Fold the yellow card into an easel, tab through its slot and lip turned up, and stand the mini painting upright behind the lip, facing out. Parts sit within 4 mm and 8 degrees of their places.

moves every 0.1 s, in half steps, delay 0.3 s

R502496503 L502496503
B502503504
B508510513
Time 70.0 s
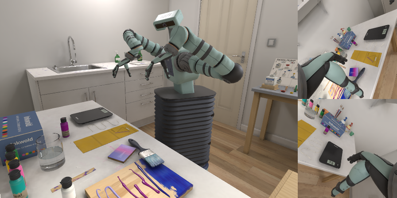C518 R458552534500600500403500475081t513490603i518589604m503590605e464488611 L511537450500600500597500525080t513510603i518411604m503411605e595533453

B516519525
R497502492 B522529537
B528537547
B533544555
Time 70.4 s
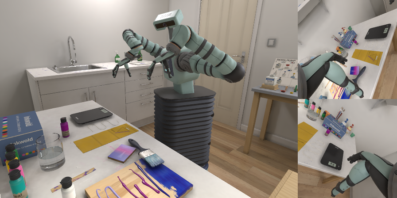C518 R459551529500600500404500472081t513490603i518589604m503590605e463488607 L514536446500600499596500528080t513510603i518411604m503411605e597533451

R505496496 B535548560
B536550563
B536549563
B534547559
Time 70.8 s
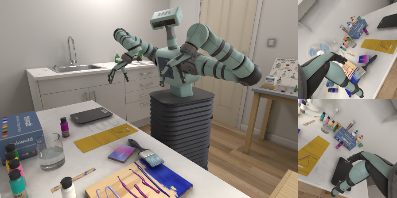C518 R460552492500600500409500458081t513490603i518589604m503590605e453489574 L527537418500600500591500542080t513510603i518411604m503411605e607533438

B531543553
B527536546
B521527536
B514518524
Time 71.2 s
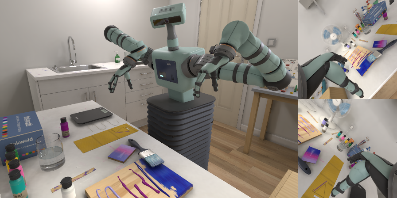C518 R471552448500600501419500441081t513490603i518589604m503590605e448488527 L550538389500600500581500558080t513510603i518411604m503411605e626533424

B507509512
hold
hold
hold
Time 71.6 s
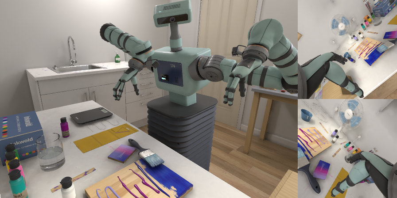C518 R479552427500600501425500434081t513490603i518589604m503590605e449488500 L565538375500600500575500566080t513510603i518411604m503411605e638533417

hold
hold
hold
hold
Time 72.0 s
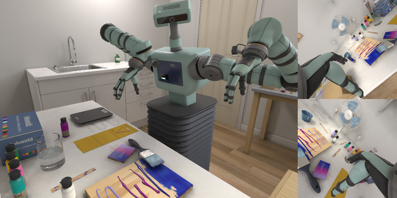C518 R479552428500600500425500434081t513490603i518589604m503590605e449488498 L564537377500600500575500566080t513510603i518411604m503411605e638533417

hold
R501494504 L501492504
R502480503e518468504 L502480503e509468508
R502462503498500501500e531436511 L504464505498500501500e517438515
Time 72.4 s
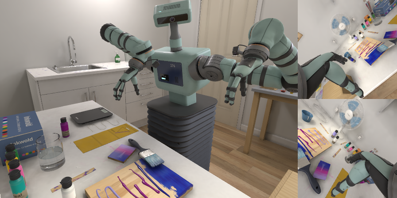C518 R479552427500600500425500434081t513490603i518589604m503590605e450488498 L565537376500600500575500566080t513510603i518411604m503411605e638533417

R502450506e535426513 L505452506e515428513
R502452506e530436510 L502452506e509432508
R500464503e525448506 L498462504e505440504
R494480499502500499500e521462501 L494476499502500499500e504458502
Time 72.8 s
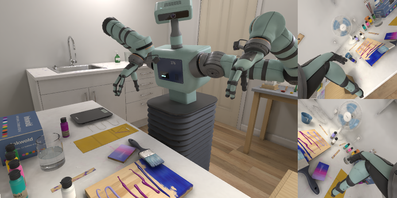C518 R479548427500600500425500434081t513490603i518589604m503590605e453481500 L565533376500600500575500566080t513510603i518411604m503411605e640526419

R494496499e512484499 L495494496e500482497
Re503498498 L497500500e500498500
hold
hold
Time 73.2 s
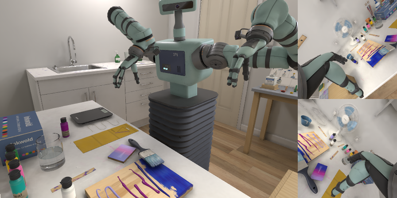C518 R480540427500600500425500434081t513490603i518589604m503590605e459468502 L565525376500600500575500566080t513510603i518411604m503411605e642513420

hold
Lt502499500i500499500
Lt523485502i501495498m500495499
Lt545460494i502481490m500484497
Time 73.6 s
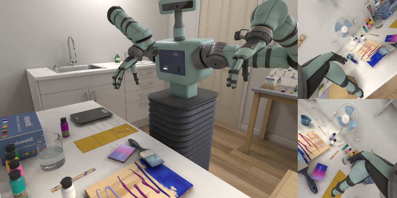C518 R479540427500600500425500434081t513490603i518589604m503590605e459468502 L564526376500600500575500566080t513510603i518411604m503411605e642513420

Lt549435478i504473482m500474491
Lt524423462i504476482m500468483
Lt494434463m500476484
Lm500487490
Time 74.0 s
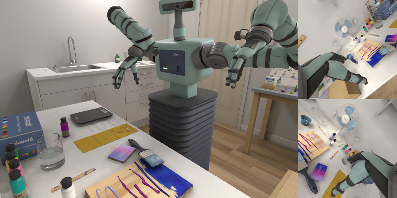C518 R479540427500600500425500434081t513490603i518589604m503590605e459468502 L565526376500600500575500566076t544490604i519401600m503401604e642513420

Lt488485491i500499499
Lt493499503i501505505m500513510
Lt493507510i502511509m501559518
Lt487512513i502518514m501589490
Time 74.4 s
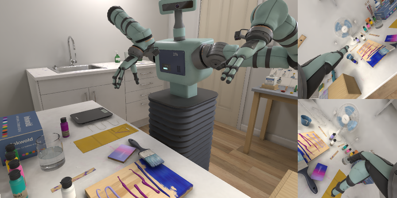C518 R479540427500600500425500434081t513490603i518589604m503590605e459468502 L565526376500600500575500566026t554417564i522382584m503373588e642513420

Lt480514511i502516511m501577459
Lt483512507i501512507m501541449
Lt488508503i500510505
Lt495504501
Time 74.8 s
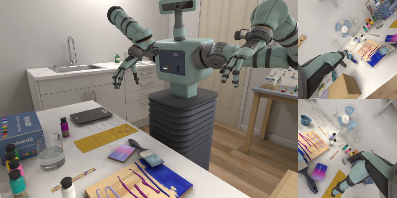C518 R479540427500600500425500434081t513490603i518589604m503590605e459468502 L565526376500600500575500566000t542424575i524395595m504445598e642513420

Lt499503501m500500496
hold
Ri499500500m500489500 Lt500501500
Ri497500500m500467492
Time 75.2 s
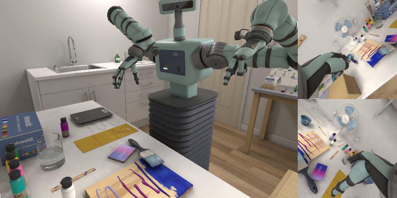C518 R479540427500600500425500434081t513490603i518589604m503590605e459468502 L565526376500600500575500566000t527433579i524406602m505467555e642513420

Ri496500500m501452473
Ri496500500m502459461
Rm502478465
hold
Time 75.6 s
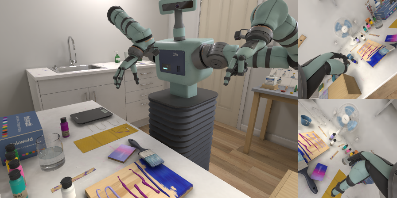C518 R479540427500600500425500434081t513490603i517589604m503578605e459468502 L565526376500600500575500566000t528434579i524407602m505466554e642513420

hold
hold
R502498503499500498500
R508504504500502493500m500500499
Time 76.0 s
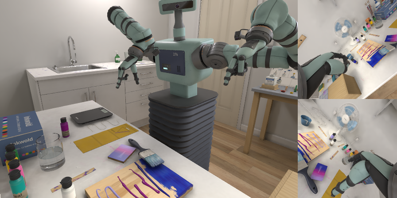C518 R479540427500600500425500434060t513490603i513588604m505537564e459468502 L565526376500600500575500566000t527434579i524407602m505466554e642513420

R518516504499504483500e492514496
R536530505496508468500e487524492
R553542507495512454500e474540492
R570546510498518438500e467550493
R587544515499526423500e461562495
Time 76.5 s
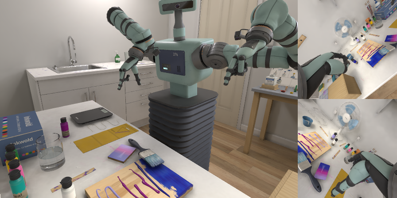C518 R481541427504600500425503434060t513490603i513588604m505537563e458469501 L565525376500600500575500566000t527434579i524407602m505466554e642513420

R599536518501536409500e453578498
R606520517508546396500e450594503
R604496514519554383500e450604510
R592474513529562370500e452616519
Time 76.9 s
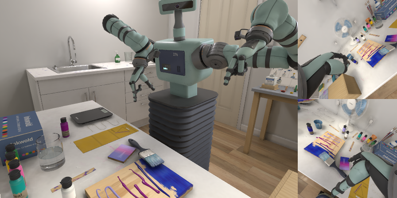C518 R498552428549587493425538445060t513489603i513588604m505537562e452479500 L565525376500600500575500566000t527434579i524407602m505466554e642513420

R576454510541568359500e456632528
R548440506550568351500e463644538
R510436503558566345500e476652551
R474448502560562344500e489656561
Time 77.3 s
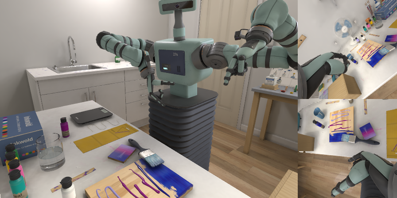C518 R523551430592522468470593479060t513489603i513588604m505537562e441501502 L565526376500600500575500566000t527434579i524407602m505466554e642513420

R444466505557558346500e505656572
R416492511555558348500e519654581
R396520522552556350500e532642589
R385550534550558354500e544630594
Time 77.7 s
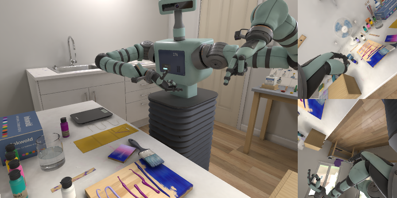C518 R524536428545457421574567506060t513489603i513588604m505537562e436530512 L564525376500600500575500566000t527434579i524407602m505466554e642513420

R386576549545560360500e555614596
R397596566540562371500e563596596
R412606582534562383500e567582595
R430608596530564397500e570568592
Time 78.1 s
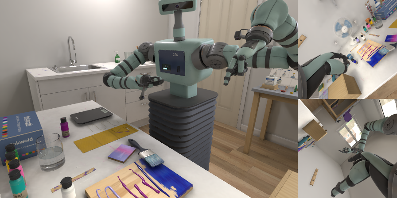C518 R500542432467491406589464472060t513489603i513588604m505537562e441560531 L565525376500600500575500566000t527434579i524407602m505466554e642513420

R449604604528562411500e570554585
R466594607526560425500e569540578
R479580604523556437500e565530569
R490564596520548450500e559522558
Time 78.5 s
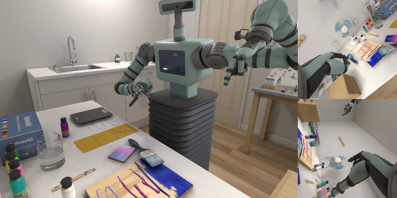C518 R480567449450556434511428431060t513489603i513588604m505537562e455577552 L565525376500600500575500566000t527434579i524407602m505466554e642513420

R496550584517540462500e552516548
R500536570515534473500e543512537
R500524553511524482500e532508526
R501514534507516490500e521504517
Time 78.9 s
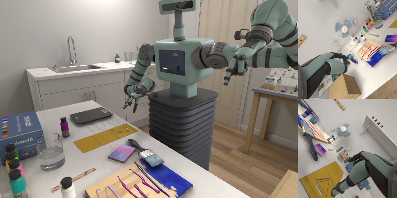C518 R475585470463584461455447428060t513489603i513588604m505537562e468584568 L565525376500600500575500566000t527434579i524407602m505466554e642513420

R501504517504508495500
hold
hold
hold
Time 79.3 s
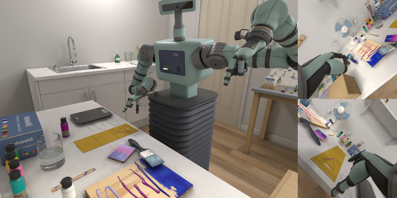C518 R475593484474593476431464437060t513489603i513588604m505537562e475585575 L565526376500600500575500566000t527434579i524407602m505466554e642513420

hold
hold
R501496504
hold
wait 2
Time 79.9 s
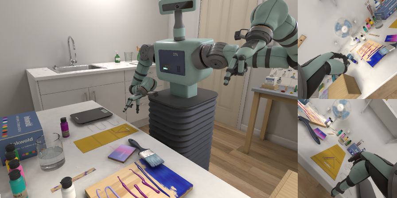C518 R475593485475594477429466438060t513489603i513588604m505537562e475585575 L565525376500600500575500566000t527434579i524407602m505466554e642513420

L501498502
L507508500502498499500
L514526495504494499500e501526502
L520548490506492498500e502544503
R500496503e500500500 L522570489509494498500e502560506
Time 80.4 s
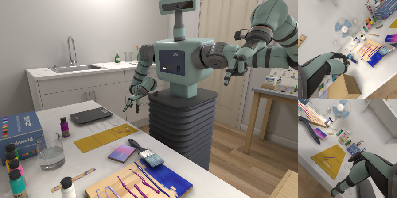C518 R475593485474594477429466438060t513489603i513588604m505537562e475585575 L565526376500600500575500566000t527434579i524407602m505466554e642513420

L518592491513494498500e499572508
L507614500515496496500e488590507
L485630514518500497500e474606505
L456640528522508496500e458610501
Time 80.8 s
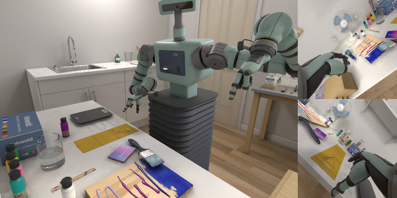C518 R475593485475594477429466438060t513489603i513588604m505537562e475585575 L568535374501600504572496569000t527434579i524407602m505466554e643522421

L425646550522518496500e437616500
L392640572520526497500e417620500
L361622595517536499500e397614500
L340598617511546502500e380602501
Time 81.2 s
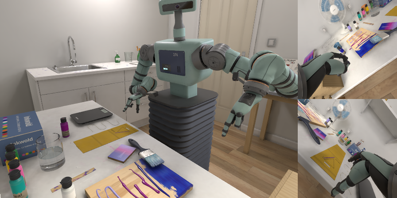C518 R475593485474594477429466438060t513489603i513588604m505537562e475585575 L565566376504598520572483567000t527434579i524407602m505466554e637544422

L330570637505552504500e368586505
L332542653499556506500e362568507
L344514659493558508500e363550511
L363494657487558510500e367534516
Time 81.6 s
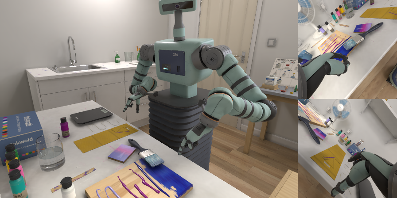C518 R475593485474594477429466438060t513489603i513588604m505537562e475585575 L536595396513594531587474543000t527434579i524407602m505466554e614569422

L388480650484554512500
L415474635482548513500
L437474616484540512500
L458476590487532510500
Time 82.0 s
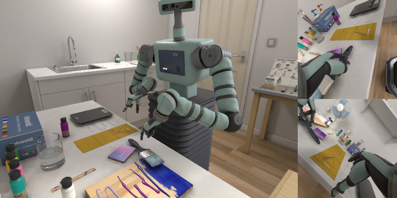C518 R475593485474594477429466438060t513489603i513588604m505537562e476585575 L505601426521596520597477507000t527434579i524407602m505466554e583580424

L474482562490522507500
L488488534496512505500
L500494513
hold
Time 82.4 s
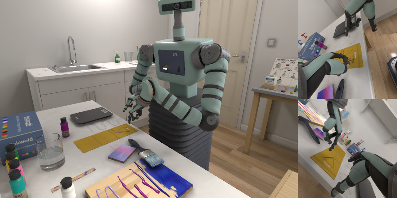C518 R475593486475594477429466438060t513489603i513588604m505537562e476585575 L486595456516599498595484474000t527434579i524407602m505466554e563581428

L502498499500500500500
hold
R501502502t500502501i500497501 L503500500
R501528502t500508501i500492499 L503518500
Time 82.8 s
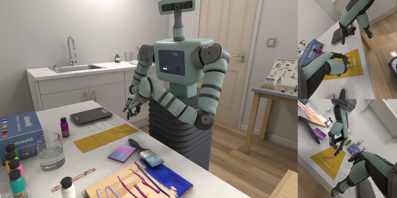C518 R475593485475594477429466438060t513489603i513588604m505537562e475585575 L485594460514599496594486469000t527434579i524407602m505466554e560581429

R501552502t500511498i500488493 L503538500500500503500
R501556502t500512494i500488490e484490512 L503542500
R503550500i500490487e485492507 L503536500
R501528502i500490492 L501520502
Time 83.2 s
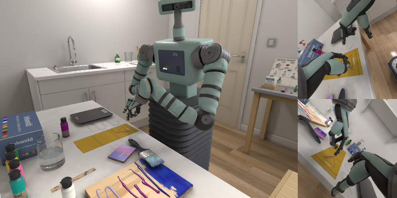C518 R475596485475594477429466438057t513491604i513584605m505537562e475584576 L485596460514599496594486469000t527434579i524407602m505466554e561581430

R501506502t497498492i500492495 L501504502
Ri500497498
Rt499499488i501498500
Rt499506491i500499500
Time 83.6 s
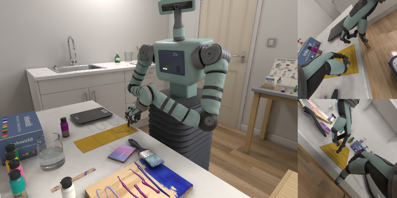C518 R475606486474594477430466438031t514509605i513568593m505537562e472583578 L485604460513599496594486469000t527434579i524407602m505466554e565583432

Rt500503499i500498500
Rt500509500i501490497m500500498
Rt500501498i500499500m500499500
Rt500502497i500502501
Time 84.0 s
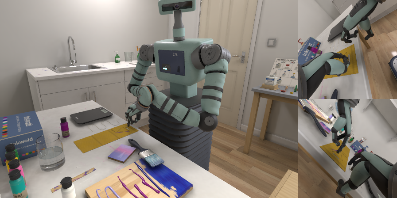C518 R475606486475594477429466438031t513507595i514564591m505537562e472583578 L485604460513599496594487469000t527434579i524407602m505466554e565583432

Rt500499497m500500501
R503498500t500503499i500502501 L503496500
R503498498t500507498i501492497m500500499
Rt500501500i500500499m499500500
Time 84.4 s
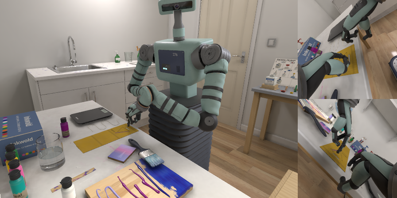C518 R475606486475594477429466438023t513513592i514561591m505536562e472583578 L485604460513599495594487469000t527434579i524407602m505466554e565583432

Rt501500500i500502500m500500501 L501496502
Rm500500501
Rt500499500
R500496500 L502504499
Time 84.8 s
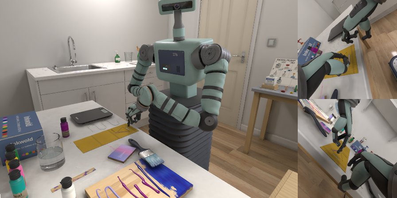C518 R475606485475594477429466438018t513517590i514559590m505536562e473583578 L485604460513599495594487469000t527434579i524407602m505466554e565583432

R496496495 L499516498
R496496495 L498522497
R499496498 L499520498
L509512508500500500500
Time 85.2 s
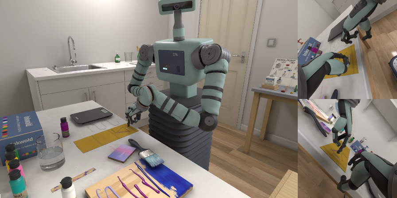C518 R475606485475594477429466438022t514515590i514563591m505536563e473583578 L485605460513599496594487469000t527434579i524407602m505466554e566583432

L526508521
L532506529
L532504529i501505501
L526496521i501506502
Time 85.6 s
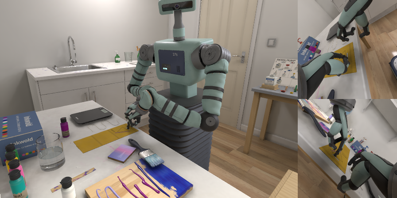C518 R475606484475594477429466438022t513515590i514564591m505536563e472583577 L485608460512599496594487469000t527434579i524405601m505466554e567584433

L516484511i501507502
L491474492501502494500
L465472467503500490500i500501500
L448480452504500489500i500499500e442478476
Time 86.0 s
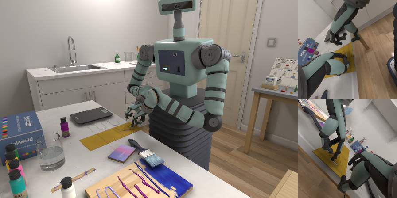C518 R474606484475594477429466438022t513515590i514564591m505536563e472583577 L491608465512599496594488469000t527434579i524405601m505466554e572586435

L442488444506500491500i500498500e443474478
R515498486 L441494442504500492500e445472477
R540498460 L446500446504500492500e447472480
R556496442 L452502451502502493500e453474485
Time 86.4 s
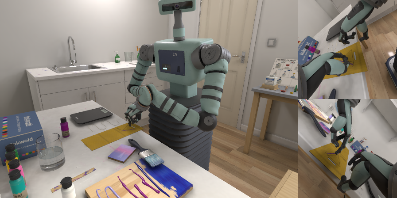C518 R474606484475594477429466438022t513515590i514564591m505536563e472583577 L484604459518598498593483468000t527434579i524409602m505466554e563583431

R558496438 L461502459502500496500
R545496453500498500500 L475502474502500496500
R520496480 L490498490
hold
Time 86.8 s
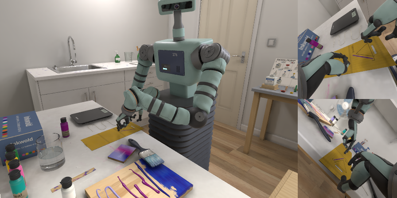C518 R481606477474594477429466438022t513515590i514564591m505536563e479588568 L472604447525597501591477467000t527434579i524407602m505466554e551576427

R502498503500500500500
hold
L503498500
hold
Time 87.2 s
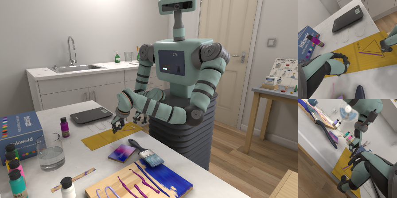C518 R487606470474594477430466437022t513515590i514564591m505536563e484590561 L468604443527596502591476466000t527434579i524407602m505466554e547574426

R500500500498500501500 L501500502
R500520503490498510500e473492508 L503508500498496501500
R499538506482496519500e462488513 L504514499
R499536506483498518500e473492511 L504514499500498500500
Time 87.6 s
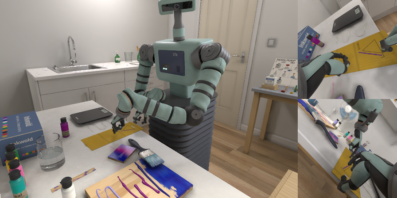C518 R487606470474594478430466437022t513515590i514564591m505536563e484590561 L469605443527596502591476466000t527434579i524407602m505466554e548574426

R498526501487498512500 L503512500
R491514492493498508500 L503514500
R483502485498500501500 L503516500
R485490487504500495500
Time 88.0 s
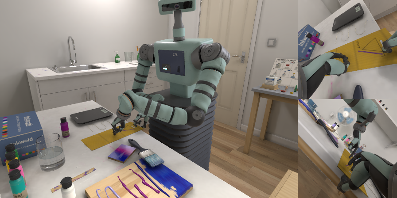C518 R487613471465588468435453440022t513515590i514564591m505536563e479589563 L469607443525597502592477468000t527434579i524408602m505466554e549575427

R491484494508500491500
R495478496512500486500 Li499501500
R494472495515502481500 L501514502
R491460492516504475500
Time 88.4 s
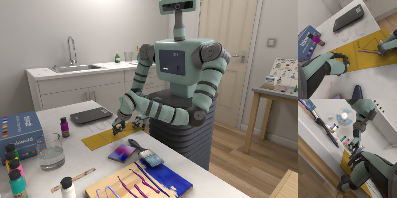C518 R484614468464587466436450441022t513515590i514564591m505536563e477588561 L469607443523597504593479468000t527434579i525407602m505466554e550576427

R488448487514508472500e528510471 L503516500497500492500
R483440481506510475500 L503518500i498501500
R478438474500510480500 Li498501501
R474444472496510485500 Li498502501
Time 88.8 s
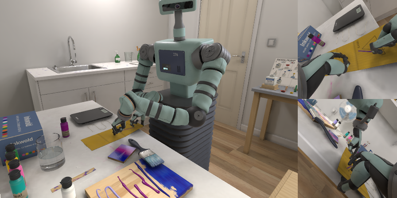C518 R483609467474593475431464438022t513515590i514564591m505536563e480589559 L469607443523597504593480468000t527434579i525408602m505466554e550576427

R474452472494510489500t501501500
R481470482494508492500e505498471
R492490493494508495500 Li498502501
R510514510492508493500
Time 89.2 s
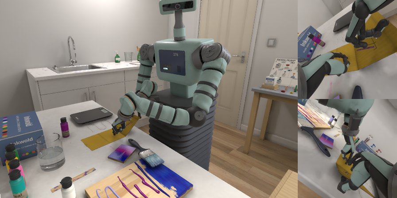C518 R479596462491597479421480442023t513515590i514564591m505536563e487591550 L469607443522597504593481468000t527434579i525408602m505466554e550576427

R528538524493508490500 L503514500
R531552527494508492500 L503512500i497502501
R527556525496506495500e500500546 L501512502
R520546520 Li497502502
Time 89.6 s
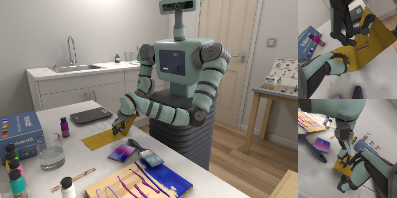C518 R478594460495597475416483449022t514515590i514564591m505536563e489591548 L469607443522597505593481468000t527434579i525408602m505466554e550576427

R512532513 Li497502502
R505516506499500498500
Li498500500
Li498503501
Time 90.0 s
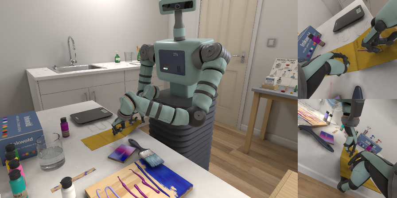C518 R484605465498596472413484453022t514516590i514564591m505536563e490591557 L469607443522597504593480468000t527434579i524408602m505466554e550576427

hold
Li498502500
hold
R497498500 Li498501500
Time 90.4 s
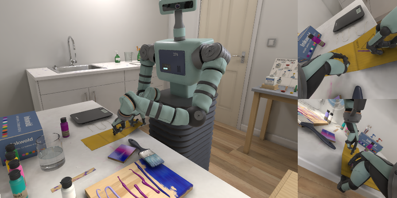C518 R485608466498596472413485453022t514516590i514564591m505536563e490591559 L469607443522597504593480468000t527434579i524408603m505466554e550576427

Li498500500
R497498500
hold
R498498501
hold
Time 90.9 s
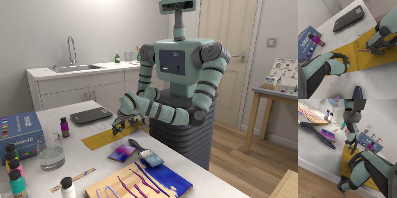C518 R485608466498596472413485453022t514516590i514564591m505536563e489591559 L469607443523597504593480468000t527434579i524408602m505466554e550576427

L503508500
R498500501 L503498500
L506486501500500487500
R501498502 L514472502507500480500
L530470507508500481500i501500500
L551476514
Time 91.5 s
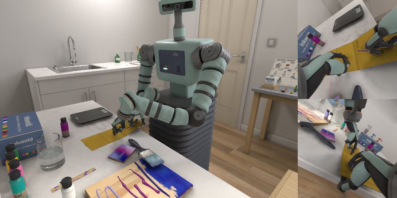C518 R484608466499596472413485453022t514516590i514564591m505536563e489591559 L469607443525597504592478468000t527434579i523407602m505466554e550576427

L562484518
L563486520502500499500i501500500e545516493
L554494514e542516499
L537508509
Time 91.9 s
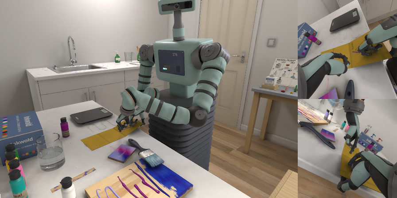C518 R484608466499596472413485453022t514516590i514564591m505536563e489591559 L476602445534594508590470467000t527434579i523408602m505466554e551574423

R502504503 L522520506
R506516508 L511524504
R506516508 L504524505
R504508505 L502524503
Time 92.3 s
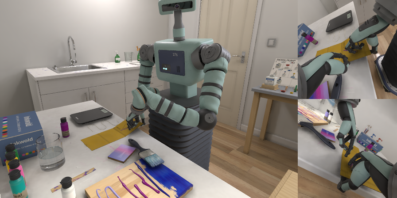C518 R485608466499596472413485453022t514516590i514564591m505536563e490591559 L487602448534594508590470467000t527434579i524408602m505466554e560577423

L503526500i500499500
R499492498t500500499 L503530500
R496488495 L502530503i499498500
R491488492 L502530503i499497499
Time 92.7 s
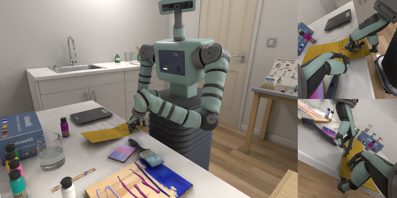C518 R486612467498596472413484453023t513515591i514564591m505536563e489591561 L488606448532594509590472467000t527434579i525409602m505466554e563579425

R487492490502500499500t501502499 L504530502
R484496489e488498487 L502530503i498496499
R484500489
R482506489500500500500 Li497496499
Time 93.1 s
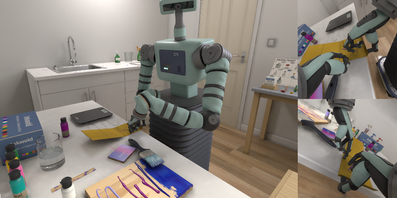C518 R485610466498596471413484453023t512514591i514564591m505536563e489591560 L488607448529595511591476467000t527434579i525410603m505466554e564580426

R484506492t502503498 Li497495498
R488504494t502503499
R493500498t502503499 Li498495498
R498494501 Li497494498
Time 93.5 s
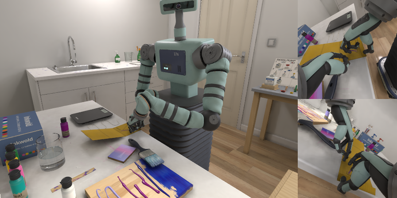C518 R483610464498596472413484453023t513514590i514564591m505536563e487591558 L488607448528595511591477467000t527434579i525410603m505466554e565580426

R500486507t501501500 L502524503
R501478512 L502518503
R492470526505494504500t500500501 L502516503i497494499
R477460545513486508500t499499501 L501516502
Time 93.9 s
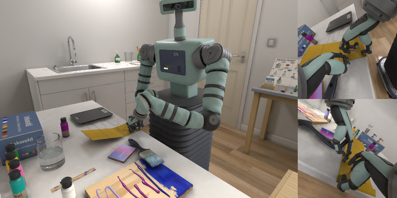C518 R483610463498596472413485453021t515517589i514564591m505536563e487591557 L488607448528595512591477466000t527434579i525410602m505466554e565580426

R474466542513484508500t498499501e477494523
R486484521506492505500e482496509
L500518503i497494498
hold
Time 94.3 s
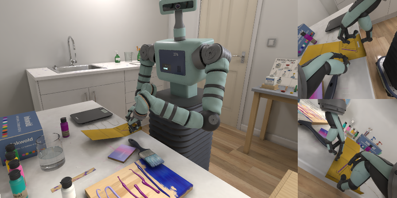C518 R480603471497597478417485446021t515516590i514564591m505536563e487591561 L488607448530595511591475466000t527434579i524409603m505466554e564580426

Li497492497
Li496498499
Li496502501
hold
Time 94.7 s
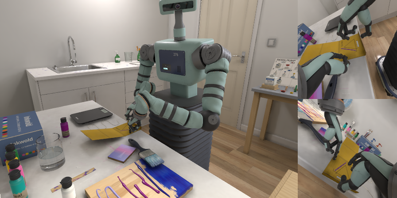C518 R479602472495598479419484444022t513516590i514564591m505536563e484590562 L488607448531595511591475466000t527434579i525401600m505466554e564580425

Li496505502
Li496506502
Li496507502
R480482487504498499500 L506512501496494491500i496508502e498504507
R453458465511494494500 L508512504496486491500e502508513
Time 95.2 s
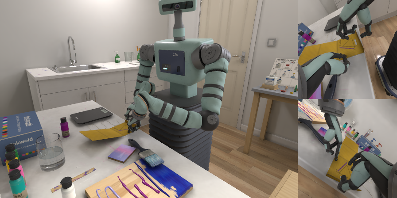C518 R479602472496598479419484444022t513516590i514564591m505536563e485590562 L488608448531594510590474466000t527434579i525399598m505466554e564580426

R435456444514490492500e471492416 L509514506493486500500i495508502e517512515
R428466432514490495500e438476412 L511516504490490513500i495511504
R426474426514490495500e425464414 L511516502487494520500i494513505
R425482424514490495500e419454421 L511516502484496522500i495513505
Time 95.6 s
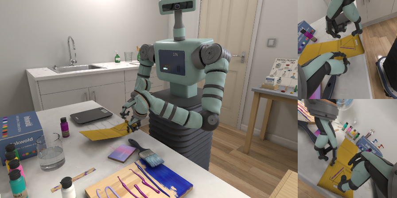C518 R472596467499599484420490441022t513516590i514564591m505536563e483590556 L488608449530595512593474472000t527434579i526398596m505466554e564581427

R426488423514490495500e421444427 L511518504485496524500i497513505
R426492423514490495500e434440430 L510518503485498524500i498513505
R426496423512490493500e448436429 L508514501489500516500
R426500423512492493500e457432427 L506510501494500505500i498512505
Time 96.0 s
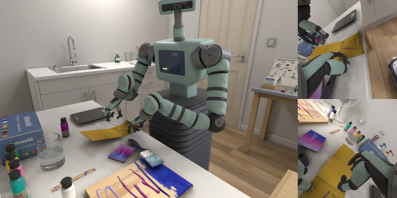C518 R455592450505600496425501434022t513516590i514564591m505536563e468583537 L489610450510599506597491478000t527434579i522401597m505466554e575585433

R428502422514492495500 Li499513505
R431506422512490496500e468412421 Li499513505
R445518441514492492500e479416433 Li499513505
R468538471518498487500e502438440 Li500514505
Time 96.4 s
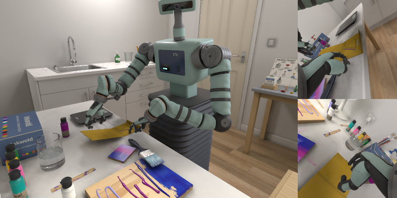C518 R439592433511599508430513429022t513516590i514564591m505536563e456569520 L489611450497600501598503479000t527434579i522404599m505466554e583587437

R492544496515500486500 Li500514505
R508538514510500490500
R511524517 Li501514505
L503508500498500494500i501515506
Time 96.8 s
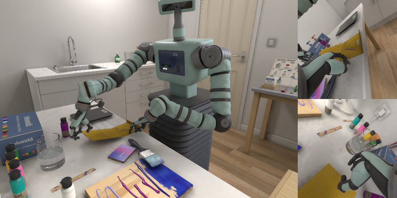C518 R430598423519596521436529429022t513516590i514564591m505536563e453551504 L489611450497600501598503479000t527434579i522404600m505466554e583587437

Li501516506
Li501518506
R501498502 Li501518505
hold
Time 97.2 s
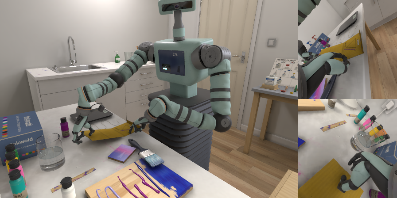C518 R431602425522594524437533430022t513516590i514564591m505536563e454552503 L489611450497600501598503479000t527434579i523405601m505466554e583587437

Li500518504
R502498503502500499500
Li499515504
Li499514503
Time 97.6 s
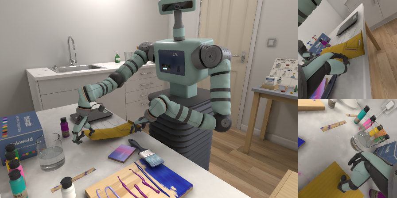C518 R431602425522595524437533430022t513516590i514564591m505536563e454552503 L489610450497600501598504479000t527434579i525408603m505466554e583587437

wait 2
R499498516500512500500
R502498529498520501500
R517504535496514505500 Li498514503
R529510535493504510500
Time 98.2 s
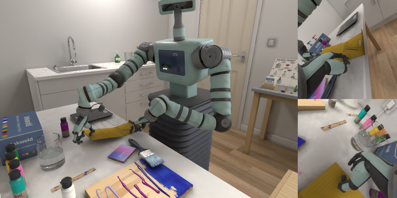C518 R432602425523594525437534430022t513516590i514564591m505536563e454552503 L489610450496600501598504479000t527434579i525408602m505466554e583587437

R525506526487500515500 Li498513503
R517502515483500518500
R510500507483500518500 L503512500
R505496504483500518500 Li499513504
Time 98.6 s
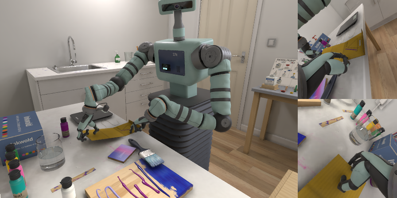C518 R435604432520596519429528436022t513516590i514564591m505536563e454561512 L489610450496600501598504479000t527434579i525408602m505466554e583587437

R504488505480500520500i499498500
R505482506477500525500
R506478505477500525500
R509478508478500524500i500498499m500500499
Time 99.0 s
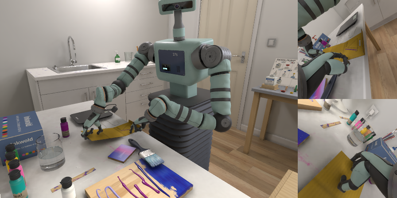C518 R437604433506600506426509433022t513516590i514565592m505536563e454567521 L489610450496600501598504479000t527434579i524408602m505466554e583587437

R518470517478500524500i500498499e498514537 Li499512503
R528458527480500520500
R542452539
R553454550502500499500i500496499
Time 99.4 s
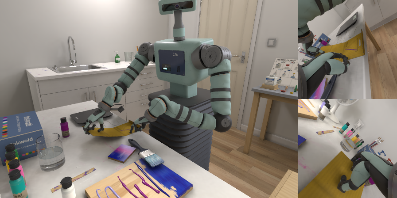C518 R438599434487599489427483434022t513516590i513564592m505536563e454572528 L489610450496600501598504479000t527434579i524408602m505466554e583587437

R561470557508500494500m500501501
R563490560511500492500e540532523
R560514555510500490500i501491498e537528529 Li498511503
R555534549508498491500i502487497m499501502e537526535
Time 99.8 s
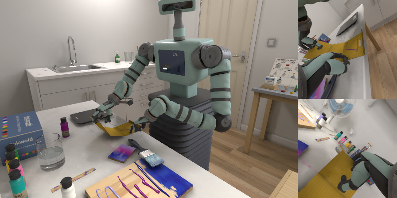C518 R446590442479596481429471436023t513516590i513567592m505536561e457576536 L489610450496600501598504479000t527434579i524408602m505466554e583587437

R543548540508498494500i502483496e525520536
R530558530506500495500i503479496e514512535 Li496510503
R517554515i501488497m500502502e503504528
R508546507i500495499e496500518
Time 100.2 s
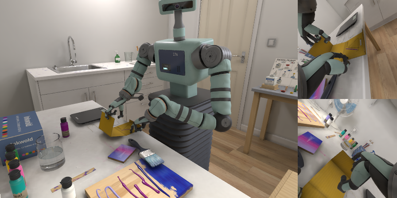C518 R458591453484598485427478435027t513516590i512575593m506535559e466583542 L490610450496600501598504479000t527434579i526409602m505466554e583587437

Ri500499500e498500507
R496492498i499502501 Li496510503
R487462490502500496500i499503501
R480440480507500492500i499504501
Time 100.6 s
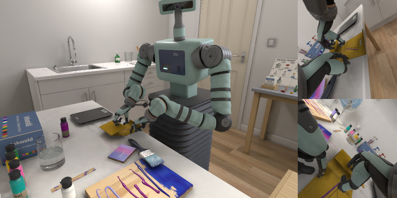C518 R464604458486598488427482434017t513516590i515555589m505537562e467584548 L490610450496600501598504478000t527434579i525409602m505466554e583587437

R468436471513500488500i499506502e505492434 Li496509502
R461444465518500481500i499506502m500499500e488476421
R453458455520500480500e462456421 Li495509502
R447470450518500481500e445444431
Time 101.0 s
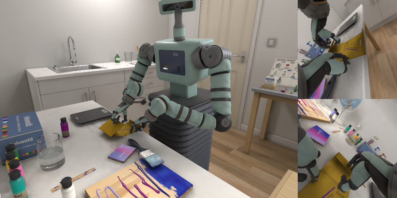C518 R462597456490599491427486434019t513516590i514557590m505537563e468584544 L490610450496600501598504478000t527434579i525409602m505466554e583587437

R459474463513500485500e461456449 Li495510503
R478472481509500488500e485472464 Li495509503
R494462495507500492500e487476472
R501450502505500494500e479472476 Li497511503
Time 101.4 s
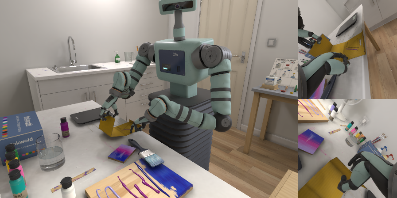C518 R452588447505600505426507433021t513516590i513563592m505536563e461576527 L490610450496600501597504478000t527434579i525408602m505466554e583587437

R498444501505500494500e475466477 Li497511504
R497446500505500494500e475462477 Li498511504
R499468498e482474486
R500490500502500499500
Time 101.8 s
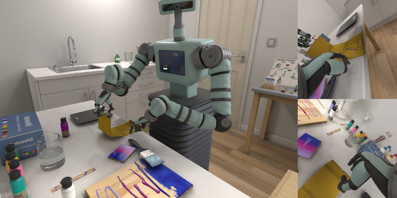C518 R450580445512599511427516434021t513516590i513563592m505536563e457569520 L490611450496600501598504478000t527434579i523407601m505466554e583587437

Li498510503
hold
Li499510503
hold
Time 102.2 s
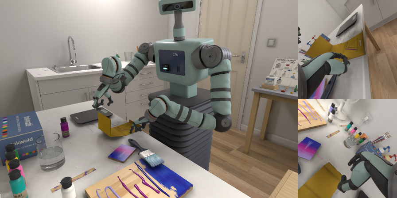C518 R449573445515598514428520434021t513516590i513563592m505536563e453564517 L490610450496600501598504478000t527434579i523407602m505466554e583587437

Rt500499501i500501501
Rt501496507i500506508m500501509
Rt501487513i501516513m499509527
Rt502478512i503521511m498533540
Rt500479506m499551533
Rt499486501i504508501m500540518 Li499510502
Ri502505499m500525502
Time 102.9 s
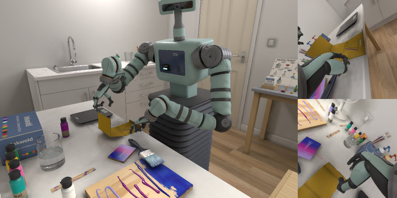C518 R449573445515598514428520434029t514512597i513570600m505536572e453564517 L490610450496600501598504479000t527434579i524407602m505466554e583587437

Rt499497499m500511499
Rt499498500
Rm500504500 Li499511503
R500498500t500505501i500496501m500497500
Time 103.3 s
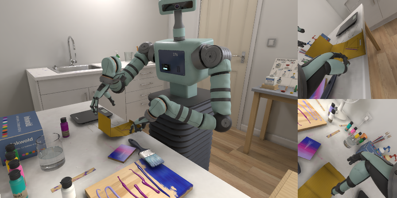C518 R449573445515598514428520434081t513491603i517588605m504584605e453564517 L489611450497600501598504479000t527434579i524407601m505466554e583587437

R488506487503500498500t500513501i500488501m500491500 L503512500i499512504
R473516468505502494500t500516501i500484501m500487500 L503514500
R464524457505502494500t500513500i500487500m500487500
R458532454505500494500t500505500i500495500m500489500
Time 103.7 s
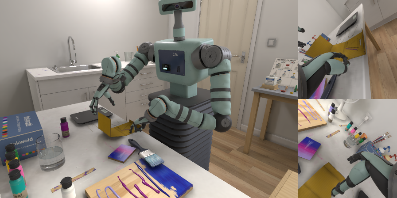C518 R449573444515598514428521434081t513492604i517587604m504587605e453564517 L489611450497600501598504479000t527434579i524407601m505466554e583587437

R463544465509500488500t500504500i500496500m500495500
R477554480512500483500t500505500m500500501e497474477
R492558493515500481500t500509500i500494500m500501500e495476484
R505558506518500481500t500502500i500499500m500499500e500486487
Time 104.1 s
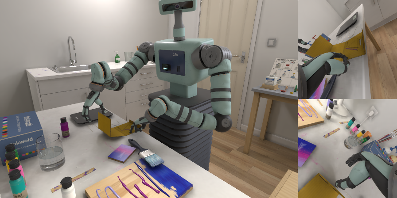C518 R441580435521596520429529436055t513506604i517573605m504572605e452559512 L490611450496600501598504479000t527434579i524407601m505466554e583587437

R523550523519500478500t500499500m500497499e499498496
R538544537521500474500m500498500e499506506
R536538538522500476500e506508501 Li499513504
R529534528522500476500
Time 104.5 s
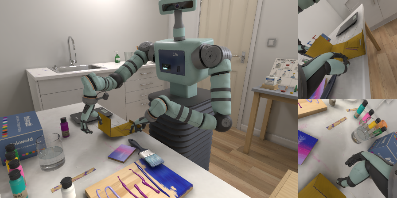C518 R440591434533589531434545441046t513512604i517569605m504573605e452554507 L490611450496600501598504479000t527434579i524407602m505466554e583587437

R525526523517500479500
R527514525513500485500t500499500 Li499513504
R521506521508500491500e493502508
R514500515e487498512
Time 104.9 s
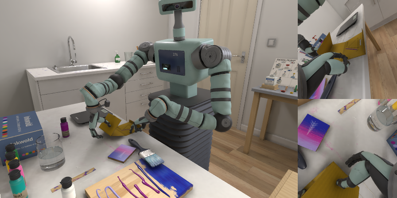C518 R449601442551573545446568451049t513509604i517570605m504571605e453555507 L490611450496600501598504479000t527434579i524407602m505466554e583587437

R511490512493500508500e485508524
R512478513485500517500 Li499514504
R519466521480500523500t500499500
R528460527477500525500
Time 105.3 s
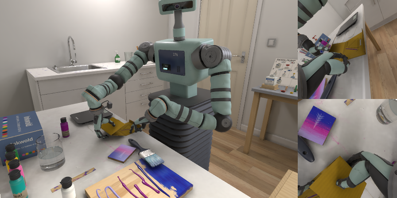C518 R453603446554568549449573454049t513509604i517570605m504571605e452556509 L490611450496600501598504479000t527434579i524407602m505466554e583587437

R537462535477500525500
R543468540477500525500t500500501
R539480535479500521500t500501500e499522541
R532492529485500517500t500501500m500499500e506522531
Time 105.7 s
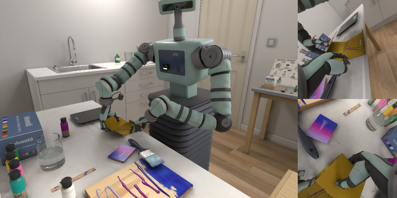C518 R458596450539585535437553443050t513508604i517571605m504571605e448561519 L489611450496600501598504479000t527434579i524407602m505466554e583587437

R527498525488500514500t500499500
R525500523488500514500t500504500i500496500m500498500
R528508527485500519500t500508500i500493500m500497500 Li499514503
R530514530478500524500
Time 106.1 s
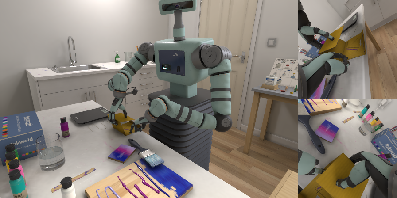C518 R466593457525594522430533437050t513508605i517571605m504571605e447565529 L490611450496600501598504479000t527434579i524407602m505466554e583587437

R528518527477500525500i500495500m500496500
R523520520475500527500i500496500m500496500e521528537
R517518515477500525500m500496500
R511514512478500524500
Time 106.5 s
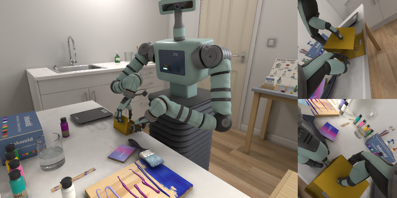C518 R472595463508599507426511434040t513514605i517566605m504568605e449570536 L489611450496600501598504479000t527434579i524408602m505466554e583587437

R506508505485500517500m500498500
R501504502
Rt500500499 Li499515504
hold
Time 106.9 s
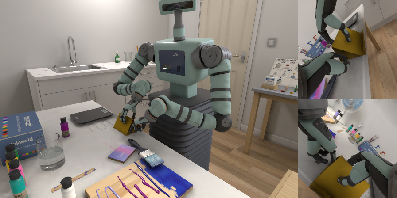C518 R474599465489599490426485434037t513515605i517565605m504565606e452574543 L489611450496600501598504479000t527434579i524408602m505466554e583587437

hold
Rt500500501
Rt500500501
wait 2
R499504498
R499508498
Li499515505
hold
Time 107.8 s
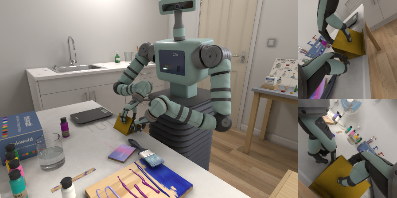C518 R474599465488599489426484434038t512514605i517565605m504565606e452574544 L489611450496600501598504479000t527434579i524408602m505466554e583587437

R498496501
R498486501 L502516499
R500468500 L499510496496510491500i499516504
R500450500t500496500i500502500m500502500e509504488 L498506491496520491500
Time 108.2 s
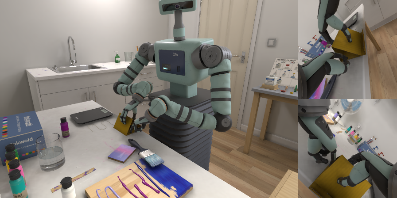C518 R474599465488599489426484434039t512513605i517565605m504565605e452574544 L489610450496600501598504479000t527434579i524408602m505466554e583587437

R496444498t500497500i500505500m500504500e509504483 L494504489497516492500
R492446493t500495500i500507500m500506500e511504479 L489506486i498515503
R489456488 L488508484
R486468485 L487508482i497511502
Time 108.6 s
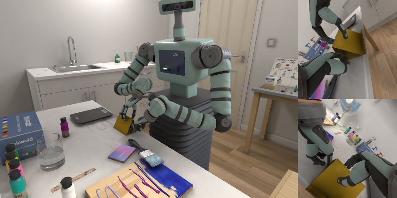C518 R474593465489599489426484434037t513514605i517563605m504564605e453575542 L489610449497600501596504472000t527434579i524409603m505466554e582586434

R490484490 L492510486i497509502
R495494496
Li497506501
Li496505501
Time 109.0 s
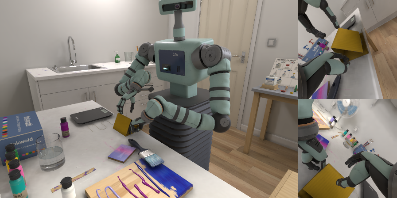C518 R472583463489599489426484434047t512510605i517570605m504569605e455576538 L486610446497600502595503469000t527434579i525415604m505466554e579584431

Li496504501
Li496504501
Li496503501
R499500498 Li495502500
Li495501500
Li495500500
Li497500500
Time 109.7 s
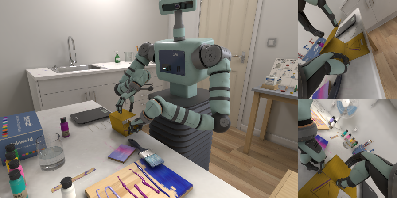C518 R471583462488599489426484434048t512509605i517570605m504570605e455575538 L486610446497600502595503469000t527434579i526414604m505466554e578584430

hold
R500488500 Li498501500
R500466500 Li499502501
R500450503
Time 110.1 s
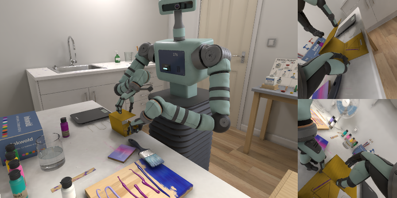C518 R471583462488599489426484434048t512509605i517570605m504570605e455575538 L486610445497600501595503469000t527434579i522409602m505466554e578584431

R501444502e543518470 Li499501501
R500452500 Li500502501
R498474501 Li500501501
hold
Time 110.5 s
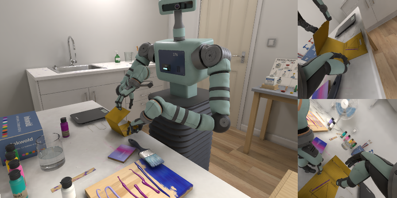C518 R471577462489599489426485434048t512509605i517570605m504570605e459577535 L486610445498600501595503469000t527434579i522408602m505466554e578584431

Li500502501
Li500502501
Li501504501
hold
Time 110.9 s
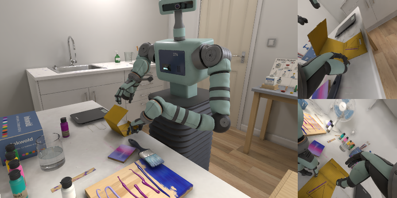C518 R471571462489599489426485434048t512509605i517570605m504570605e465580531 L486610445498600501595502469000t527434579i523406602m505466554e578584431

Li501505502
Li501506502
R504496502
hold
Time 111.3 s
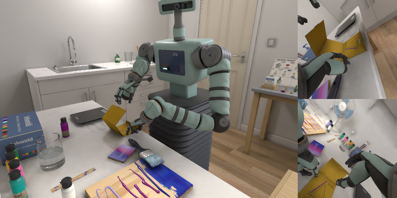C518 R471571462488599489426484434048t512509605i517570605m504570605e465580531 L486611445498600501595502469000t527434579i524405601m505466554e578584431

Li500507502
Li500508503
hold
Li501508503
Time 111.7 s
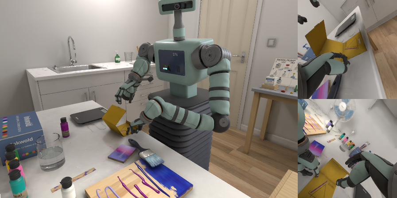C518 R471570462489599489426484434048t512509605i517570605m504570605e466580530 L485610445498600501595502470000t527434579i524405601m505466554e578584431

L500502503498496497500i501509503
L498500504498492497500
L498496504498492497500i500509503
L501492502
L501490502i499506502
L501490502
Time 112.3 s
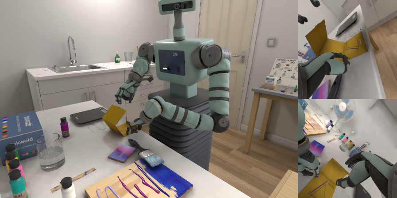C518 R471571462489599489426484434048t512509605i517570605m504570605e466580530 L485610445498600501596502473000t527434579i525408602m505466554e578585432

L507490510i499499500
L516492518i500494498
L514498515i500493498
L506506508
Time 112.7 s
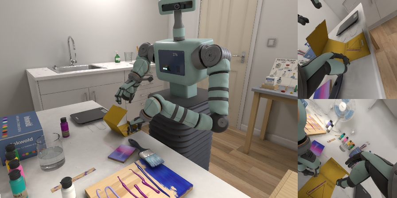C518 R471571462489599489426484434048t512509605i517570605m504570605e466580530 L485609446499600500597501475000t527434579i524415604m505466554e577585432

L501512502
L500512500
L501510502i500499499
L501510502
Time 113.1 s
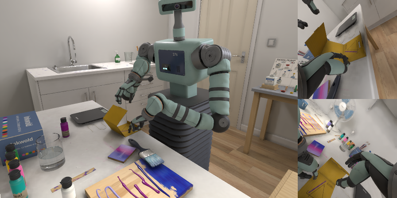C518 R471570462489599489426484434048t512509605i517570605m504570605e467580530 L487609448499600500597501474000t527434579i524409603m505466554e579585433

L500510500
hold
Li499506503
Li499507503
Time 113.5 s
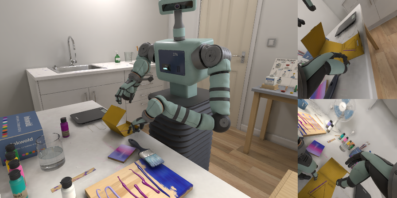C518 R471570462488599489426484434048t512509605i517570605m504570605e466580530 L487611448498600500597502474000t527434579i525404601m505466554e580585433

Li499508504
Li499507503
R500496500t500499500m500501500 Li499508503
R491484492505498496500t500493500i500506500m500507500e536508478 L503510500i499508503
R479470479512498489500t500488500i500512500m500512500e596518445 L503514500i498509503
R468476464516498485500t500488500i500512500m500512500e607504423
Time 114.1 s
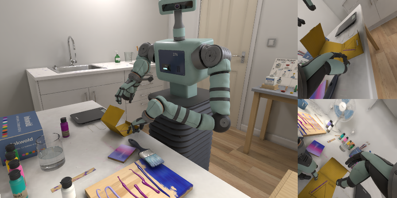C518 R471570462488599489426484434048t512509605i517570605m504570605e466580530 L487611448498600501597503474000t527434579i525403600m505466554e580586433

R458486454519496483500e574478419 Li499512504
R450496450520496480500e531462426 Li499514505
R450506450520496480500e495458441 L500512500
R454516452520496480500e463460458 Li498515506
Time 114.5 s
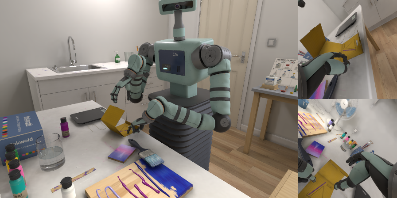C518 R467566457496600497427495432068t512499605i517580605m504580606e482582520 L487611448496600501597504474000t527434579i524402599m505466554e581586434

R456524453518496481500e432460476 Li498515506
R461538462518496481500e415466494 Li498516506
R469550473518496481500e414470510 Li498515505
R480552487517496482500e432476514 Li498515505
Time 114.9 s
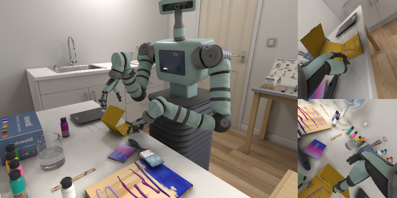C518 R457568447513598514430519431074t512496605i517583605m504583606e483573506 L487611448496600501597504474000t527434579i525403600m505466554e581586434

R493548500515498483500e455486514 Li498516505
R507542512510500490500e471502522 Li498516505
R516532521502500496500e480514530 Li498517505
R519526521e483514533 Li498518505
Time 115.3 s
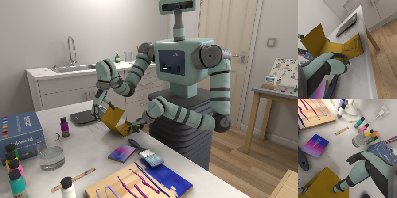C518 R451579440526592529437539433074t512496605i517583605m504583605e467566506 L487611448496600501597505474000t527434579i525404601m505466554e581586434

R519528521e483512533
R515532519e481510532 Li498519505
R511538514e482508529 Li498520505
R507526510e483502521
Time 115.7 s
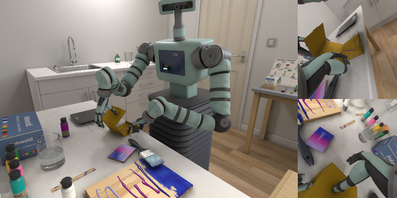C518 R454587444530589533439545435074t512496605i517583605m504583605e462568512 L487611448496600501597505474000t527434579i524404601m505466554e581586434

R505508506i500498500m500499500e486496511 Li498521505
R504498505t500502501e488494507 Li498521505
R505496504t500507501i500495501m500498500e486492505 Li498522505
R504494505m500498500
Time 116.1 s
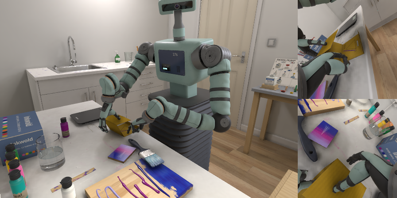C518 R457595447530589533439545435074t512496605i517583605m504583605e459569518 L487611448496600502597505475000t527434579i524405601m505466554e581586434

R504494505
R504496505 Li498523505
R505496504t500502500i500499500m500499500
R505494504i500499500m500499500 Li498524505
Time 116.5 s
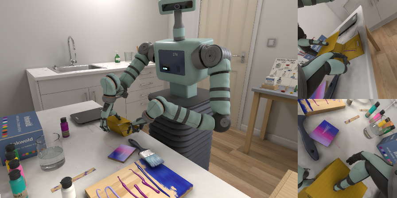C518 R458595448530589533439545435067t513500606i517579606m504581605e456568519 L486611448496600501597505475000t527434579i524405601m505466554e581586434

R504494505
R504496505t500501500i500499500m500499500 Li497525505
R505496504m500499500
R508494507497500502500i500499500
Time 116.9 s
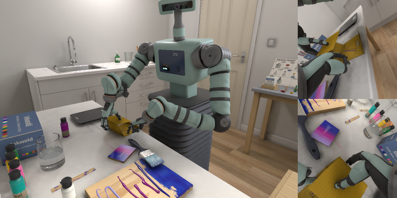C518 R458594449531589533439545435063t513503606i517577606m504580605e456569520 L486611448495600502597505475000t527434579i524406601m505466554e581586434

R512492513493500508500t500501500m500499500 Li497526505
R519494521490500510500i500499500
R524496525487500512500m500499500
R525498526487500512500 Li498526504
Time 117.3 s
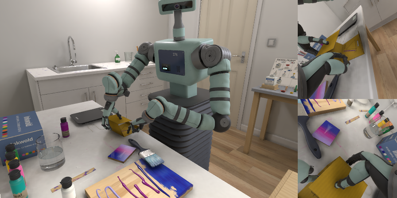C518 R459593449530590532439544434061t513504606i517576606m504579605e456569521 L486611448495600502597505475000t527434579i524406601m505466554e581586434

R525500526487500512500t500501500i500499500m500499500
R523506527481500517500
R526516531477500523500 Li497522503
R525520529474500525500m500499500
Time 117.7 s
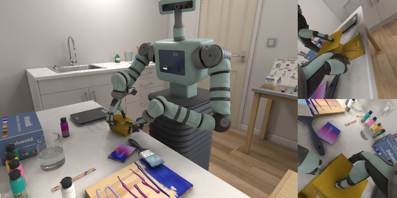C518 R464593455521595523435531431060t513505606i517575606m504579605e457574528 L487610449495600502597505475000t527434579i524410603m505466554e581586434

R520520523473500523500i500499500 Li496520503
R515516516474500522500t500501500 Li496519503
R510514510475500524500t500502500i500498500m500499500 Li496518503
R506508505484500515500t500503500 Li496517503
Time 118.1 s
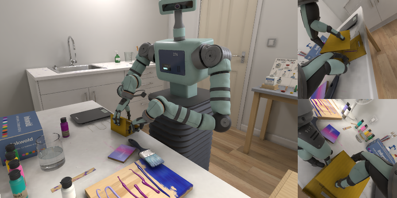C518 R469596460505600506432507427058t513505606i517575606m504578605e459578540 L487610449495600502597506474000t527434579i525413603m505466554e581586434

Ri500498500m500499500 Li496516503
Ri500498500m500499500 Li496515503
Rt500503500i500497500m500498500 Li496514503
Li496513503
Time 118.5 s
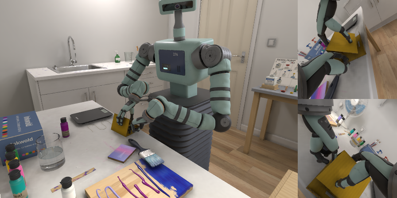C518 R471599462489599488433484428057t513506606i517574606m504577605e458579548 L487610449495600502596506474000t527434579i524413603m505466554e581586434

Ri500497500 Li496513503
R497500500t500503499m500498499 Li497512503
R496500498i500497499 Li497511503
Rt500503499i500496500m500498500
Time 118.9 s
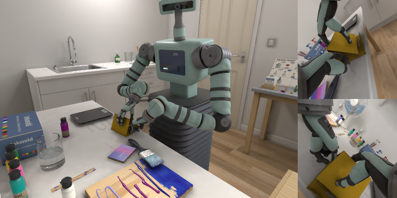C518 R471599462489599488432484428053t513509606i517573606m504575605e458579548 L487610449495600502596506474000t527434579i524412603m505466554e581586434

Rt500505499i500494499m500496500 Li496511503
Rt500506499i500493499m500494500
Rt500507499i500493499m500494500
Rt501507499i500493500m500494500 Li496511502
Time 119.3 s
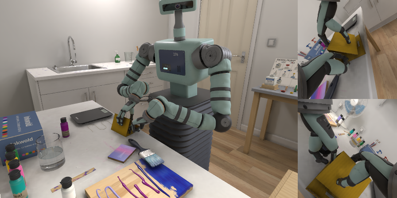C518 R471599462489599488433484428049t513511605i517571606m504573605e457579548 L487610449495600502596506474000t527434579i524411603m505466554e581586434

R500500503t501506499i500493500m500495500 Li496510502
R502504506t500506499i500492499m500495499
R505506506i500493499 Li496508502
R504506505t500502500i500494499m500496499 Li496507502
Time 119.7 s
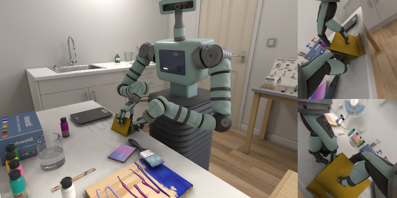C518 R471599462489599488432484428038t513516604i517566605m504567605e457579548 L487610449495600502596506474000t527434579i524411604m505466554e581586434

R502508503t500499501i500494500m500496500
R500510503t500498501i500494500 Li496506501
Rt500498500i500495500 Li496506501
Rt500498500m500496500 Li496505501
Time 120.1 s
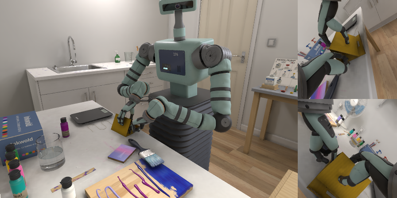C518 R471600463489599488432483428038t513518604i517568605m504568605e458579549 L487610449495600502596506474000t527434579i524411603m505466554e581585434

R501502502e494498499 Li496505502
R502492503i500495500
R501474504 Li496504502
R498454501500500500500 Li496505502
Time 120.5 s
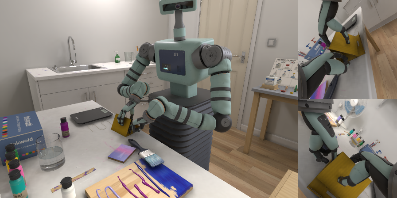C518 R471600463488599488433483428041t513515604i518569605m504569605e458579549 L487610449495600502596505474000t527434579i524410602m505466554e581585434

R498462501t500494500i500505500m500504500 Li497507502
R500482500
Rt500495500i500505500
Li499511504
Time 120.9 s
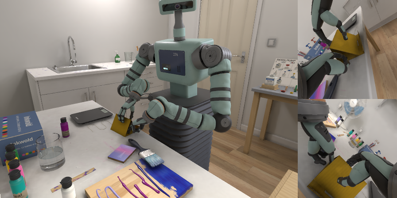C518 R472595463489599488433484428038t513514604i518564605m504565605e458579548 L487611448495600502596505474000t527434579i522405601m505466554e581586434

hold
R501480502 L503504500496498491500
R501452502e510504480 L504490502496494491500i500512504
R500452500e485486474 L504486502498494494500i500513504
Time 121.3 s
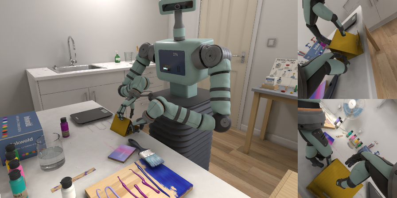C518 R472593463489599488433484428048t512509604i518570606m504570605e459580547 L487611448496600501596504474000t527434579i522404600m505466554e581586434

R503476500e446460478 Li501510503
Re424438480
Re422426477 L501498502i501502501
Re427418473 Li501501500
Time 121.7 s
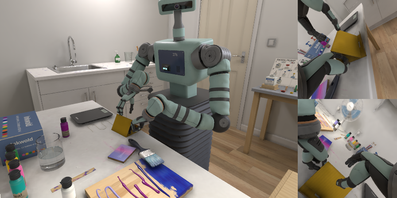C518 R471585463489599488433484428049t512509604i518570605m504570605e459579543 L487609448498600501597502477000t527434579i522415604m505466554e580586434

Re433410468 Li501499500
Re442406464 L501500502499500498500i501497499
Re451402459
Re462398456 Li501496499
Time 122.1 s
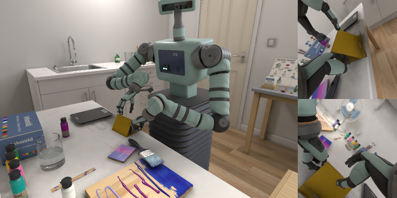C518 R472585463488599488433483428049t512509604i518570605m504570605e443564538 L487609448499600500597501477000t527434579i523416605m505466554e580586434

Ri500501500e473396455
R500474500502504499500t500494500i500506500m500506500e485414461 L501494502
R501442494502508499500t500488500i500512500m500512500e494438472 L501492502i500499500
R502430489502518496500t500484500i500516500m500516500e502448466 L504492499i500497499
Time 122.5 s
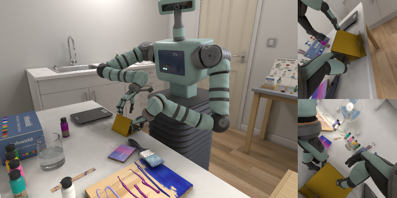C518 R472585463488599488433483428049t512509604i518570605m504570605e432542529 L487609448499600500597501477000t527434579i524412604m505466554e580586434

R502434486502528493500t500485499i500513499m500515500e509434456 L506492495
R501440479504532495500i500508499e516422448 L514494489
R502444473504532495500e524394446 L524494479
R501450469504532495500e548338444 L539488468
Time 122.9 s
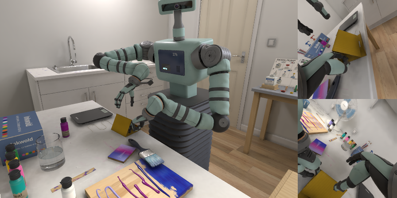C518 R471574461490599490425485436075t512496605i518584605m504583606e430526521 L488608448500600500597500477000t527434579i525409603m505466554e579586434

R498450464502534496500i500501500e566328452 L547472459
R497450457502534496500e565384466 L539448468e523478467
R498456454501532494500e551440471 L521424484e495478461
R494464452501532494500 L512408489e480470447
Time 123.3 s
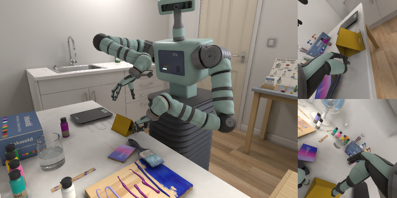C518 R471563455492599494411490456081t512490603i518588605m504590606e437500508 L494606442499600500597500477000t527434579i525408602m505466554e585584431

R492470450501532494500 L513404485e483458438
R496474448502532496500e549484465 L523406475e493448435
R499478446502532496500e562476463 L532410466e509440436
R499480446501532494500e562484463 L541418459e524438442
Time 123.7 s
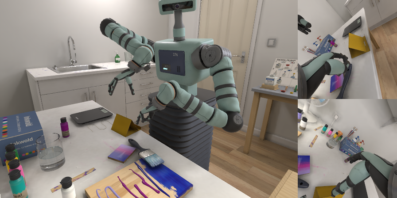C518 R470554444495600497402494481081t512489603i518589604m504590606e449482501 L499589437499600500597501477000t527434579i525408602m505466554e586578421

R496482448499530496500e555504463 L548426451e539438453
R495488454500524497500 L550436447e549442465
R495494461499516498500 L554442442e557448479
R497496477499508498500 L558450438e561456491
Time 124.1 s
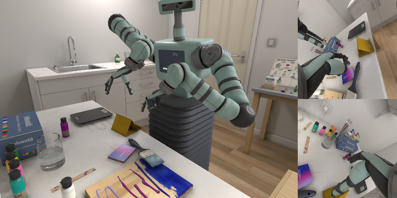C518 R469550431499600500400499506081t512489603i518589604m504590606e462478493 L507570428499600499597501477000t527434579i525408602m505466554e589566407

R498496494 L560456437e561464501
R500496503498500501500 L562464436e559470508
L562470436e551476511
L554478442e538484511
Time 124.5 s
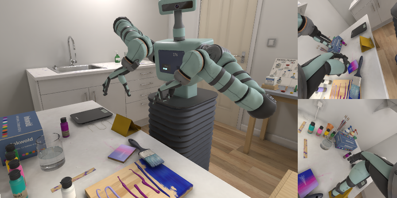C518 R468549423500600501401500517081t512489603i518589604m504590606e469482487 L518559416499600500597501477000t527434579i525408602m505466554e601554402

L544484452e527488509
R500498503 L528490471
hold
hold
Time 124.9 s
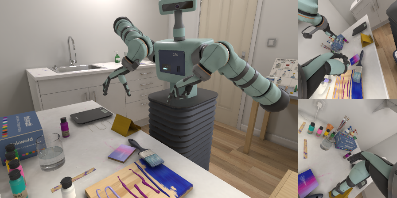C518 R468549423500600500401500517081t512489603i518589604m504590606e469482487 L531553402499600500597501477000t527434579i525408602m505466554e613549404

hold
hold
hold
R501496504 L500498503
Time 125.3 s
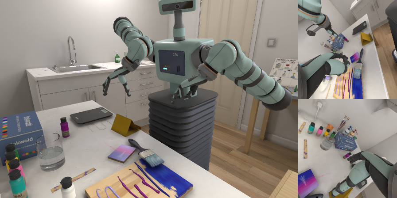C518 R468549423500600500401500517081t512489603i518589604m504590606e469482487 L534552398499600500597501477000t527434579i525408602m505466554e615547405

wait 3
L500498503 B500501499
B500509492
B500523481
R506498498 B500536469
B501547459
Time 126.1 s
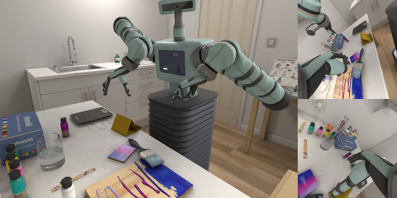C518 R468549424500600500401500517081t512489603i518589604m504590606e469481487 L534552398500600500597500477000t527434579i525408602m505466554e615548405

B502554454
B502557452
B501554453
B501547459
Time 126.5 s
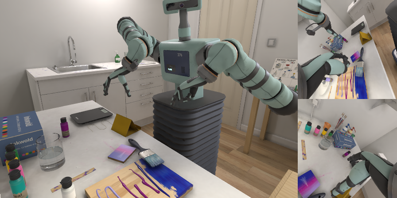C518 R469549421500600500403500526081t512489603i518589604m504590606e476482483 L532552390500600499595500469000t527434579i525408602m505466554e614548389

B501537468
B500524479
hold
hold
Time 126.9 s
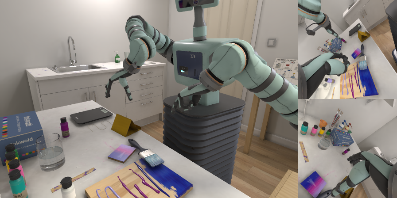C518 R472549414500600501408499538081t512489603i518589604m504590606e486481476 L530552375499600500590501457000t527434579i525408602m505466554e610547362

hold
hold
hold
hold
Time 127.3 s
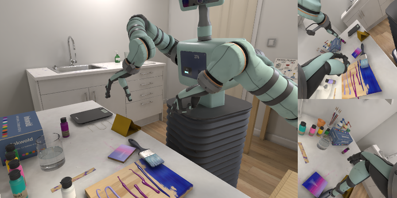C518 R472549412500600501410500543081t512489603i518589604m504590606e488481474 L528552370499600500588501452000t527434579i525408602m505466554e608547355

hold
hold
hold
R502526503
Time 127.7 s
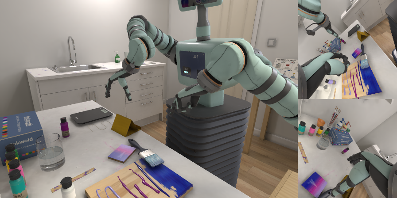C518 R472549412500600500410500543081t512489603i518589604m504590606e489481473 L528552370499600500588501452000t527434579i525408602m505466554e608548356

R506558498
R506578495
R505586496
R503588500
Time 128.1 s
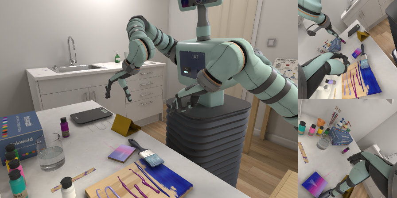C518 R472551413500600500410500543081t512489603i518589604m504590606e489483473 L528552371499600500588500452000t527434579i525408602m505466554e608547356

R504588502
R504588502
R504588502
R502584503498498501500e502576493
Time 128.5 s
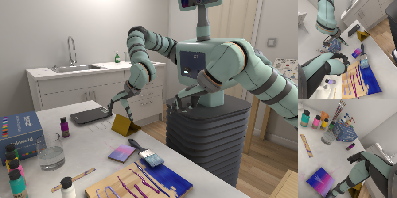C518 R472571411500600501410500543081t512489603i518589604m504590606e488495469 L528552370499600500588500452000t527434579i525408602m505466554e608548356

R501578502e500582503
R501564502e502576506
R502550503e505562506
R501526504
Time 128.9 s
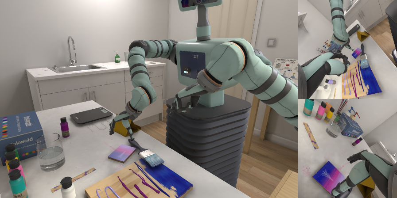C518 R473591411500600501409500542081t512489603i518589604m504590606e489511466 L528552371499600500588500452000t527434579i525408602m505466554e608548356

hold
R502498503
hold
hold
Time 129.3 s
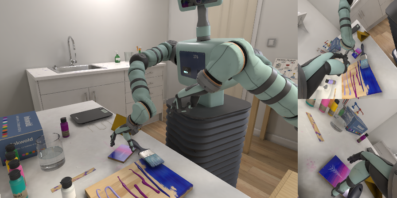C518 R473603411500600500409500542081t512489603i518589604m504590606e490523467 L528552371499600500588500452000t527434579i525408602m505466554e608548356

hold
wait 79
R499512506499502498500e501524504
R496528508e502542509
R498526507e505538506
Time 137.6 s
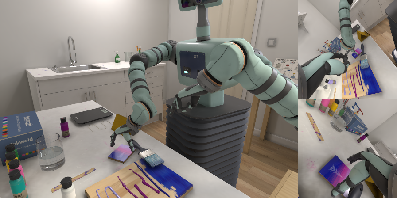C518 R473603411500600500409500542081t512489603i518589604m504590606e490523467 L528552371499600500588500452000t527434579i525408602m505466554e608548356

R501516504e507528502
hold
hold
R500498503
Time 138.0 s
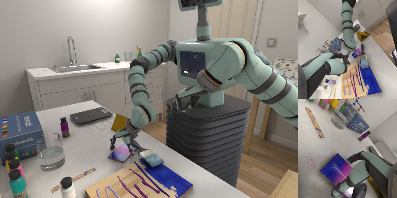C518 R473608412500600500410501543081t512489603i518589604m504590606e490529468 L528552371500600500588500452000t527434579i525408602m505466554e608548356

Rt500507501i500495501m500497500
Rt500509501i500493501m500495500
Rt500509501i500493501m500495500
Rt500506500i500495500m500495500
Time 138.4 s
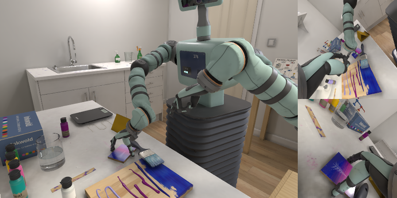C518 R473609412500600500410500543081t512490603i518589604m504590605e490531468 L528552371499600500588500452000t527434579i525408602m505466554e608548356

Rt500501500i500500501m500494500
Rm500494500
Ri500499500m500494500
Rt500504501i500499500m500499501
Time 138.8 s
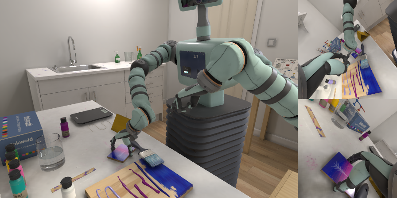C518 R472609412500600500410500543075t513497604i518583605m504587605e490531468 L528552371499600500588500452000t527434579i525408602m505466554e608548356

Rt500509501i500498500
Rt500514501i500496501m500498501
Rt500514501i500494502m500496501
Ri500493502m500495500
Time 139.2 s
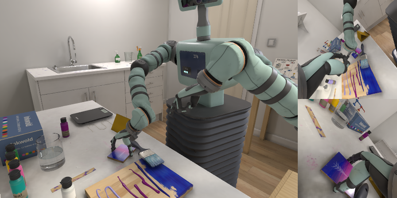C518 R472609412500600500410500543074t513497604i518584605m504583605e490531468 L528552371499600500588500452000t527434579i525408602m505466554e608548356

Ri500492502
hold
hold
R496492498
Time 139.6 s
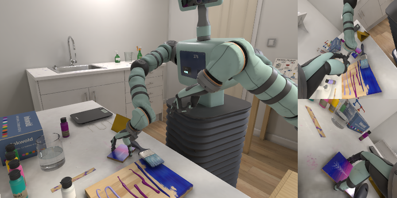C518 R472609412500600500410500543072t513500605i518584606m504584605e490531468 L528552371499600500588500452000t527434579i525408602m505466554e608548356

R491484494e503508500
R491462494e492502506
R494440499e479482509
R499420508e470456510
R502410516500498500500e470422510
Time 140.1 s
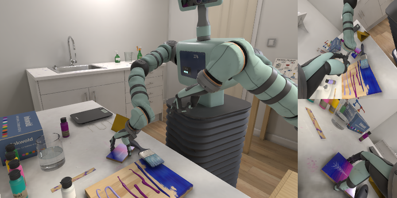C518 R471607411500600500410500543072t513499605i518584606m504584605e490531468 L528552371499600500588500452000t527434579i525408602m505466554e608548356

R503422523500490500500e471418515
R502442526502480499500
R501458524502472499500
R500472523500466500500
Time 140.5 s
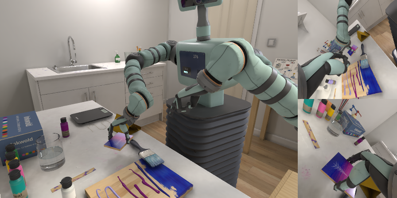C518 R470592412500600499409500542072t513499605i518584606m504584605e483520471 L528552371499600500588500452000t527434579i525408602m505466554e608547356

R501478522500464500500
R501478522500464500500
R501478522502464499500
R503480523502464499500
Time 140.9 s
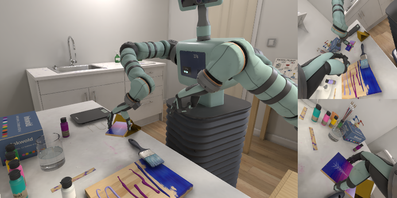C518 R471582416500600499403500522072t513499605i518584606m504584605e476510479 L528552371499600500588500452000t527434579i525408602m505466554e608548356

R501482524500464500500
R501482524500464500500
R501482524500464500500
R501484524500464500500
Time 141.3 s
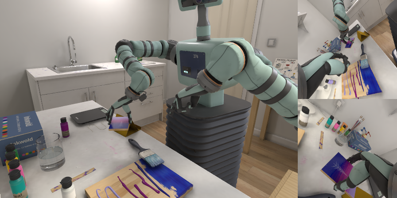C518 R471578421500600500400500494072t513499605i518584606m504584605e469508488 L528552371499600500588500452000t527434579i525408602m505466554e608548356

R501486527500464500500
R501486527499464498500
R503488528499464498500
R502490529500464500500
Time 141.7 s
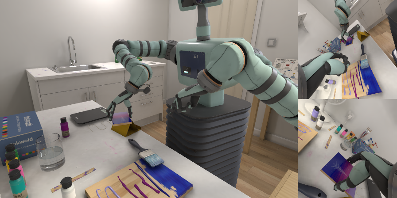C518 R471575426500600500406500466072t513499605i518584606m504584605e464508499 L528552371499600500588500452000t527434579i525408602m505466554e608548356

R501490527500466500500
R501490527500466500500
R502492529500464500500
R502492529500464500500
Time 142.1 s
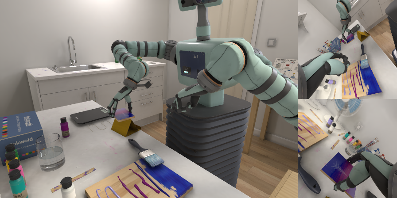C518 R471573432500600500419500441072t513499605i518584606m504584605e460509512 L528552371499600500588500452000t527434579i525408602m505466554e608548356

R502494529499466506500
R503496530498470514500
R505496529497472520500
R505496529497472522500
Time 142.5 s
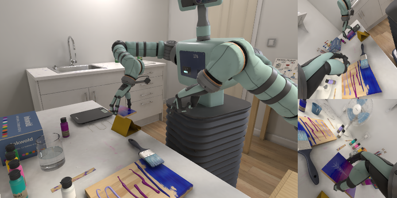C518 R471571437500600500438500421072t513499605i518584606m504584605e459509524 L528552371499600500588500452000t527434579i525408602m505466554e608548356

R504498532498474524500
R505500529498474524500
R505502529497474522500
R505502529497474522500
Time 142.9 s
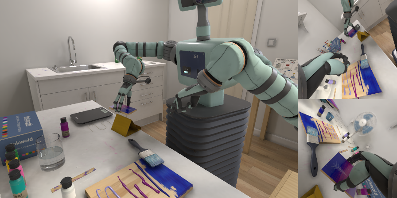C518 R472571443486599496459491409072t513499605i518584606m504584605e459510533 L528552371499600500588500452000t527434579i525408602m505466554e608548356

R503504530498474524500
R503504530498472524500
R506506531497472522500
R505508529495474524500
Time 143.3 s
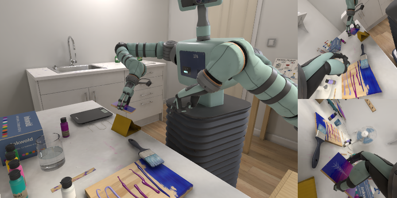C518 R472571449471595491478484404072t513499605i518584606m504584605e460512541 L528552371499600500588500452000t527434579i525408602m505466554e608548356

R503510528497474525500e511504537
R503510528498472524500
R503510528497474522500
R503512528497474522500
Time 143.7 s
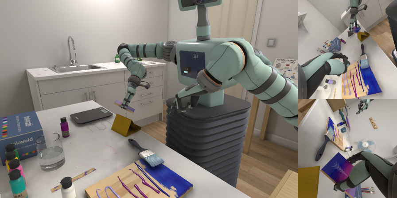C518 R472573455455587480505480402072t513499605i518584606m504584605e462514551 L528552371499600500588500452000t527434579i525408602m505466554e608548356

R502516526498472524500
R502518526497472525500
R503518523495474524500t502512500i499493501
R501518522497474522500
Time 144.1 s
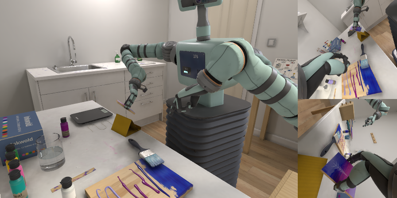C518 R473576461445577468529481406072t513499605i518584606m504584605e466515560 L528552371499600500588500452000t527434579i525408602m505466554e608548356

R502520519498474524500
R502522516498474524500
R501522514497474522500t499512501
R500524513496474521500
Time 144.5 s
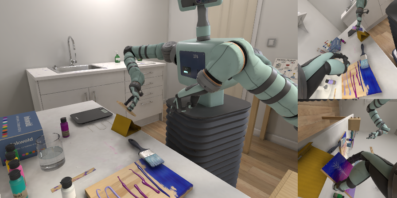C518 R473580465440566454551487415072t514499604i518584606m504584605e470518567 L528552371499600500588500452000t527434579i525408602m505466554e608548356

R502528509498480517500
R502526506498488511500e509530506
R501514504498494507500
hold
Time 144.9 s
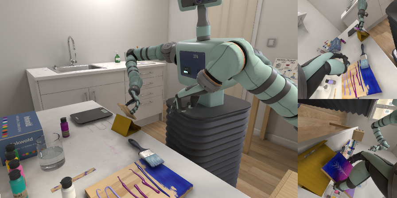C518 R473585468441554440569496428072t514499604i517584606m503584605e474524572 L528552371499600500588500452000t527434579i525408602m505466554e608548356

hold
hold
hold
hold
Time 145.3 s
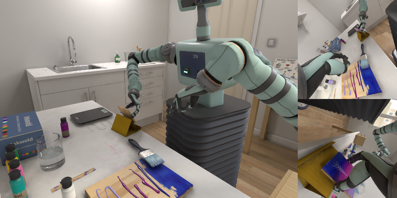C518 R473589469441550436573499432072t513499604i517584606m503584605e476528574 L528552371500600500588500452000t527434579i525408602m505466554e608548356

R502498499
hold
Rt498512500
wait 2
R502512506501498502500
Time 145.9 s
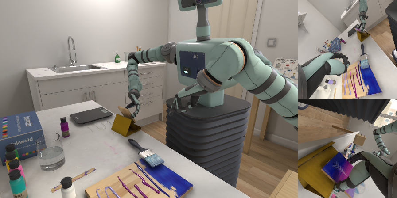C518 R473589468441550436573499432072t513499604i517584606m503584605e476528574 L528552371500600500588500452000t527434579i525408602m505466554e608548356

R502526509
R502528509
R503524508t501512501
R504520505
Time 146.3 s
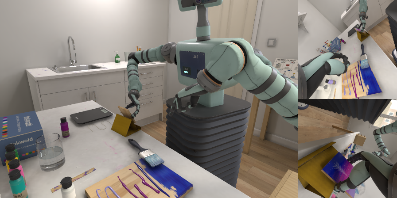C518 R473591469441550436574500432072t511500604i517584606m503584605e476529574 L528552371499600500588500452000t527434579i525408602m505466554e608548356

R505514504
R504510502
R501508502
hold
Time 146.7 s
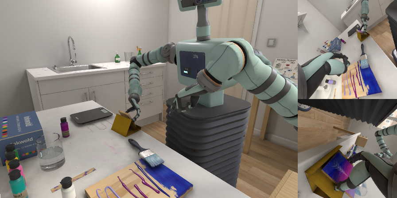C518 R473597470441550436574500433072t512499604i517584606m503584605e479536575 L528552371500600500588500452000t527434579i525408602m505466554e608548356

hold
hold
Rt500506501i500496501m500497500
Rt499500500i500499500m500499500
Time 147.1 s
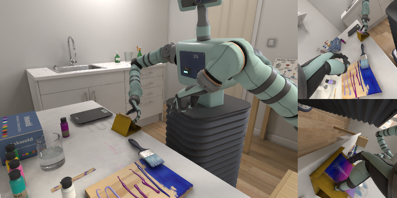C518 R473599470441550436574500432072t512499604i517584606m503584605e480538576 L528552371500600500588500452000t527434579i525408602m505466554e608548356

Rt500499500i500501500m500501500
Rt500499500i500502500m500502500
Rt500499500i500503500m500503500
Rt500498500i500502499m500503500
Rt501492499i500502499m500504500
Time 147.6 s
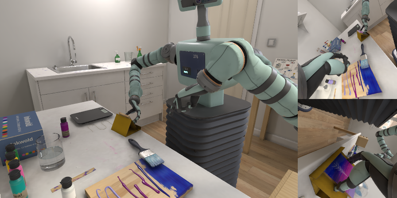C518 R473599470441550436574500432074t512498604i517584605m503584605e480538576 L528552371500600500588500452000t527434579i525408602m505466554e608548356

Ri500503499
hold
hold
hold
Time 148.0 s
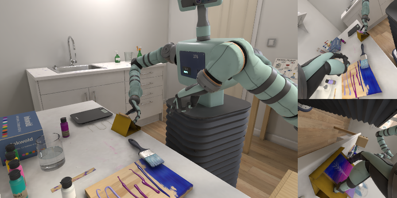C518 R473599470441550436574500432078t512496604i517585605m503587605e480538576 L528552371500600500588500452000t527434579i525408602m505466554e608548356

hold
R504496505
R510490510
R518480517
R524470525
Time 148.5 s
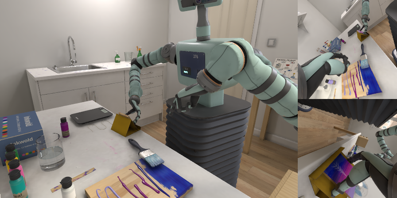C518 R473599470441550436574500432081t513489603i517588605m503589605e480538576 L528552371500600500588500452000t527434579i525408602m505466554e608548356

R526458528
R523444523
R512436513
R500434500
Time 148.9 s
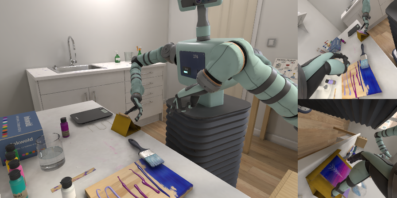C518 R477595474441550436574500432081t513489603i517588604m503589605e481533579 L528552371500600500588500452000t527434579i525408602m505466554e608548356

R497444492
R497460492
R498476497
hold
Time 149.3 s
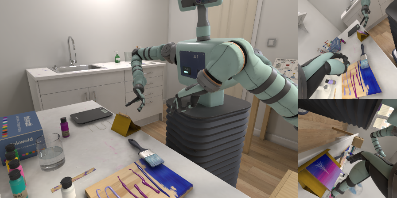C518 R479582477441550436574500432081t513489603i517588604m503589605e481521582 L528552371500600500588500452000t527434579i525408602m505466554e608548356

hold
hold
hold
hold
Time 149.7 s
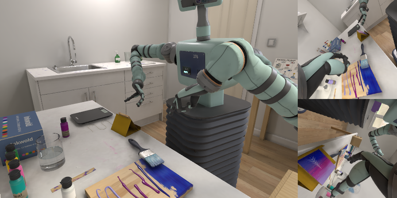C518 R478577476441550436574500432081t513489603i517588604m503589605e481516581 L528552371500600500588500452000t527434579i525408602m505466554e608548356

hold
hold
hold
hold
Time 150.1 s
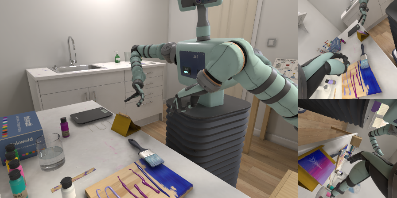C518 R478577476441550436574500432081t513489603i517588604m503589605e481516581 L528552371500600500588500452000t527434579i525408602m505466554e608548356

hold
hold
hold
hold
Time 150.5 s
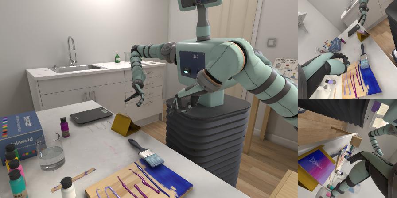C518 R478577476441550436574500432081t513489603i517588604m503589605e481516581 L528552371500600500588500452000t527434579i525408602m505466554e608548356

done
